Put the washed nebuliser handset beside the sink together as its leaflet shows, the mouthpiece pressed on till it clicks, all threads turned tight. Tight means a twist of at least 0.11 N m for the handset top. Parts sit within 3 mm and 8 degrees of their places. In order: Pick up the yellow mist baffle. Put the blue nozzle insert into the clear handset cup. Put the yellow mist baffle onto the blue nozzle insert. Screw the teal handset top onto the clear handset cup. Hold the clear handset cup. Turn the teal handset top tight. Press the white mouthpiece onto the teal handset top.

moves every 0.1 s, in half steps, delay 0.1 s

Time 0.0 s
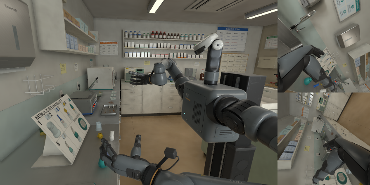C513 R486528488402483514505544590096t517487622i529606624m506607625r482607621e562510534 L484568354474486596597493525096t517513622i529394624m506393625r482393621e604558294

hold
R500496500 L500496500
R500488500e500488500 L500488500e500488500
R500476500e500474500 L500476500e500474500
R500464500e500462500 L500464500e500464500
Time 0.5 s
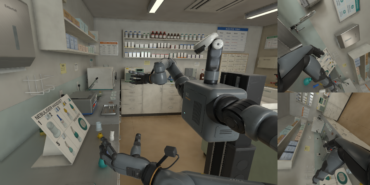C513 R486525488402483514505544590096t517487622i529606624m506607625r482607621e562507534 L484565354474486596597493525096t517513622i529394624m506393625r482393621e604555294

R500454500e500460502 L502454500e502458500
R500448500e502460502 L502448500e502454500
R500452502e502460502 L500452502e500456500
R500458502e500458500 L500458502e498458500
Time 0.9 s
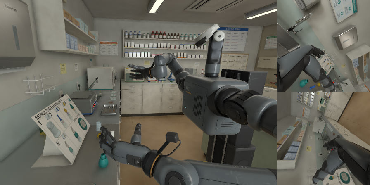C513 R486515488402483514505544590096t517487622i529606624m506607625r482607621e562498534 L484555354474486596597493525096t517513622i529394624m506393625r482393621e605546294

R500458500e500456500 L500456500e500456500
R500460500e500458500 L500460498e500458500
R502458500e500458500 L500460500e500460500
R502456500e500458500 L500456500e500458500
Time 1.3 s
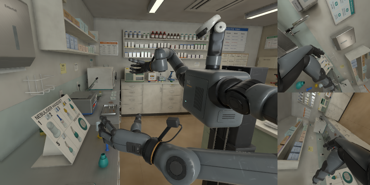C513 R486506488402483514505544590096t517487622i529606624m506607625r482607621e562489534 L484546354474486596597493525096t517513622i529394624m506393625r482393621e605537294

R500458500e500458500 L500456500e500458500
R500460500e500458500 L500460500e500460500
R500458500e500458500 L500458500e500458500
R500458500e500458500 L500458500e500458500
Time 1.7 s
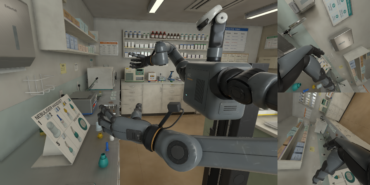C513 R486498488402483514505544590096t517487622i529606624m506607625r482607621e562482534 L484538354474486596597493525096t517513622i529394624m506393625r482393621e605530294

R500460500e500458500 L500460502e500458500
R500462500e500458500 L500462500e500460500
R500462500e500458500 L500462500e500460500
R500466500e498458498 L500466500e500464500
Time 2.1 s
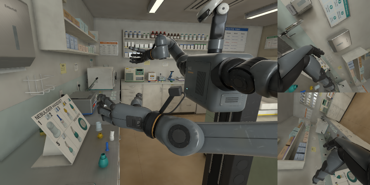C513 R486488488402483514505544590096t517487622i529606624m506607625r482607621e562471534 L484528354474486596597493525096t517513622i529394624m506393625r482393621e605519294

R500478500e496464499 L500476500e500472500
R500490500 Le500486500
hold
hold
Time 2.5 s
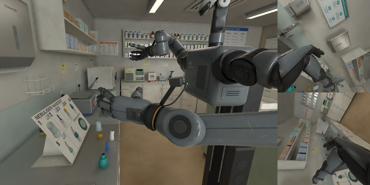C513 R486485488402483514505544590096t517487622i529606624m506607625r482607621e562467534 L484525354474486596597493525096t517513622i529394624m506393625r482393621e604515294

hold
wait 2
Lm500512501r501507501
Lm500543489r503532498
Li500501500m500558465r505560475
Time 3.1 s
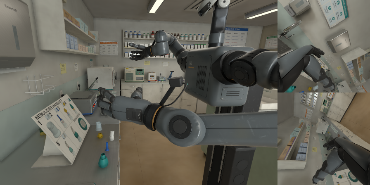C513 R486485488402483514505544590096t517487622i529606624m506607625r482607621e562467534 L484525354474486596597493525096t517513622i529394624m506402625r483398622e604515294

Lm500543456r504555450
Lm500519467r502530454
hold
Lm500502493r500501493
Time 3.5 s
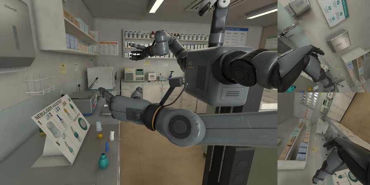C513 R486485488402483514505544590096t517487622i529606624m506607625r482607621e562467534 L484525354474486596597493525071t517513622i529395624m506455580r487460574e604515294

Lr500499495
Rm500499500 Lm500500497r500499496
Rm500488501r501494501
Rm500457489r503467498
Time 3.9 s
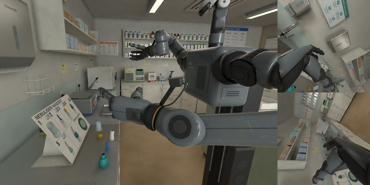C513 R486485488402483514505544590096t517487622i529606624m506606625r482607621e562467534 L484525354474486596597493525071t517513622i529395624m506456575r487460567e604515294

Ri500499500m500443465r505439475
Rm500457456r504446454
Rm500481467r502472452
Rr500493471
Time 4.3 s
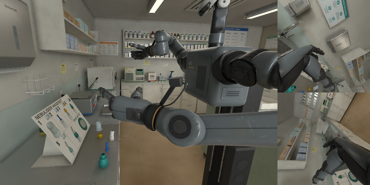C513 R486485488402483514505544590072t517487622i529605624m506546586r487542586e562467534 L484525354474486596597493525071t517513622i529395624m506456575r487460567e604515294

Rm500498493r500499489
Rr500500496
R488504502500496498500t500502501i500498501m500500497 L496508509498498498500i500503501
R460516506501488496500 L487526525491496498500t500497501
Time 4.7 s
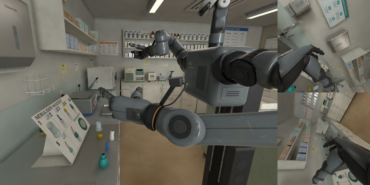C513 R486485488402483513505544590071t517487622i529605624m506543576r487540567e562468535 L484525354474486596597493525071t517513622i529395624m506456575r487460567e604516294

R433530511503478493500t500504501i499494501 L478546541485494497500t500495501i499509501
R409546516504468491500 L469562559478490494500i499507501
R401562517506462487500t500507501i500494500 L463570572474488491500t500492501i499509500
R407576516505460485500t500506502i500496501 L464570578473488489500t500493501
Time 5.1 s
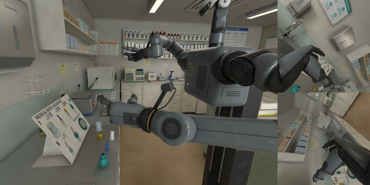C513 R471493489401489495491542590063t517492623i528598625m506544575r487540567e564477540 L478537364469498595595493531061t517508623i528404625m506456575r487460567e600536299

R423588511507460484500t500519502i499483502m500500498r500500498 L469570580471488487500t500489500i499508500
R438600508511458484500t500504500i500496500m500501500r500499500 L471572579469488486500t500488500e461606579
R456610505513458483500t500505499i500495499m500500501r500500501 L471572579468486484500t500489500i499509500e455588582
R474618503515460481500t500503498i500497498m500500501r500500501 L473572583468486482500t500488500i499512500
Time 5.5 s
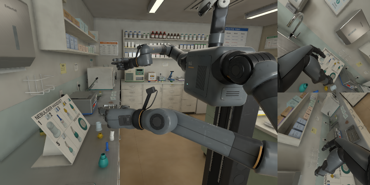C513 R455513491406501466469539587046t517504625i527588626m506544574r487540566e567485544 L471553382462522590591491540044t517494624i527413625m506456575r487460567e591560316

R490618500515462481500t500507499i499491499e509510504 L475570582466486480500t500489500i499512500
R504614497515466483500t500508500i500495500e500500500 L479568580466486480500t500491500i499511500
R511604496515470485500i500494500e496504501 L481564571468486480500t500493500i500505500
R513584493516476487500t500508500i500495500e504532509 L485556556474488481500t500502500i500503500
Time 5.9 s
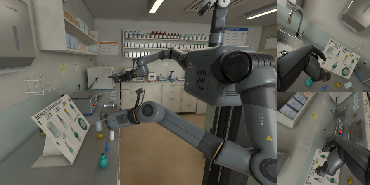C513 R454538490419517444452534581035t517511624i527581625m506544575r487540567e567486544 L466569400459548577585490552024t517482624i526428625m506456575r487460567e580570332

R513572491514480489500t500501500i500495500e507548513 L487550545478490484500t501486497i499518495m500500498r500500498
R512566489510482490500t500501500e506550511 L490546541478492484500t500498500i500501500m500499500r500501500
R513578491514480487500t500502500e506558509 L485556548474490481500t500491498i499507498m500500499r500500499
R514598487521476484500t500501500i500498500e504574507 L479576557468488474500t499503501i501492502m500500501r500500501
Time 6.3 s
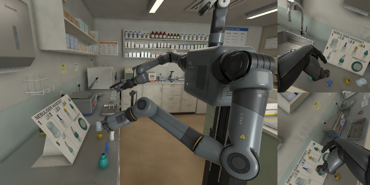C513 R457554488430529435442531575029t517514624i526576625m506544575r487540567e569498547 L463581409461566564580489560013t517475623i525436624m506456574r487460566e569572343

R506610480525472483500t500511498i499488498m500500498r500500498e494584501 L475586560468488470500e424494572
R497612474527472482500t500502500i500500501m500499500r500501500e473572495 L476584554470488469500e413476554
R484610469531472482500i500503500m500500501r500500501e447556488 L479572541475490474500e413464533
R470606461535472481500m500500501r500500501 L483556526482492479500e430464526
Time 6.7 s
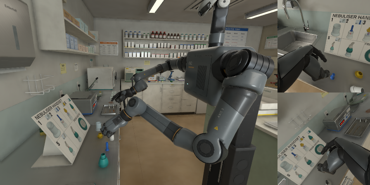C513 R459575484446546430433527569019t517521623i526569624m506544574r487540566e566511546 L459597420471584546572488568017t517477624i526431625m506456575r487460567e556570353

R453598458537474480500i500502500 L488534513489494486500e452474518
R437588457541476480500 L495514505495498493500e472484503
R429576461543478481500 L500504500e489492496
R429562461541480482500 Le497498496
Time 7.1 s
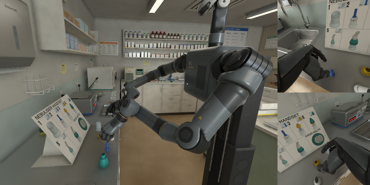C513 R448600474470573439422518560025t517518624i526575625m506544575r487540567e543526536 L457606423479591536568488572018t517477624i526430625m506456575r487460567e544564357

R440548467540484484500e414526437
R459532476536488487500e432514446
R477518486527492493500e458506463
R491508496514496497500
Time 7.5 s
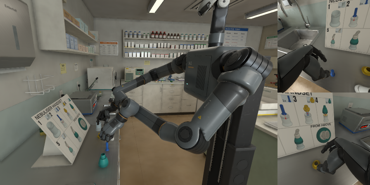C513 R437610468485590459417511555025t517518624i526575625m506544575r487540567e529530525 L457606423479591536568487572018t517477624i526430625m506456575r487460567e544564356

hold
hold
R500498500
hold
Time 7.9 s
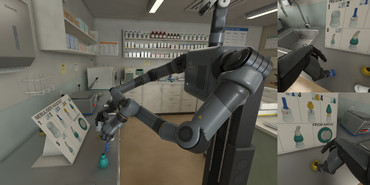C513 R437611468486591462417510554025t517518624i526575625m506544575r487540567e528530525 L457606423479591536568487572018t517477624i526430625m506456575r487460567e545564356

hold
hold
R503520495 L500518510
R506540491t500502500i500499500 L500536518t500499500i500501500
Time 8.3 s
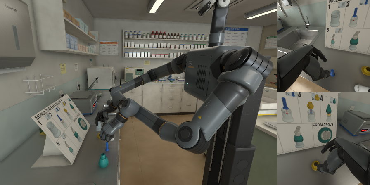C513 R436611468485591462417510555025t517518624i526575625m506544575r487540567e528530525 L457606423479591536568487572018t517477624i526430625m506456575r487460567e545564356

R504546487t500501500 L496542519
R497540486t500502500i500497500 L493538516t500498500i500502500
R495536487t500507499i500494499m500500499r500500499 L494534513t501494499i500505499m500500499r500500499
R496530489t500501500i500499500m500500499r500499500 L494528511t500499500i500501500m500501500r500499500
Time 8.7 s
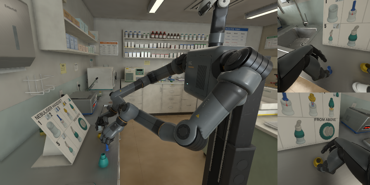C513 R437620465486591462417510555022t517520624i526573625m506544575r487540567e527535520 L456615427479591536568487572015t517476624i525432625m506456575r487460567e544564362

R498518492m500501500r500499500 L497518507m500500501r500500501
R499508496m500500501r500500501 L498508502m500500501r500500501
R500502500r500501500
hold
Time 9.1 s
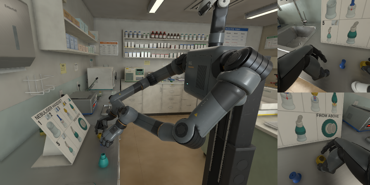C513 R436624464485591462417510555021t517520624i526572625m506544575r487540567e526537518 L455618429479591536568487572014t517475624i525433625m506456575r487460567e544564363

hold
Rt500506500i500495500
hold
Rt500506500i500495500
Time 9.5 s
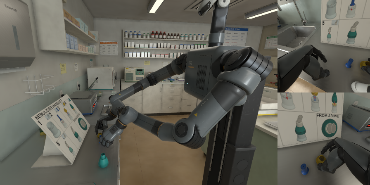C513 R436624464485591462417510555017t517523624i526570625m506544575r487541567e526537518 L455618429479591536568487572014t517475624i525433625m506456575r487460567e544564363

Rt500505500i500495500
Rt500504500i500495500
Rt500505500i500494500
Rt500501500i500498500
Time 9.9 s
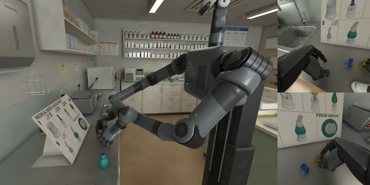C513 R436624464485591462417510555009t517529624i525564625m506544575r487541567e526537518 L455618429479591536568487572014t517475624i525433625m506456575r487460567e544564363

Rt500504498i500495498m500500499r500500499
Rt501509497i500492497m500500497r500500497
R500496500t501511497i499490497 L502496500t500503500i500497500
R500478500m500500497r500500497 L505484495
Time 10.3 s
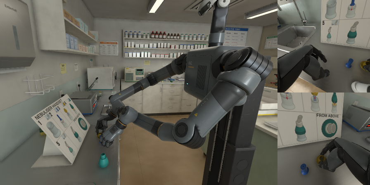C513 R436624464485591462417510555007t516530623i525563625m506544573r487541565e526537518 L455618429479591536568487572015t517475624i525432625m506456575r487460567e544564363

R503458504500502500500m500500497r500500497 L506468489500502500500t500502500e498500478
R511438526500510500500i499490497m500500497r500500497 L503456493502512502500e496496468
R522428551500518498500t503510498m500500497r500500497 L493454505503526504500e490490469
R532422569500522498500 L461468530502538502500e468476492
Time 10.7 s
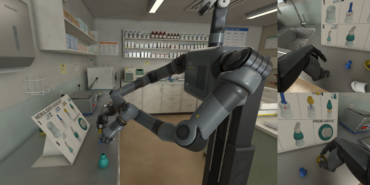C513 R438612469483591463421510560007t516530623i525563625m506544569r487541561e529530525 L455610428482590539575487565018t517477624i526430625m506456575r487460567e543564358

R538422578500526500500m500500497r500501497 L433482552504544501500e449462520
R535426583500528500500 L435488555502532500500e450460536
R532434581500528498500m500500497r500501498 L454490546500518498500
R525446566500526498500 L479494527498508500500
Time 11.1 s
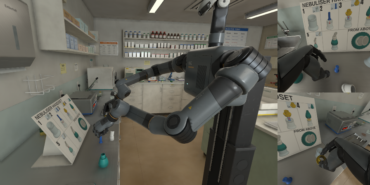C513 R445596487476591467435510575007t516530623i525563625m506544566r487542558e539518536 L443607439492590543588486546018t517477624i526430625m506456575r487460567e533556364

R520460549500520500500m500501498r500501499 L494498509
R511480524500512500500
R504494507
R498500500
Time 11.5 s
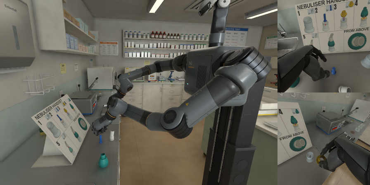C513 R448590493473591469442510581007t516530623i525563625m506545564r486543557e542513539 L443606440492590543588487545018t517477624i526430625m506456575r487460567e533555366

hold
hold
hold
hold
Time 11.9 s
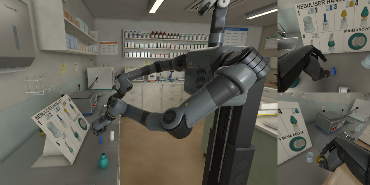C513 R448591494473591469442510581007t516530623i525563625m506545564r486543557e542513539 L443607440492590543588487545018t517477624i526430625m506456575r487460567e533555365

R502500500 L502498500
hold
hold
hold
L494516513
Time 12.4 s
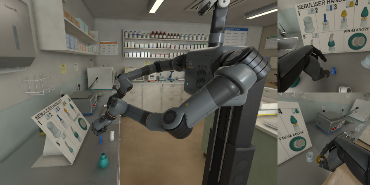C513 R448591494473591469442510581007t516530623i525563625m506545564r486543557e542513539 L443606440492590543588487545018t517477624i526430625m506456575r487460567e533555365

L491534526t500499500
L491540528i500501500
L494538524t500498500i500502500
L496534519500500500500t501496499i500503499m500500499r500500499e493486528
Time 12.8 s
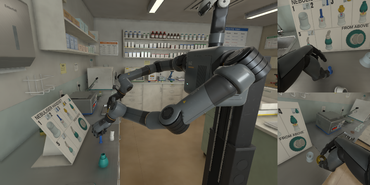C513 R448591494473591469442510581007t516530623i525563625m506545564r486543557e542513539 L441614445492590543588487545017t517476624i526431625m506456575r487460567e532554374

Rt504510497m500500499 L499530515t500499500i500502500e488482521
L499520506t500497500i500502500e490486510
L500508502t500494499i499506499m500500498r500500498e493494504
Lt500501500i500499500m500500501r500500501
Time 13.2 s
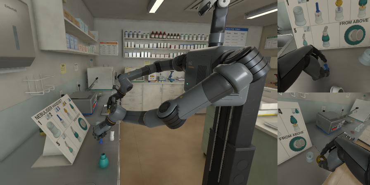C513 R448591494473591469442510581007t518530623i525563625m506545563r486543557e542513539 L441619447492590543588487545011t517472623i525434624m506456574r487460566e530551376

L500500500m500500501r500500501
R500498500 L500500500i500497501
hold
R498498500500502500500 Lt500498500i500502500
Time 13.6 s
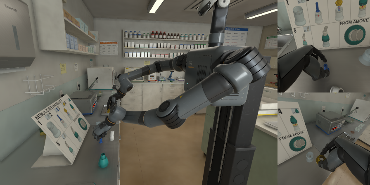C513 R448591494473591469442510581007t518530623i525563625m506545563r486543557e542513539 L441619447492590543588487545015t517475623i525432625m506456575r487460567e530551377

R487500505500516500500 L500500500500502500500t500495500i500505500
R473500509500534500500 Le493494493
R463500511500548500500 Lt500496500i500505500
R460500512502554500500 Lt500497500i500505500
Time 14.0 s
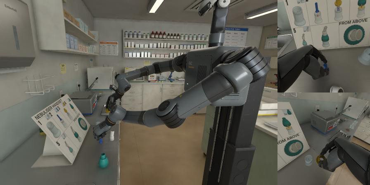C513 R444590495468591474457510590007t518530623i525563625m506545563r486543557e539516537 L441619447492590543589487544008t517471623i525437625m506456575r487460567e530550376

R458500512502558500500 Lt500497500i500505500e496494499
R460500514500556500500t501510498 Lt500496500i500505500
R463500511500548500500 Lt500496500i500506500
R471500510500536500500 Lt500498499i500504498
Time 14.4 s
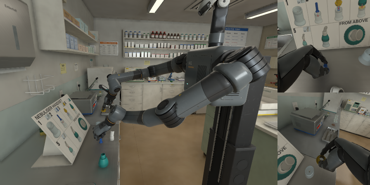C513 R434591499461592491500510599007t517530623i525563625m506545563r486543557e525524525 L440619447492590543589487544003t517468624i524442626m506456575r487460567e529549375

R485500505502520500500 Lt501494498i500507497m500500498r500500498
L502496500t501490497i499510496m500500497r500500497
L502482500i499509497m500500497r500500497
L502464498500498500500t502490497i499510496m500500497r500500497
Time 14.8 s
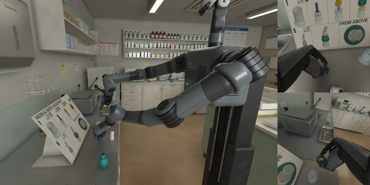C513 R431591500460592495509509599007t517530624i525563625m506545563r486543557e523525521 L441618447492590543589487544001t516467623i524443625m506456573r487460564e529549375

L504442489500494500500t503490497m500500497r500500497
L506426476500488500500m500500497r500500497e488492451
L513416461500484500500
L521412449500484500500m500500497r500500497
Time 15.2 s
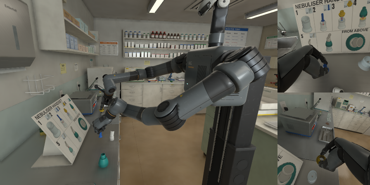C513 R432591500460592495509509599007t517530624i525563625m506545563r486543557e523525521 L442603443489590542585487551000t516467623i524443625m506456569r487460560e527548365

L522416445500482498500
L518424446500482498500m500500497r500499498
L512442455500484500500
L504460467500488500500m500499498r500499499
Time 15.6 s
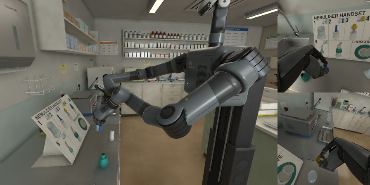C513 R432591500460592495509509599007t517530624i525563625m506545563r486543557e523525521 L445588432484590541579487560001t516467623i524443625m506456566r487459558e528549356

L501478484
Rt503510497
L500500498m500500499r500499499
hold
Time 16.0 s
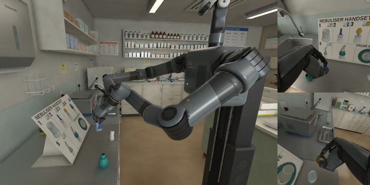C513 R432591500460592495509509599007t517530623i525563625m506545563r486543557e523525521 L446584429483590540576487563001t516467623i524443625m506455564r487458557e528549354

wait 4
L500500500
hold
L500500500
hold
B500500498
B500500492
B500500484
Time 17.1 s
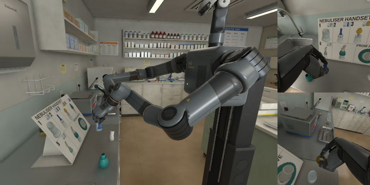C513 R432591500460592495509509599007t517530623i525563625m506545563r486543557e523525522 L445584429483590540577487563001t516467623i524443625m506455564r486457556e527549354

B500500474
R501500504 L501500504 B500500465
R501500506 B500500457
L501498504 B500500450
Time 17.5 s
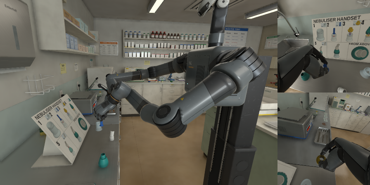C513 R439591514460592498517509598007t517530623i525563625m506545563r486543557e533525529 L447584442486590541581486556001t516467623i524443625m506455564r486457556e521549361

Lt504490498 B500500444
B500500438
R503498501 L501500502 B500500432
B500500427
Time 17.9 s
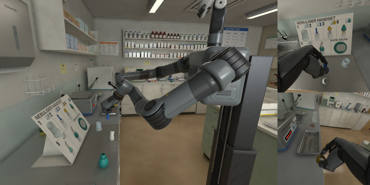C513 R454591537460592504531509595007t517530623i525563625m506545563r486543557e548525537 L451584465493590543589486544002t517467623i524443625m506455564r486457556e514548372

R503500501 B500500423
B500500420
B500500418
B500500416
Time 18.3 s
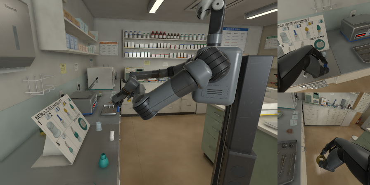C513 R484591567462592513552509585007t517530623i525563625m506545563r486543557e575525546 L465584497502590543596487523002t517467624i524443625m506455564r486457556e506548393

B500500416
B500500416
B500500417
B500500420
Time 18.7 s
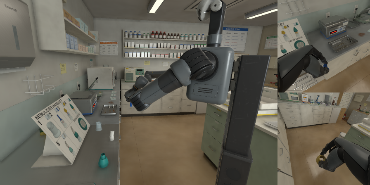C513 R529591593467592523573509567007t517530623i525563625m506545563r486543557e615525547 L491584532514590541599487495002t517467624i524443625m506455564r486457556e501548423

B500500423
B500500428
B500500433
B500500439
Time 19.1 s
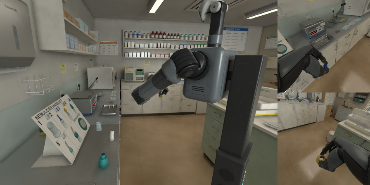C513 R570591605473592530586509549007t517530623i525563625m506545563r486543557e642525541 L519584553523590537595487473002t517467624i524443625m506455564r486457556e504548445

B500500444
B500500452
R498500499 L499500497 B500500459
B500500467
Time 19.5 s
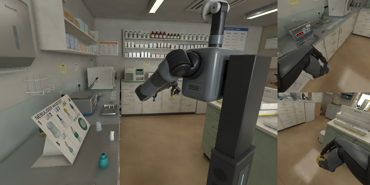C513 R599591607478592534593510535007t517530623i525563625m506545563r486543557e659525533 L541584564528590533590487458002t517467624i524443625m506455564r486457556e509548459

R496498499 B500500475
R496498499 L496500499 B500500484
R494498499 L494500499 B500500492
R496500499 Lt502489497i499509497 B503500499
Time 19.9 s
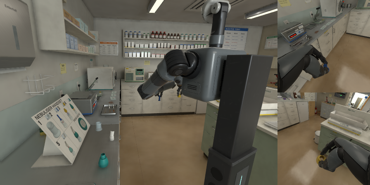C513 R611591607480592535595510529007t517530623i525563625m506545563r486543557e665525530 L551584568531590531587487453002t517467624i524443625m506455564r486457556e511549463

B511500501
B521500501
R499504506500500500500 B530500500
L497506508 B538500500
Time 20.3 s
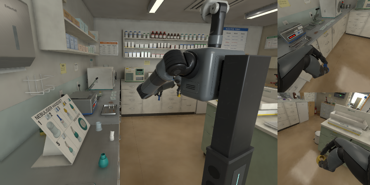C513 R609590611480591535595509528007t517530623i525563625m506545563r486543557e661525537 L548583572531590531587487452001t517466623i524443625m506455564r486457556e507549470

B546500500
R498500502 B553500500
B558500500
B561500500
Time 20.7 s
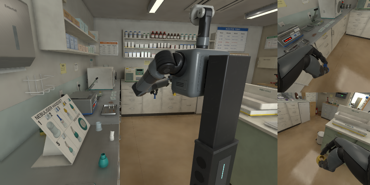C513 R599590630480591535595510528007t517530623i525563625m506545563r486543557e651525556 L539584591531590531587487452001t517466623i524442625m506455564r486457556e497549490

B563500500
B563500500
B562500500
B559500500
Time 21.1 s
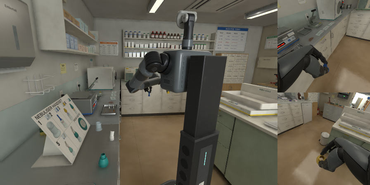C513 R587591655480592535595509528007t517530623i525563625m506545563r486543557e639525581 L526584616531590531587487452001t517466623i524442625m506455564r486457556e485549514

B555500500
B549500500
Rt503509498i499489496 B542500500
B533500500
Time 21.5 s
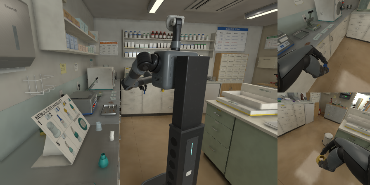C513 R577591673480592535595509528007t517530623i525563625m506545563r486543557e631525596 L516584634531590531587486452001t517466623i524442625m506455564r486457556e477549529

B525500500
B515500500
hold
B501500506
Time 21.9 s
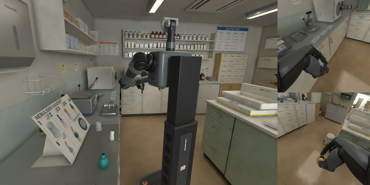C513 R572591684481592535595509528008t518529624i525562625m506545563r486543557e626525606 L511585645531590530587486452001t517466623i524442625m506455564r486457556e471549539

B500500515
B500500527
R494502501 L494502501500498500500 B500500537
B500500546
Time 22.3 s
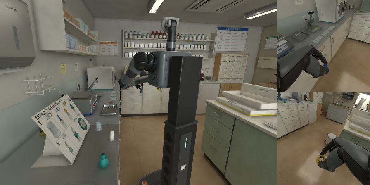C513 R563591683478591534594510533008t518529624i525562625m506545563r486543557e618525610 L504584641529590532589487457001t517466623i524442625m506455564r486457556e469549533

R494500500 B500500554
L499498498 B500500561
B500500567
R499498497 B500500572
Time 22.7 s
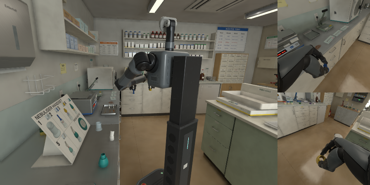C513 R531591681473591530587510548008t518529624i525562625m506545563r486543557e597525619 L480584630523590537595487473001t517466623i524442625m506455564r486457556e464549517

L498500499 B500500577
B500500581
B500500583
B500500583
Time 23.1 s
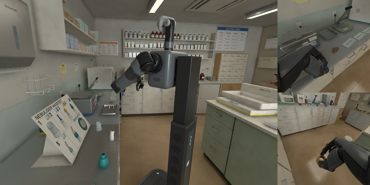C513 R495591672468592524576510565008t518529624i525562625m506545563r486543557e576525623 L456584611515590540599487492001t517466623i524442625m506455564r486457556e462549500

B500500582
Rt501510498i499490497 B500500579
B500500576
B500500570
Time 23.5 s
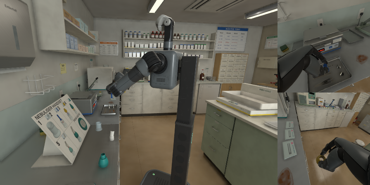C513 R455591650463592516558509581008t517529624i525562625m506545563r486543557e544525623 L431584582505590543598487516001t517466623i524442625m506455564r486457556e464549476

B500500564
B500500557
B500500550
R502500503 B500500540
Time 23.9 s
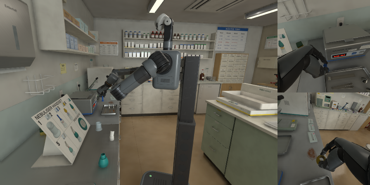C513 R424591624460592508539509592008t517529624i525562625m506545563r486543557e516525616 L416584552496590543592487537001t517466623i524442625m506455564r486457556e472549454

R502500504 B500500531
L502500504 B500500521
R504500503 B500500511
L502498504
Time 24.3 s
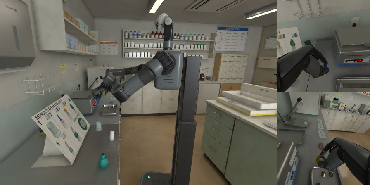C513 R414591612460592504531509595008t517529624i525562625m506545563r486543557e508525612 L412584540492590543588487545001t517466623i524442625m506455564r486457556e475549448

R503500503 L502498504
hold
hold
hold
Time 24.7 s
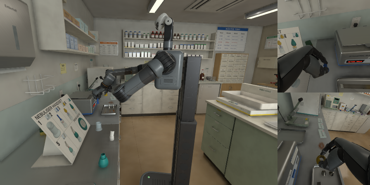C513 R415591613460591504531509595008t517529624i525562625m506545563r486543557e508525613 L412584541492590543588487545001t517466623i524442625m506455564r486457556e475549448

E502501
E517506
E546517
E580530
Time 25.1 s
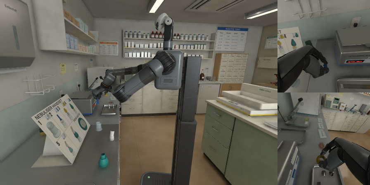C513 R415591613460591504531509595008t517529624i525562625m506545563r486543557e508525613 L412584540492590543588487545001t517466623i524442625m506455564r486457556e475549448

E611542
E629548
E633549
E620545
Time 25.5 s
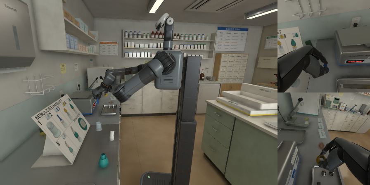C513 R415591613460592504531509595008t517529624i525562625m506545563r486543557e508525613 L412584541492590543588487545001t517466623i524442625m506455564r486457556e475549448

Rt503510497 E593535
E557522
hold
hold
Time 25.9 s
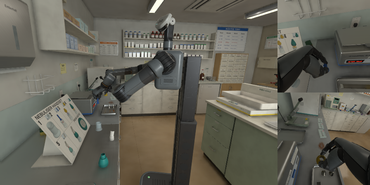C513 R415591613460591504531509595008t517530624i525562625m506545563r486543557e508525613 L412584541492590543588487545001t517466623i524442625m506455564r486457556e475549448

hold
hold
hold
hold
L516504477500496500500
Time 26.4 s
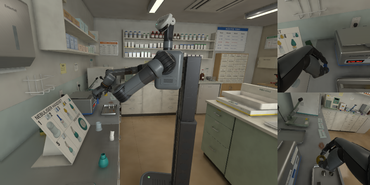C513 R415591612460592504531509595008t517529623i525562625m506545563r486543557e508525613 L412584540492590543588487545001t517466623i524442625m506455564r486457556e475549448

L534510452500492500500
L545516426500490500500
L549516410500490500500e535528419
L547518400500488500500e539522412
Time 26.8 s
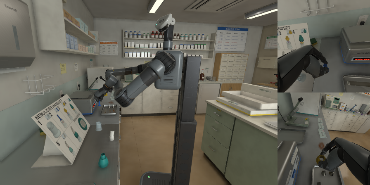C513 R415591613460592504531510595008t517529623i525562625m506545563r486543557e508525613 L419586529489590542586487550001t517466623i524442625m506455564r486457556e479553440

L543522396500488500500e546516411
L532524395498488499500e549510413
L523526395499488497500e549504417
L513530401501486498500e548498425
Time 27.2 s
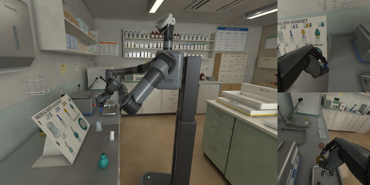C513 R415591612460592504531510595008t517529623i525562625m506545563r486543557e508525613 L427592504485590541580487558001t517466623i524442625m506455564r486457556e492557416

L504534414500488500500e542494441
L499536436498490499500e531496462
L496534460498490499500e521502481
L496522482e509504496
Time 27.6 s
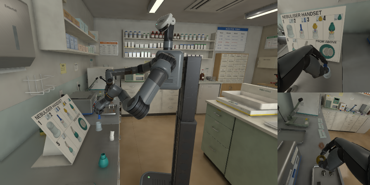C513 R415591612460591504531509595008t517529623i525562625m506545563r486543557e508525613 L428598490483590540576486564001t517466623i524442625m506455564r486457556e498556408

L497510496500496500500e503502499
hold
L502500501
hold
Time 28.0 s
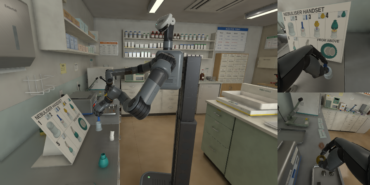C513 R415591613460592504531509595008t517529623i525562625m506545563r486543557e508525613 L427600489482590539574486566001t517466623i524442625m506455564r486457556e499557407

hold
L496512503498500499500
L491526504499500497500
L494530503
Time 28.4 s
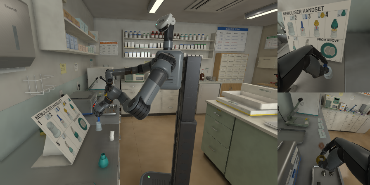C513 R415591612460591504531509595008t517529623i525562625m506545563r486543557e508525613 L427602489482590539574486566001t517466623i524442625m506455564r486457556e499557408

L497528501
L501526498
L501526498
L500524500
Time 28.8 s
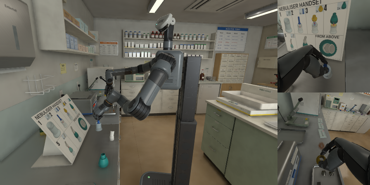C513 R415591612460592504531509595008t517529623i525562625m506545563r486543557e508525613 L426608489483590539574486566001t517466623i524442625m506455564r486457556e499558409

L500522500
L500514500
L500506500
hold
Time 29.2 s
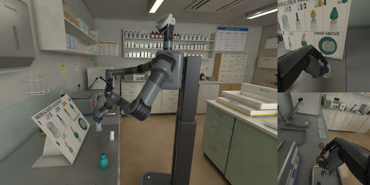C513 R415591613460592504531509595008t517529623i525562625m506545563r486543557e508525613 L426612489483590539574486566001t517466623i524442625m506455564r486457556e500559410

L501500498
hold
L500500500
Lt501493498i499508498
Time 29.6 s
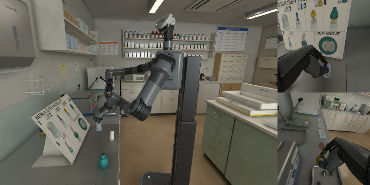C513 R415591612460591504531509595008t517529623i525562625m506545563r486543557e508525613 L426612489483590539574486566001t517466623i524442625m506455564r486457556e501559410

L500500500500502500500t501497499i500503499
Lt500501500i500499500
L500498500t500501500
Lt500502500i500498500
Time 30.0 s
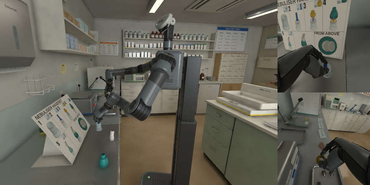C513 R415591612460591504531509595008t517529623i525562625m506545563r486543557e508525613 L426612489483590539574486566004t516468624i525441625m506455564r486457556e500559410

Lt500502500i500498500
L500496500t501505500i501494500m500500502r500501502
L502486496i501494500m500501506r500501505e494492495
L504474493t500503500m500500506r500501505e494490490
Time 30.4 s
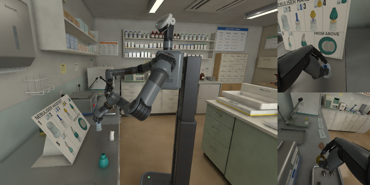C513 R415591613460592504531509595008t517529623i525562625m506545563r486543557e508525613 L426611489483590539574486566010t517472624i525436625m506456566r487458559e500559409

L504470493m500500506r500501506e496492491
L503474495m500500505r500501505e497494492
L502486496m500500504r500501504
Lm500500503
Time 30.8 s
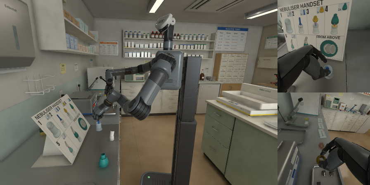C513 R415591612460591504531509595008t517529623i525562625m506545563r486543557e508525613 L427606488483590539574486566012t517473624i525434625m506456573r487460565e500557407

Lr500500501
hold
L502500501
Lt500505501i501494501m500500504
Lt500516502i502481502m500495522
Lt500529500i503470500m500473542
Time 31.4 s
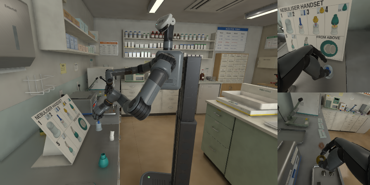C513 R415591612460591504531509595008t517529623i525562625m506545563r486543557e508525613 L427606488483590539574486566017t517476624i526430626m506456578r487460566e500557407

Lt500533498i503471498m500448543
Lt500524497i502479496m500445525
Lm500463506
Lm500484499
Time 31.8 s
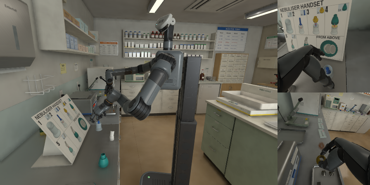C513 R415591612460592504531509595008t517529623i525562625m506545563r486543557e508525613 L427606488483590539574486566095t517510623i529396624m506402626r487460566e500557407

hold
hold
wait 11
Rt501510498i499490497
R501502485500496500500 L503496486498498499500t500497501i500503501m500503500
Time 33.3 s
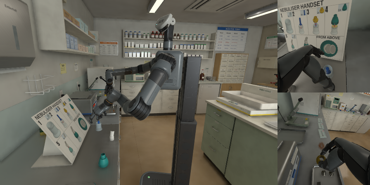C513 R415591612460591504531509595008t517530623i525562625m506545563r486543557e508525613 L427606488483590539574486566096t517512622i529394623m506393625r487460566e500557407

R503508454500488500500 L507488456
R506514422500480500500 L514480424496496498500t500491501i500504501m500505500
R509516395500474500500 L520472400494494499500t500493501i499507501m500505500e537456429
R511518378500470500500 L524468384492492498500t500490500i499510500m500509500e542444423
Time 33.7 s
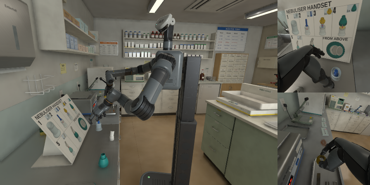C513 R415593601460591500521510597008t516530624i525562625m506545563r486543557e508526612 L429603477483591537572486568092t517506623i529398625m506398624r487460566e503555401

R510516372500470500500 L527468381491488495500t500489500i499511500m500512500e547440427
R510514377500472500500 L532476386488480494500t500488500i499510499m500512500e544446442
R510510377500472500500 L537484389482470491500t500487500i499511500m500512500e538454457
R512508376500472500500e467508467 L543496387481464488500t500487500i499512500m500512500e535462466
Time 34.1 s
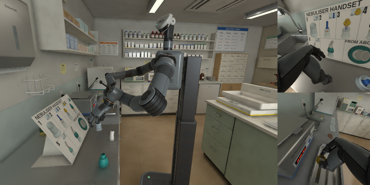C513 R418596573461592491499509600008t516530624i525562625m506545563r486543557e505530608 L435597451482595527563490577065t517493624i527413625m506412624r487460566e513542386

R513504374499472502500e460498464 L544506388482462486500t500495500i499511500m500512500e534466473
R513502374500472500500e454492458 L545514386485462485500t500497500i500505500m500505500e535464475
R513500374500472500500e452490453 L544516383488464485500t500498500i500503500m500504500e535458475
R514500372500472500500e450488445 L543516387488466485500t500497500e532458478
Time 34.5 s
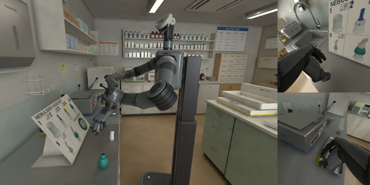C513 R421597546463591483479509597008t516530624i525562625m506545563r486543557e496531600 L445599426486598512540494592045t517484624i526424625m506423625r487460566e521534379

R514502372498472499500t503510497e452488439 L536516395488466485500t500498500i500502500m500502500e524466483
R513502374498472499500 L530518412489466486500i500501500
R512504376500472500500e458490429 L519520438491468486500
R511508379500470500500e462490426 L510516463495474488500
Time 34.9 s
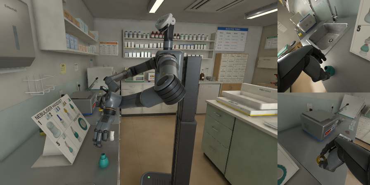C513 R424598518467591476459509591007t517530623i525562625m506545563r486543557e486529587 L453602405496600502515499599041t517482624i526425625m506425625r487460566e527527375

R507512386500470500500 L504508484497486494500
R508514403498472499500
R506512427498472499500
R503510454500478500500 L501500503
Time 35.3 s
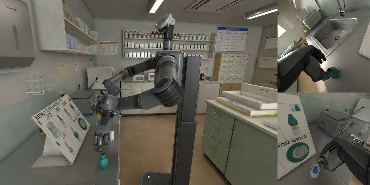C513 R426600495474591469440510580007t517530623i525562625m506545563r486543557e480528571 L454604401500600500506500600040t517482624i526425625m506425625r487460566e526529376

R500506482500488500500
R499502497
hold
hold
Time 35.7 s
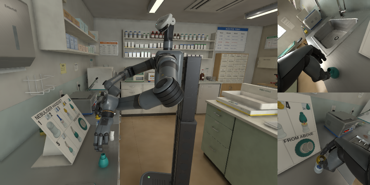C513 R426601491476592467434510575007t517530623i525562625m506545563r486543557e479529568 L454604402500600500506500600040t517482624i526425625m506425625r487460566e526529376

hold
R502514501e497494496 L504518497t500499500
R502528501e496492491 L505536496t500498500i500501500m500501500
R500528500e498498490 L504542497t500497500i500502500m500502500
R500526500 L501540498t500498500i500502500
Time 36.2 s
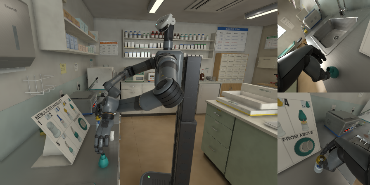C513 R427605491476591467434510575007t517530623i525562625m506545563r486543557e479528567 L455609401500600500506500600039t517481624i526426625m506426624r487460566e526532377

R502526501 L500536500t500498500
R502524501 L502530501t500494499i500503499m500503499r500500499
R500522500 L502518501t500499500i500501500m500501500r500500501
R500520500e497498492 L502508501t500496500i500503500m500502500r500500499
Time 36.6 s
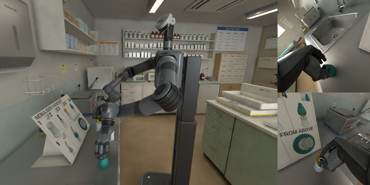C513 R427610491476591467434510575007t517530623i525562625m506545563r486543557e480530566 L455616401500600500506500600034t517478623i526428624m506428624r487460566e526535379

R500512500e493488492 Lt500502500i500499500m500500501r500500501
R500504500e494486495 Li500499500
hold
R500502500
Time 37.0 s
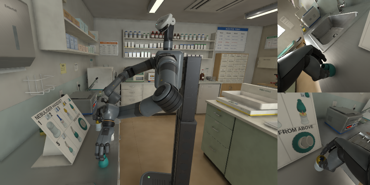C513 R427612491476591467434510575007t517530623i525563625m506545563r486543557e479528564 L455617401500600500506500600033t517478623i526429624m506429625r487460567e526535379

hold
hold
Rt502505499i500495498 Lt500496500i500504500m500506499
Rt500501500i500499500
Rt500499500i500501500 Lt500496500i500504500m500505500
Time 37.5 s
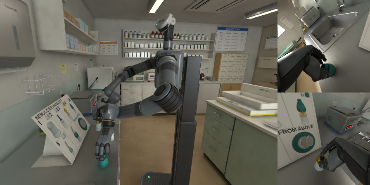C513 R427612491476591467434510575008t517530623i525563625m506545563r486543557e479528564 L455617401500600500506500600032t517477623i526429624m506430625r487460567e526536379

Rt500498500i500501500 Lt500497500i500504500m500504500
R500500500t500498500i500502500 Lt500497500i500504500m500504500
R500496500t500497500i500503500 Lt500497500i500504500m500505500
R501484503t500495500i501506500m500499504r500499504 L500500500t500497500i500504500m500505500
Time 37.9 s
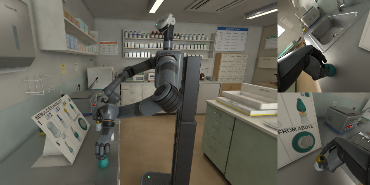C513 R427613491476591467434510575012t517527623i525565625m506545563r486543557e479528564 L455617401500600500506500600020t517473623i525435624m506437624r487460567e526536379

R503474506m500500506r500498506 Lt500501500i500504500m500499500
R504470505m500500506r500498507 Li500505500m500499500
R504474505m500500506r500499505 Li500505500
R503486504m500500505r500500504 Li500505500
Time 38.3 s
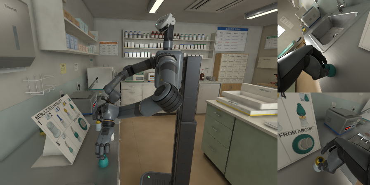C513 R427608491476591467434510575018t517523623i526570625m506545569r487541563e478526566 L455617401500600500506500600018t517473623i525440625m506438625r487460567e526536379

Rm500499504 Lt500498500i500501500m500501500
R500500500 Lt500493499i500501499m500503499r500500498
Rm500500501 Lt500494499r500500497
Lt501494499i500503499m500503499r500500497
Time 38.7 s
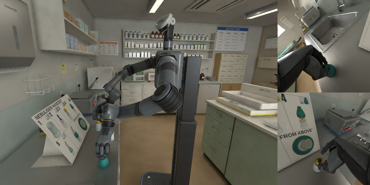C513 R428606492476591467434510575018t517522623i526571625m506543574r487541566e478525567 L455617401500600500506500600016t517472623i525442625m506439625r487460566e526536379

Lt501494499r500500497
Lt501493499i500504499m500504499r500500497
Rt500496501i500505501m500500504 Lr500500497
Rt500485502i502517502m500505522 Lr500500497
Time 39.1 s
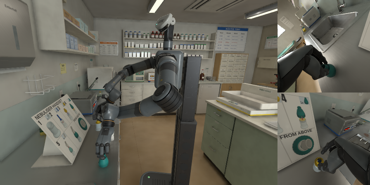C513 R428606492476591467434510575019t517522623i526571625m506544575r487541566e478525567 L455617401500600500506500600015t517472624i525442625m506439625r487460562e526536379

Rt500474501i502524501m500527543
Rt500471497i503528497m500552542
Rt500479496m500555524 Lr500499498
Rm500536506
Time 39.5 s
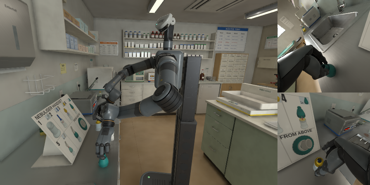C513 R428606492476591467434510575080t517494624i528600625m506581623r487541566e478525567 L455617401500600500506500600015t517472624i525442625m506439625r487460559e526536379

Rm500516500
hold
Ri500501500
Rm500501500
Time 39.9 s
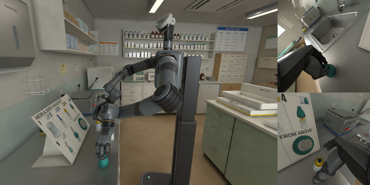C513 R428606492476591467434510575096t516487622i529606623m506607625r487541566e478525567 L455617401500600500506500600015t517471624i525442625m506439625r487458557e526536379

Lt501493498r500499499
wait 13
R490490511496480503500t500502501i500498501m500498500 L500480500
R477480522494460508500t500506502i500497501m500497500 L498456504500502500500
R472474533489448512500i500496501m500495500 L489432521501514503500e494462486
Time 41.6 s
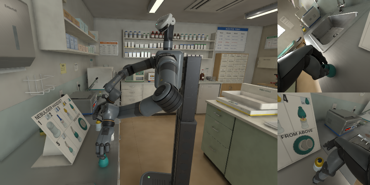C513 R426605493478591464427510568096t516488622i529605624m506606625r487541566e478522573 L455614401499600500506500600015t517471623i525442625m506439625r487458557e526533378

R472474537485440512500t500507501i499494501m500495500 L475420544502524505500e486462488
R474480538483438511500t500507500i499494500m500495500 L457428566501524507500e469494504
R474490536478438511500t500507500i499493500m500493500 L443446581500520504500e449528521
R481510533475440510500i499490500m500489500 L436458589501514503500
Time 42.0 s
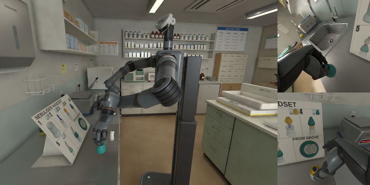C513 R421600500490584447405507530085t517497624i528597625m506600625r487541566e483514589 L448599411496600501521500598015t517471623i525442625m506439625r487458557e520532378

R489526530469442509500t500505500i499494500m500488500 L434464592502510501500
R505552525462454508500t500505500i500496500m500495500 L441470598
R521570520456470507500t500506500i500496500m500496500 L447472603500502500500t501492498i500505499m500504498
R539576507455498504500t500501500i500499500m500499500 L455476609t501491498m500505498e403510565
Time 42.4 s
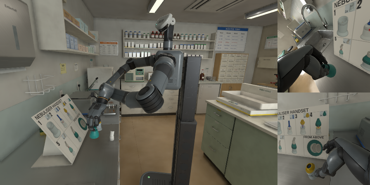C513 R421608504508569428400503491069t517503624i527589625m506588625r487541566e484517589 L434592432495600502528500596015t517471623i525442625m506439625r487458557e503543391

R540562501458524503500t500505500i500498500m500496500r500500499 L462480613t501490498i500506498e386456556
R528540499470536502500t500502500i500498500m500499500r500499500 L470482615500498500500m500505498r500499499e382430558
R513520496480534503500t500503500m500499500 L477486614503496499500e393434571
R505508496490522502500t500501500r500500501 L482490612501494498500i500505498e409446586
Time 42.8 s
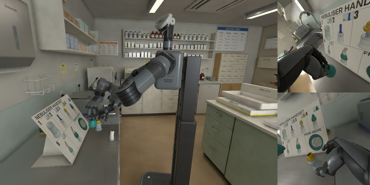C513 R427618504494548412400500506062t517507624i527587625m506586625r487540566e502545595 L427588457495600500527501596014t517471624i524442625m506440625r486457556e479532405

R501504498496510500500 L487496613502492496500e425460597
R498500499498504499500 L491502610502492496500e442472599
L497508602500490496500e458482595
L502510580500488496500e472490580
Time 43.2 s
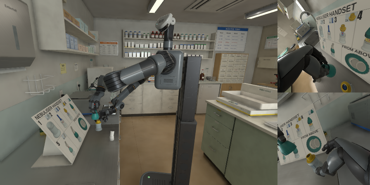C513 R427618503488545412401500514061t517508624i527586625m506586625r487540567e506549595 L424588480498600500521500598014t517471624i524442624m506440625r486457556e465526426

L505512556502488496500e485496560
L501508528501492498500e492496532
L501504507501496498500e495492513
Lt501491498i500504499m500504498e497492501
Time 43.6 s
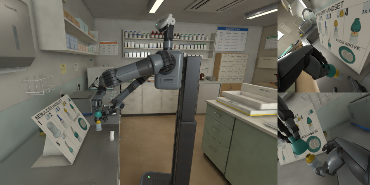C513 R427618503488545412401500514061t517508624i527586625m506586625r487540567e506549595 L425590491500600499514501599014t517471624i524442624m506440625r486457556e463524435

Lt501493498i500503499m500503498
L500500500r500500501
hold
R501500498 L500502500
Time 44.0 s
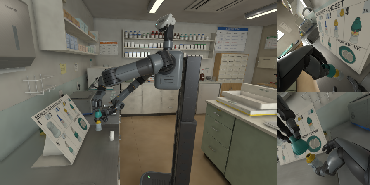C513 R427618503488545412401500514061t517508624i527586625m506586625r487540567e506549595 L425590490500600500513500599015t517471623i524442625m506439624r486457557e463524435

R498508481 L500518500501500503500e497496505
R496518464t500502500i500498500m500498500 L501534498e495492509
R495520457t500504500r500500499 L501538498501500503500e498498508
R493520461t500502500m500498500r500500499 L501536498
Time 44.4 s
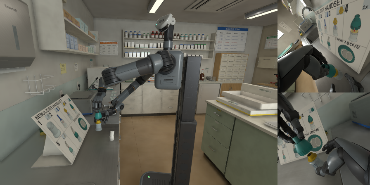C513 R427621498488545412401500514060t517509624i527585625m506585625r487540567e505552590 L425595490499600500513500599015t517471623i524442625m506439624r486457557e463523436

R495518466t500502500 L501534498
R497514471t500506500i500497500m500497500r500500499 L500530500
R498508481t500501500i500499500m500499500r500500501 L500526500
R497504492t500504500i500497500m500497500r500500499 L500524500
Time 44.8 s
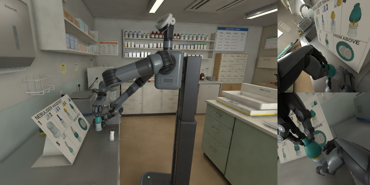C513 R425624491488545412401500514053t517513624i527583625m506582625r487540566e504555583 L425602490499600500513500599015t517471623i525442625m506439624r486457557e463526437

Rt500498500i500499500m500500499r500500501 L500514500
R500500500m500500499 L502506501
Rm500501500
Lt500491498i500505499m500504499
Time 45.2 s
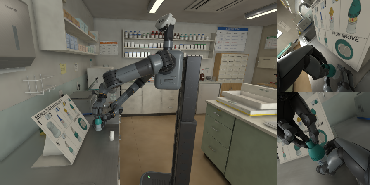C513 R425625491488545412401500514053t517512624i527582625m506582624r487540567e504555583 L425604490498600500513500599015t517471623i524442625m506439624r486457557e464527438

hold
Lt501490498i500506498m500505499r500500499
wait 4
R497500501
hold
R500500500
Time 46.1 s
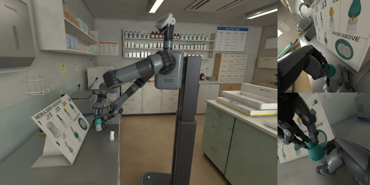C513 R425625491488545412401500514053t517512624i527582625m506582624r487540567e503555583 L425604490498600500513500599014t517471623i524442625m506440625r486457556e464527438

hold
Rt500505500i500495500m500495500 Lt502481494i499509496m500509496r500501501
Lt504469487i499516493m500515493r500501502
Rt500505500i500495500m500495500 Lt505464483i499518492m500517491r500500501
Rt500504500i500495500m500495500 Li498519492m500518491
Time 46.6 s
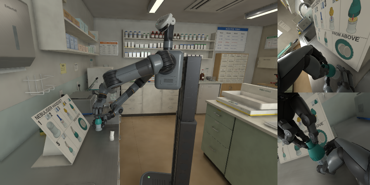C513 R425625491488545412401500514046t517516624i526577625m506578624r487540567e503555583 L425604490498600500513500599012t517470623i524443624m506440624r487458557e464527438

Rt500499500i499495500m500495500 L500502500r500500499
Ri499494500m500495500 Lr500500499
Ri499494500m500495500
Ri499494500m500500499
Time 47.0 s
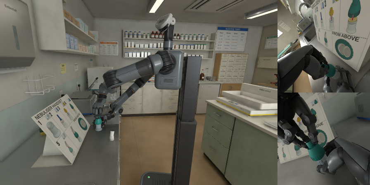C513 R425625491488545412401500514040t517515624i526571625m506573625r487540567e503555583 L425604490498600500513500599012t517469623i524443624m506440624r486457557e464527438

Ri499494500m500501500
Rt500509499i500496499m500496499
Rt502524496i499489497m500488497r500500497
Rt503536490i499483494m500483494
Rt504538488i498480493m500482493r500500497 L500502500500510500500
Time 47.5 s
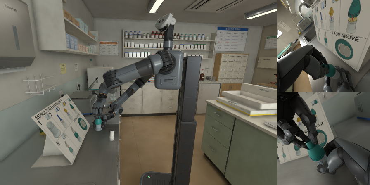C513 R425625491488545412401500514036t517517624i525568625m506571624r487540566e503555583 L425604490498600500513500599012t517469623i524443624m506440624r486457556e464527438

Rt504539487i498478493m500480493r500500497 L502502501500530500500
Rr500500497 L502502501500556500500e496476469
Rr500500497 L502502501500582500500
Ri498479492r500500497 L504502500500598500500e500460444
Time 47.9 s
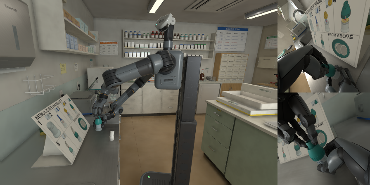C513 R425625491488545412401500514034t516518624i525567625m506570624r487540561e504555583 L425604491498600500542500591011t517469623i524443624m506440624r486457556e463523432

L505502498500604500500
Rr500501497 L505502498500606500500e512452429
L506502497500606500500
L506502497499606497500e523452429
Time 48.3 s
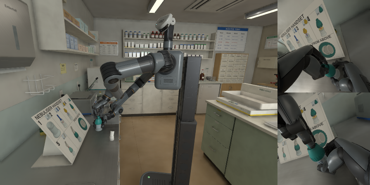C513 R425624491488545412401500514034t516518624i525567625m506569624r487541558e504555583 L425604491498600501593501537011t517469623i524443624m506440624r486457556e465513418

Rt505540486r500501499 L506504497499608497500
L505504496500610500500e526458446
L504504493500608500500
L504504493499608497500
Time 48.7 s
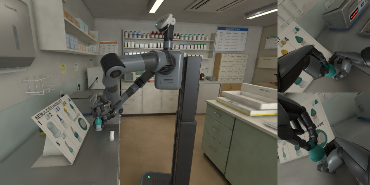C513 R425624491488545412401500514034t516518624i525566625m506569624r487542557e504555583 L426604490500600501592501460011t517469623i524443625m506440624r486457556e470504407

L502504492499606497500
L500504491501606498500
L499506493500606500500t503466485e472464555
L497506492498606499500e468482567
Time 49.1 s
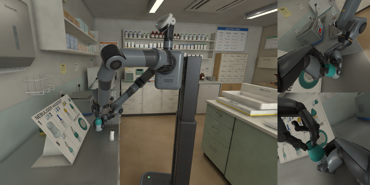C513 R425624491488545412401500514034t516518624i525566625m506569624r487542557e504555583 L426604490500600501536501407011t517469623i524443625m506439624r486457556e467496413

L496504491498608499500e471510566
L495506493496608498500e473542560
Re498496499 L495506493496606498500e480556561
L493506492496606500500e477554578
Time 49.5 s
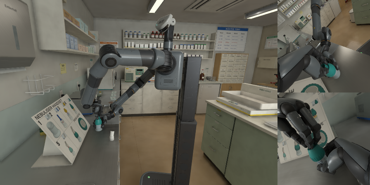C513 R425624491488545412401500514034t517518624i525567625m506569625r487542557e504555583 L426604489501600500459500409012t517469623i524443624m506439624r486457556e462502425

L494506495497608501500e484548588
L493506496497606501500e490550589
L492506498496608500500e499546594
L492506498496606500500e502540591
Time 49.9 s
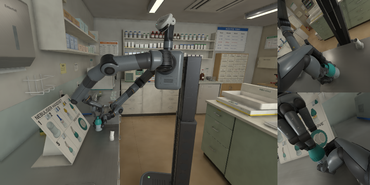C513 R425624491488545412401500514034t517518624i525567625m506570625r487542557e504555583 L425604489500600500407500464012t516469623i524443624m506439624r486457556e459512443

L494506499497608501500e504522583
L495506502497608501500
L495506502497606501500
L496506503499606502500
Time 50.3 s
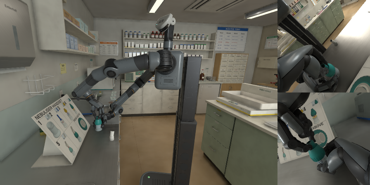C513 R425625491488545412401500514034t517518624i525567625m506570625r487542557e504555583 L425605489500600499405500532011t516469623i524443624m506439624r486457556e460513455

L496506503499608502500e499466520
L498506504497608501500
L498504504499608502500t505465484
L500504504500606500500
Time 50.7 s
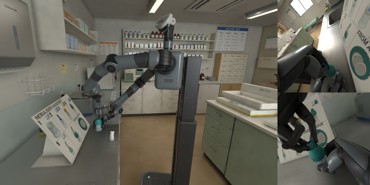C513 R425625491488545412401500514034t517518624i525567625m506570625r487542557e504555583 L424605490498600499465500594011t516469623i524444624m506440624r486457556e460502461

L503504504498604499500
L504504502498590499500
L504504502500570500500e498474486
L504504502500546500500t502481494i499510496m500510496
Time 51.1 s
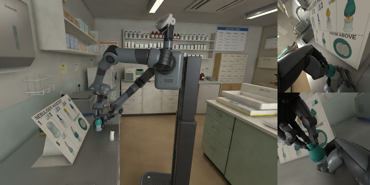C513 R425625491488545412401500514034t517518624i525567625m506570625r487542557e504555583 L424605490498600500527500596012t516469623i524444624m506440624r486457556e460493461

L503504499501522498500t499500500i500501500m500501500
Lt500501500i500499500m500499500e498502490
Lt500501500i500499500m500498500
L502504501500488500500t500501500i500498500m500498500
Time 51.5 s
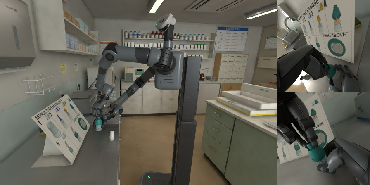C513 R425625491488545412401500514034t517518624i525567625m506570625r487542557e504555583 L425605490498600501546500589015t517472623i524442625m506439625r486457556e460492458

L500504500500470500500t499502500i500498500m500497500
L500502500500446500500t500507500i501488500m500491500r500501504
L498502499500422500500t500512500i502482499m500484500r500501505
L496502498500406500500t500515500i502481500m500480500r500501505
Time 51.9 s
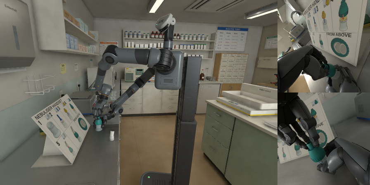C513 R425625491488545412401500514034t517518624i525567625m506570625r487542557e504555583 L425605490498600500526500597023t516475623i525437625m506435624r487458557e460496459

L497502496502398501500t500511500i501487500m500487500r500501505
L497502496502396501500m500495500r500501505
L498500495500398500500r500501504
L500500496500398500500
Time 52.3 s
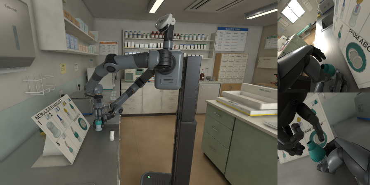C513 R425624491488545412401500514034t517518624i525567625m506570625r487542557e504555583 L424605490498600499446500584056t516489624i527418625m506417625r487459565e460512459

L499500497502398501500
L500502496502396501500
L502504496502398501500
L502506496502398501500
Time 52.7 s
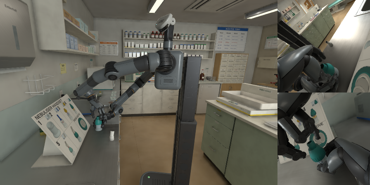C513 R425624491488545412401500514034t517518624i525567625m506569625r487542557e504555583 L425606489499600498403500522057t516490623i527417625m506417625r487460566e461519451

L503508499502396501500
L503508499502396501500e504492405
L502508501502398501500
L504510502502396501500
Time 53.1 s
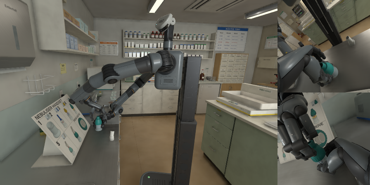C513 R425625491488545412401500514034t517518624i525567625m506569625r487542557e504555583 L425607489500600498410500456057t516490623i527417625m506417625r487460566e461519437

L505510503502396501500
L504510502501398503500t500498500
L503508504501402503500t501489500i500505500m500505500r500500499
L502506505504414502500t500497500i500502500m500502500r500500501
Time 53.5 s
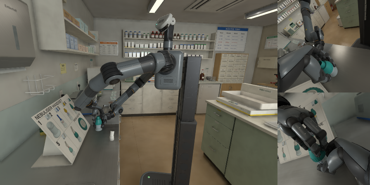C513 R425625491488545412401500514034t517518624i525567625m506570625r487542557e504555583 L425609489502600498475499403055t517489624i527418625m506417625r487460566e468516413

L503504504504434502500t501492499i500505499m500504499r500500499
L501502503501458503500t500502500i500501500m500501500r500500501
L499500502501482503500
L502500501i500499500
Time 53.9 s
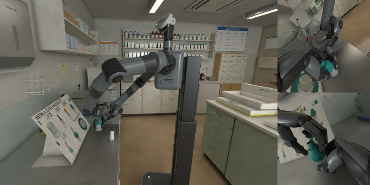C513 R425625491488545412401500514034t517518624i525567625m506570625r487542557e504555583 L425610489501600500518500402046t517483623i526422624m506421624r487460567e470513408

Li500499500
hold
Lt500495500i500505500m500505500
hold
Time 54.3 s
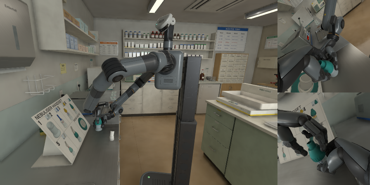C513 R425625491488545412401500514034t517518624i525567625m506570625r487542557e504555583 L426610489501600501518500402047t517485624i526422625m506422625r487460567e470513408

Lt500495500m500505500
Lt500496500i500504500m500499500
Lt500496500i500504500m500499500
Lt500496500i500499500
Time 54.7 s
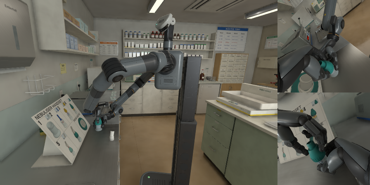C513 R425625491488545412401500514034t517518624i525567625m506570625r487542557e504555583 L426610490501600501518500402038t517479624i526426625m506423625r487460567e470513408

Ri498480493m500480491r500501500 Lt500496500i500499500
Lt500495499i500504499m500503499r500500499
Lt501481495i499513498m500511497r500500497
Lt502474492i499516497m500514496
Lr500500497
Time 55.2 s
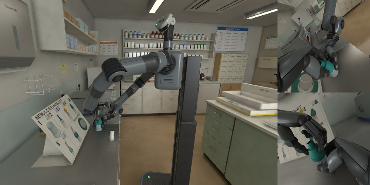C513 R425625491488545412401500514034t517518624i525567625m506569624r486543557e504555583 L426610490501600501518500402033t517475623i526427625m506425624r487460565e470513408

Lt503475492i499515497m500513496r500500497
L498500499498510499500r500500497
L498500499498530499500r500500497
L498502499500556500500r500500497
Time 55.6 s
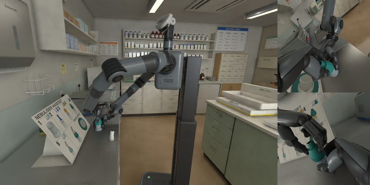C513 R425625491488545412401500514034t517518624i525567625m506569624r486543557e504555583 L426610489501600500508500400032t517475623i526427625m506426624r487460561e470514409

L498502499500580500500t504471490i499517496m500515496
L498502499498594499500t504468488i498519495m500517495r500499497
L498502499498602499500t505465486i498521494m500519494
L498504499498604499500
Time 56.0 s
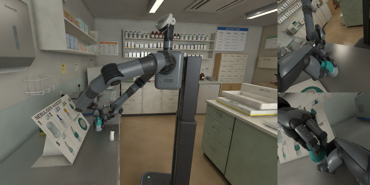C513 R425625491487545412401500514034t517518624i525567625m506569624r486543557e504555583 L425610489501600500445501417032t516475623i526428625m506426624r487459558e465520422

L500504500497604501500r500499499
L500504500497606501500
L500504500496606500500
L501504498496606500500
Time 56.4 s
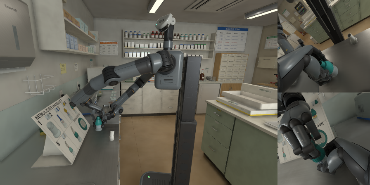C513 R425625491487545412401500514034t517518624i525567625m506569624r486543557e504555583 L425610490500600500402500479032t516475623i526428625m506426624r487458557e462523445

L501504498497606501500
L501504498497606501500t506464485r500499500
L501502498497604501500e497466546
L499502497497600501500
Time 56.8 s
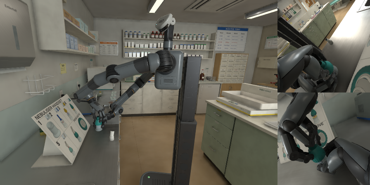C513 R425625491487545412401500514034t517518624i525567625m506569624r486543557e504555583 L425610490499600500416499554032t516475623i526429625m506427624r486457557e462520458

L499502497497592501500
L501502498497578501500
L500504496499564502500
L500502496500550500500
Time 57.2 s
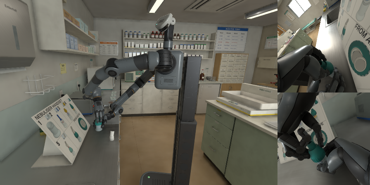C513 R425625491487545412401500514034t517518624i525567625m506569624r486543557e504555583 L425610490498600500460500591032t517476623i526429625m506427624r486457557e461511460

L500502496498538499500
L502504496497524501500
L499504497499512502500
hold
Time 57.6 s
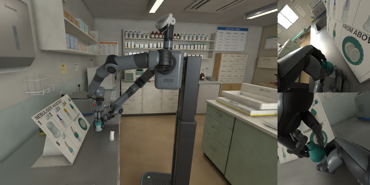C513 R425625491487545412401500514034t518518624i525567625m506569624r486543557e504555583 L425610490498600500478500598031t520476624i526429625m506428624r486457557e460508461

hold
L500504496500512500500t501463484i499519494m500516494
L502504496500524500500
L499504497500526500500
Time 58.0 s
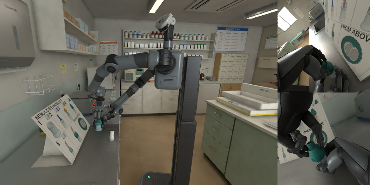C513 R425625491487545412401500514034t519517624i525567625m506568624r486543557e504555583 L425610490499600500483500599031t520476623i526429625m506428624r486457557e460507461

Rt502541485i499481494m500482493 L499504497499520502500
L499504497499512502500t499464485
hold
L501504498502504501500
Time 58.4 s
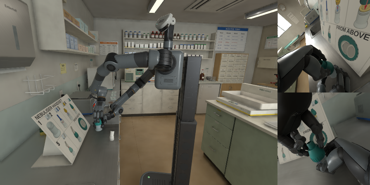C513 R425625491487545412401500515034t519517624i525566625m506568623r486543557e504556583 L425610490498600499494501600031t521475623i526428625m506428624r486457557e460505461

hold
Rt500541486m500483494 Lt497464485
Lt497472490i499514496m500512496
L499504497t499490498i500505499m500504499
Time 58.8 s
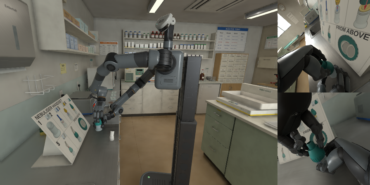C513 R425625491486545412401500515034t519517624i525566625m506568623r486543557e505556583 L425610490498600500495500600031t521475623i526429624m506428624r486457557e460505461

Lt500501500i500499500m500499500
Lt500501500m500498500
Lt500501499i500497500m500497500
Lt500500499i500496500m500497500
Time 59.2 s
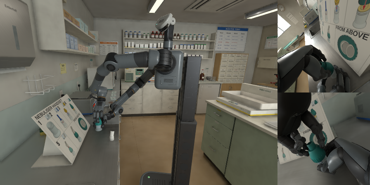C513 R425624491487545412401500514034t516518624i525567625m506569624r486543557e504555583 L425610490498600500496500600037t521479624i526427624m506426624r486457557e460505460

L503498499t499505500i501494500m500494500r500501501
L503484499t497510500i501492500m500492500r500501505
L503468499t495510500i500495500m500494500r500503507
L503450499500502500500t496505500m500499500r500502507
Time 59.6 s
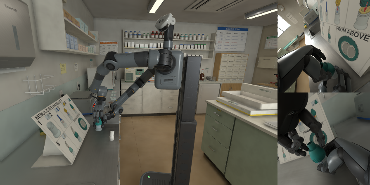C513 R425624491487545412401500514034t516518624i525567625m506569624r486543557e504555583 L425608490498600500496500600051t520486623i527420624m506419624r487458560e460504460

L508438493499506502500t498499500i500501500m500502500r500501505
L534444468499514506500t500497500e502420465
L564460441502522510500t500496500i500502500m500502500r500500502e507410452
L576482418502526514500t500493500i500503500m500502500r500500501
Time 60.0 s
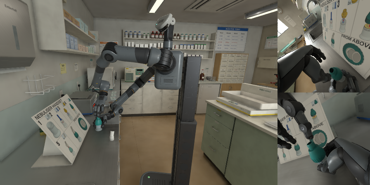C513 R425624491488545412401500514034t516518624i525567625m506569624r486543557e504555583 L432596483493600500506500600051t517487623i527420624m506420624r487460566e460486452

L575502406502526517500t500499500i500501500m500501500e510452438
Rt504540486m500481492 L578520410502522517500e506484440
L584530420502518517500t500502500e501512442
L587534432502514517500e496524464
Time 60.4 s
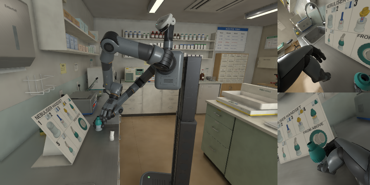C513 R425624491488545412401500514034t515518624i525567625m506569624r486543557e504555583 L448599464480598505523500597048t517485623i526422624m506421624r487460567e462481439

L584532447504512518500
L566532464505510516500
L542532479504508513500
L521522490500504509500
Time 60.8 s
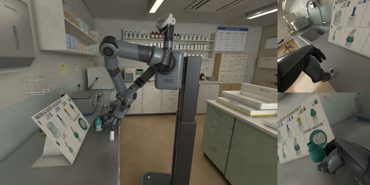C513 R425624491488545412401500514034t515518624i525567625m506570624r486543557e503555583 L462605456470595510530499595048t517486623i526421624m506421624r487460567e460486439

L506510497500502504500
hold
hold
Rt505540486
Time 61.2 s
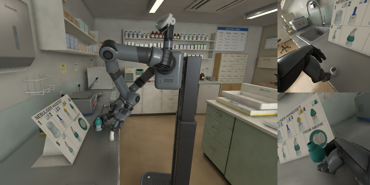C513 R425624491488545412401500514034t516518624i525567625m506570624r486543557e504555583 L463607455467594511532500595048t517486623i526421624m506421624r487460567e459490441

hold
L497502501
L491520500
L482540500
L479546501
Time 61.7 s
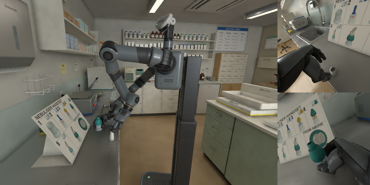C513 R425624491488545412401500514034t516518624i525567625m506570624r486543557e504555583 L461611455467594511532500595048t517486623i526421624m506421624r487460567e459493441

L483544502t500499500
L485540503e498542495
L487538504e501542480
L487536504i500501500m500501500e502540483
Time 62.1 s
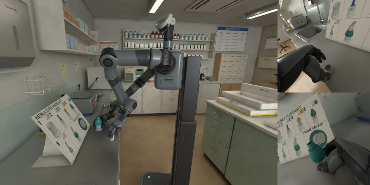C513 R425624491488545412401500514034t516518624i525567625m506570624r486543557e504555583 L458620456467594511531500595047t517485623i526421624m506421624r487460567e459502440

L487532503e501528498
L492522503
hold
Rt506540486 L500502500
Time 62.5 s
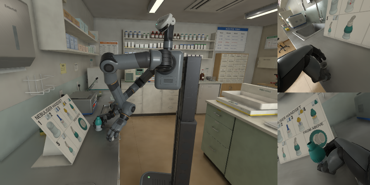C513 R425624491488545412401500514034t516518624i525567625m506569624r486543557e504555583 L456625456467594511531500595047t517485623i526422624m506422624r487460567e459506440

hold
hold
hold
Lt500497500i500502500m500502500
Lt500495500i500505500m500504500
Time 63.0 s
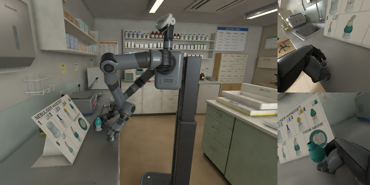C513 R425625491488545412401500514034t517518624i525567625m506569624r486543557e504555583 L456625456467594511532500595046t517484623i526423624m506423624r487460567e459506440

Lm500504500
Lt500496500i500504500m500504500
Lt500496500i500504500m500504500
Li500504500m500504500
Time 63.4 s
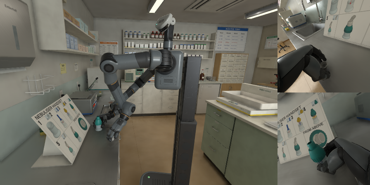C513 R425625491488545412401500514034t517518624i525567625m506569624r486543557e504555583 L456625456467594511532500595036t517480623i526428624m506427624r487460567e459506440

Lt500496500i500504500m500504500
Lt500496500i500504500m500504500
Lt500496500i500504500m500504500
Lt500496500i500504500m500504500
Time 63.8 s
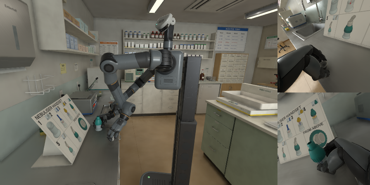C513 R425625491488545412401500514034t517518624i525567625m506569624r486543557e504555583 L456625456467594511532500595026t517475624i525433624m506432624r487460567e459506440

Lt500501500i500502500m500504500
Lt501482495i499508498m500507497r500500499
Lt504463485i499517494m500515493r500500497
Lt507451473i498524490m500522488
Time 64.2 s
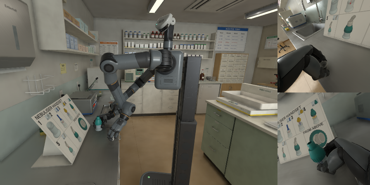C513 R425625491488545412401500514034t517518624i525567625m506569624r486543557e504555583 L456625456467594511532500595021t517472623i525435624m506435624r487460565e459506440

Lt507454474r500500497
L500496500t507453474i498526489m500524488r500500497
L499478502500496500500t507454474m500525487r500500497
L498454508500492500500r500500497
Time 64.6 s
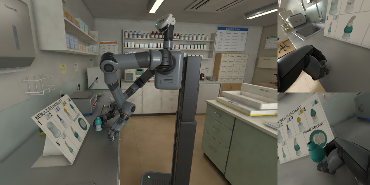C513 R425625491488545412401500514034t517518624i525567625m506569624r486543557e504555583 L456624456467594511531500595020t516471623i525435624m506434624r487460562e459506440

L495432536501484503500
L488418566501476503500r500499497
L476414582499486502500
L459418584499502502500
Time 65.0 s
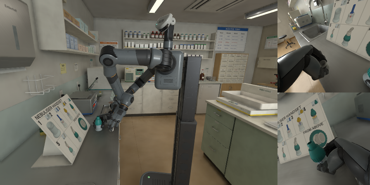C513 R425625491488545412401500514034t517518624i525567625m506569624r486543557e504555583 L453606468465593507519500598020t516471623i525435624m506434624r487459558e459495441

L433432578500516500500r500499499
L412450570501524498500
L406468560501530498500
L410482553500534500500
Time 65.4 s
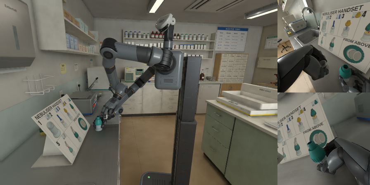C513 R425625491488545412401500514034t517518624i525567625m506569624r486543557e504555583 L439595482466594511531500595020t516471623i525435624m506434624r487458557e460487444

L429496538498536499500
L452504523498534499500
L475506510500522500500
hold
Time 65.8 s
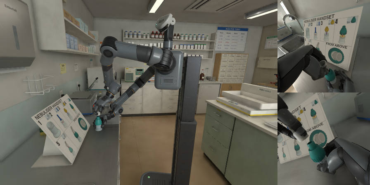C513 R425625491488545412401500514034t517518624i525567625m506569624r486543557e504555583 L425595490471594518554501584020t516471623i525435624m506434624r487458557e460485445

hold
hold
hold
L499514502
L501528503t509454474r500499499
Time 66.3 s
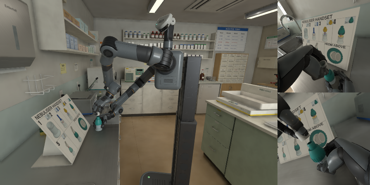C513 R425625491488545412401500514034t517518624i525567625m506569624r486543557e504555583 L425595490471594518554500584020t516471623i525435624m506434624r487458557e460485445

L499532502
L499526502
L500522500
L501518498
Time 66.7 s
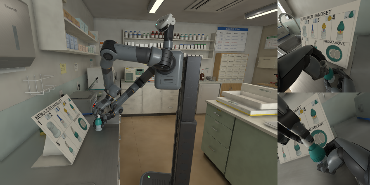C513 R425625491488545412401500514034t517518624i525567625m506569624r486543557e504555583 L425601490471594518554500584020t517471623i525435624m506435624r486457556e459490447

L499524497
L496526498
L498524499
L498528499
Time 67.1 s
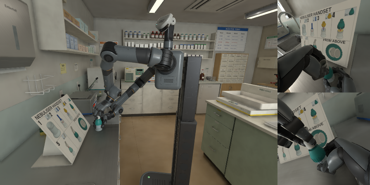C513 R425625491487545412401500514034t517518624i525567625m506570624r486543557e504555583 L426603490471594518554501584020t517471623i525435624m506435624r486457556e459492448

L497532496
L496536498t506453473m500524488
L496532498
hold
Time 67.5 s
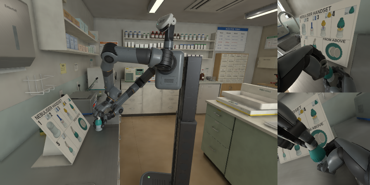C513 R426624491487545412401500514034t517519624i525568625m506570624r486543557e503555583 L426604490470594518554501584020t518471623i525436624m506435623r486457556e459493449

L497530496
L497530496502502496500
hold
hold
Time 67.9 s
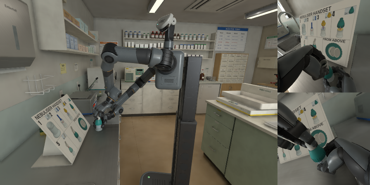C513 R426624491487545412401500514034t517519624i525568625m506570624r486543557e503555583 L426604490470593518555501584020t518471623i525436624m506435623r486457556e459493448

L496520498
L496510498
L496502498
L496496498
L498494499
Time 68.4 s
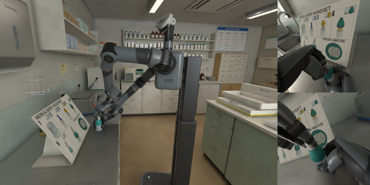C513 R425625491487545412401500514034t517518624i525567625m506570624r486543557e504555583 L426604490471594519555501584020t517471623i525435624m506435624r486457556e459493448

L498494499
hold
hold
hold
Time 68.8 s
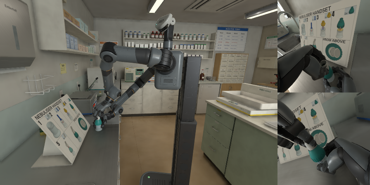C513 R425624491487545412401500514034t517518624i525567625m506570624r486543557e504555583 L425604490471594519555500584020t516471623i525435624m506434624r486457556e459492447

Rt501521495i499490497m500490496 Lt504474491i499514496m500513495
Rt499500500i500499500m500499500 L502498501t501500500i500501500m500501500
Rt500499500i500501500m500501500 L502500501t500501500i500499500m500499500
Rt500499500i500502500m500502500 Lt499501500i500499500m500498500
Rt500499500i500502500m500502500 Lt499500500i500498500m500498500
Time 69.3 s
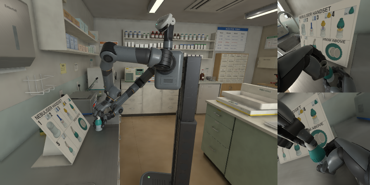C513 R425625491488545412401500514038t517515624i525569625m506571624r486543557e504555583 L425604490471594519555500584024t517474623i525434625m506433624r486457556e459492447

Rt500499500i500503500m500503500 L501502498t500501500i500498500m500497500
Rt500496499i501509499m500509500r500499504 Lt500508499i501492499m500491500r500501504
R501498503t500493499i501513499m500513500r500498506 L501500498t501513500i501487500m500487500r500501505
R502488521t500491499i501514499m500514500r500498507 L504480497i501490500m500490500r500501505
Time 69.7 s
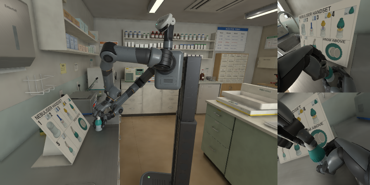C513 R425625491488545412401500514044t517514624i526573625m506575624r486543558e504555583 L425604490471594519555500584031t516476623i526430625m506429624r486457557e459492447

R506478541t500494500i501509500m500508500r500499505 L509456496t500506500m500496500r500501505
R515470550t500498500m500502500r500499504 L517442493r500501505
R523464552t500500501 L525440490r500501504
R539456547 L540444483
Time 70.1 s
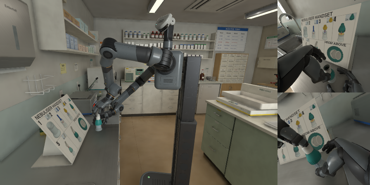C513 R427620500488545412401500514065t517506623i527587625m506588624r487540566e507551594 L428594489471594519555500583051t517487623i527420625m506420624r487459565e461483443

R554452539 L554446478e515448479
R554456530 L552454477
R544464523 L543466482
R524480510 L523484490
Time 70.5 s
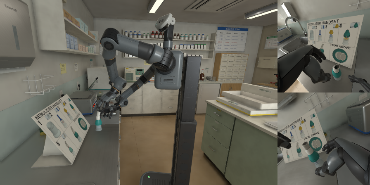C513 R436611507487546412401500514064t517506624i527587625m506587624r487540566e517549604 L437584485471594519555500583051t517487623i527420625m506420624r487460566e463475439

hold
R498502499
hold
R500500500
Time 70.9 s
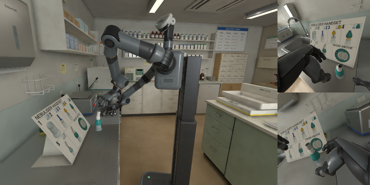C513 R439609509488545412401500514064t517506624i527587625m506587624r487540566e520548606 L440582483471594519555500584051t517487623i527420625m506420624r487460566e464474438

L502498501
L502498501
L502498501
R500500500
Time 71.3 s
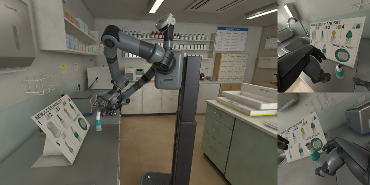C513 R439609509488545412401500514064t517506624i527587625m506587624r487540566e520548606 L440582484471594519555500584051t517487623i527420625m506420624r487460566e464473438

hold
hold
hold
hold
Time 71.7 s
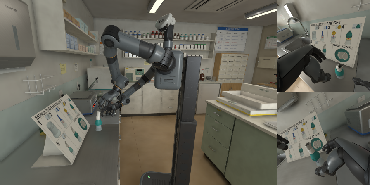C513 R439609509488545412401500514064t517506624i527587625m506587624r487540566e520548606 L440582484471594519555500584051t517487623i527420625m506420624r487460566e464473438

hold
hold
hold
hold
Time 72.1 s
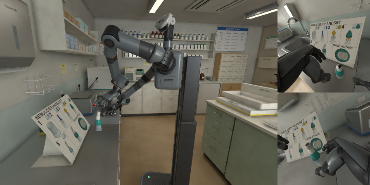C513 R439609509488545412401500514064t517506624i527587625m506587624r487540566e520548606 L440582484471594519555500584051t517487623i527420625m506420624r487460566e464473438

hold
hold
hold
hold
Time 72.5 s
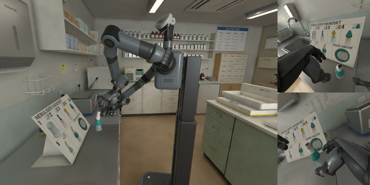C513 R439609509488545412401500514064t517506624i527587625m506587624r487540566e520548606 L440582484471594519555500584051t517487623i527420625m506420624r487460566e464473438

done
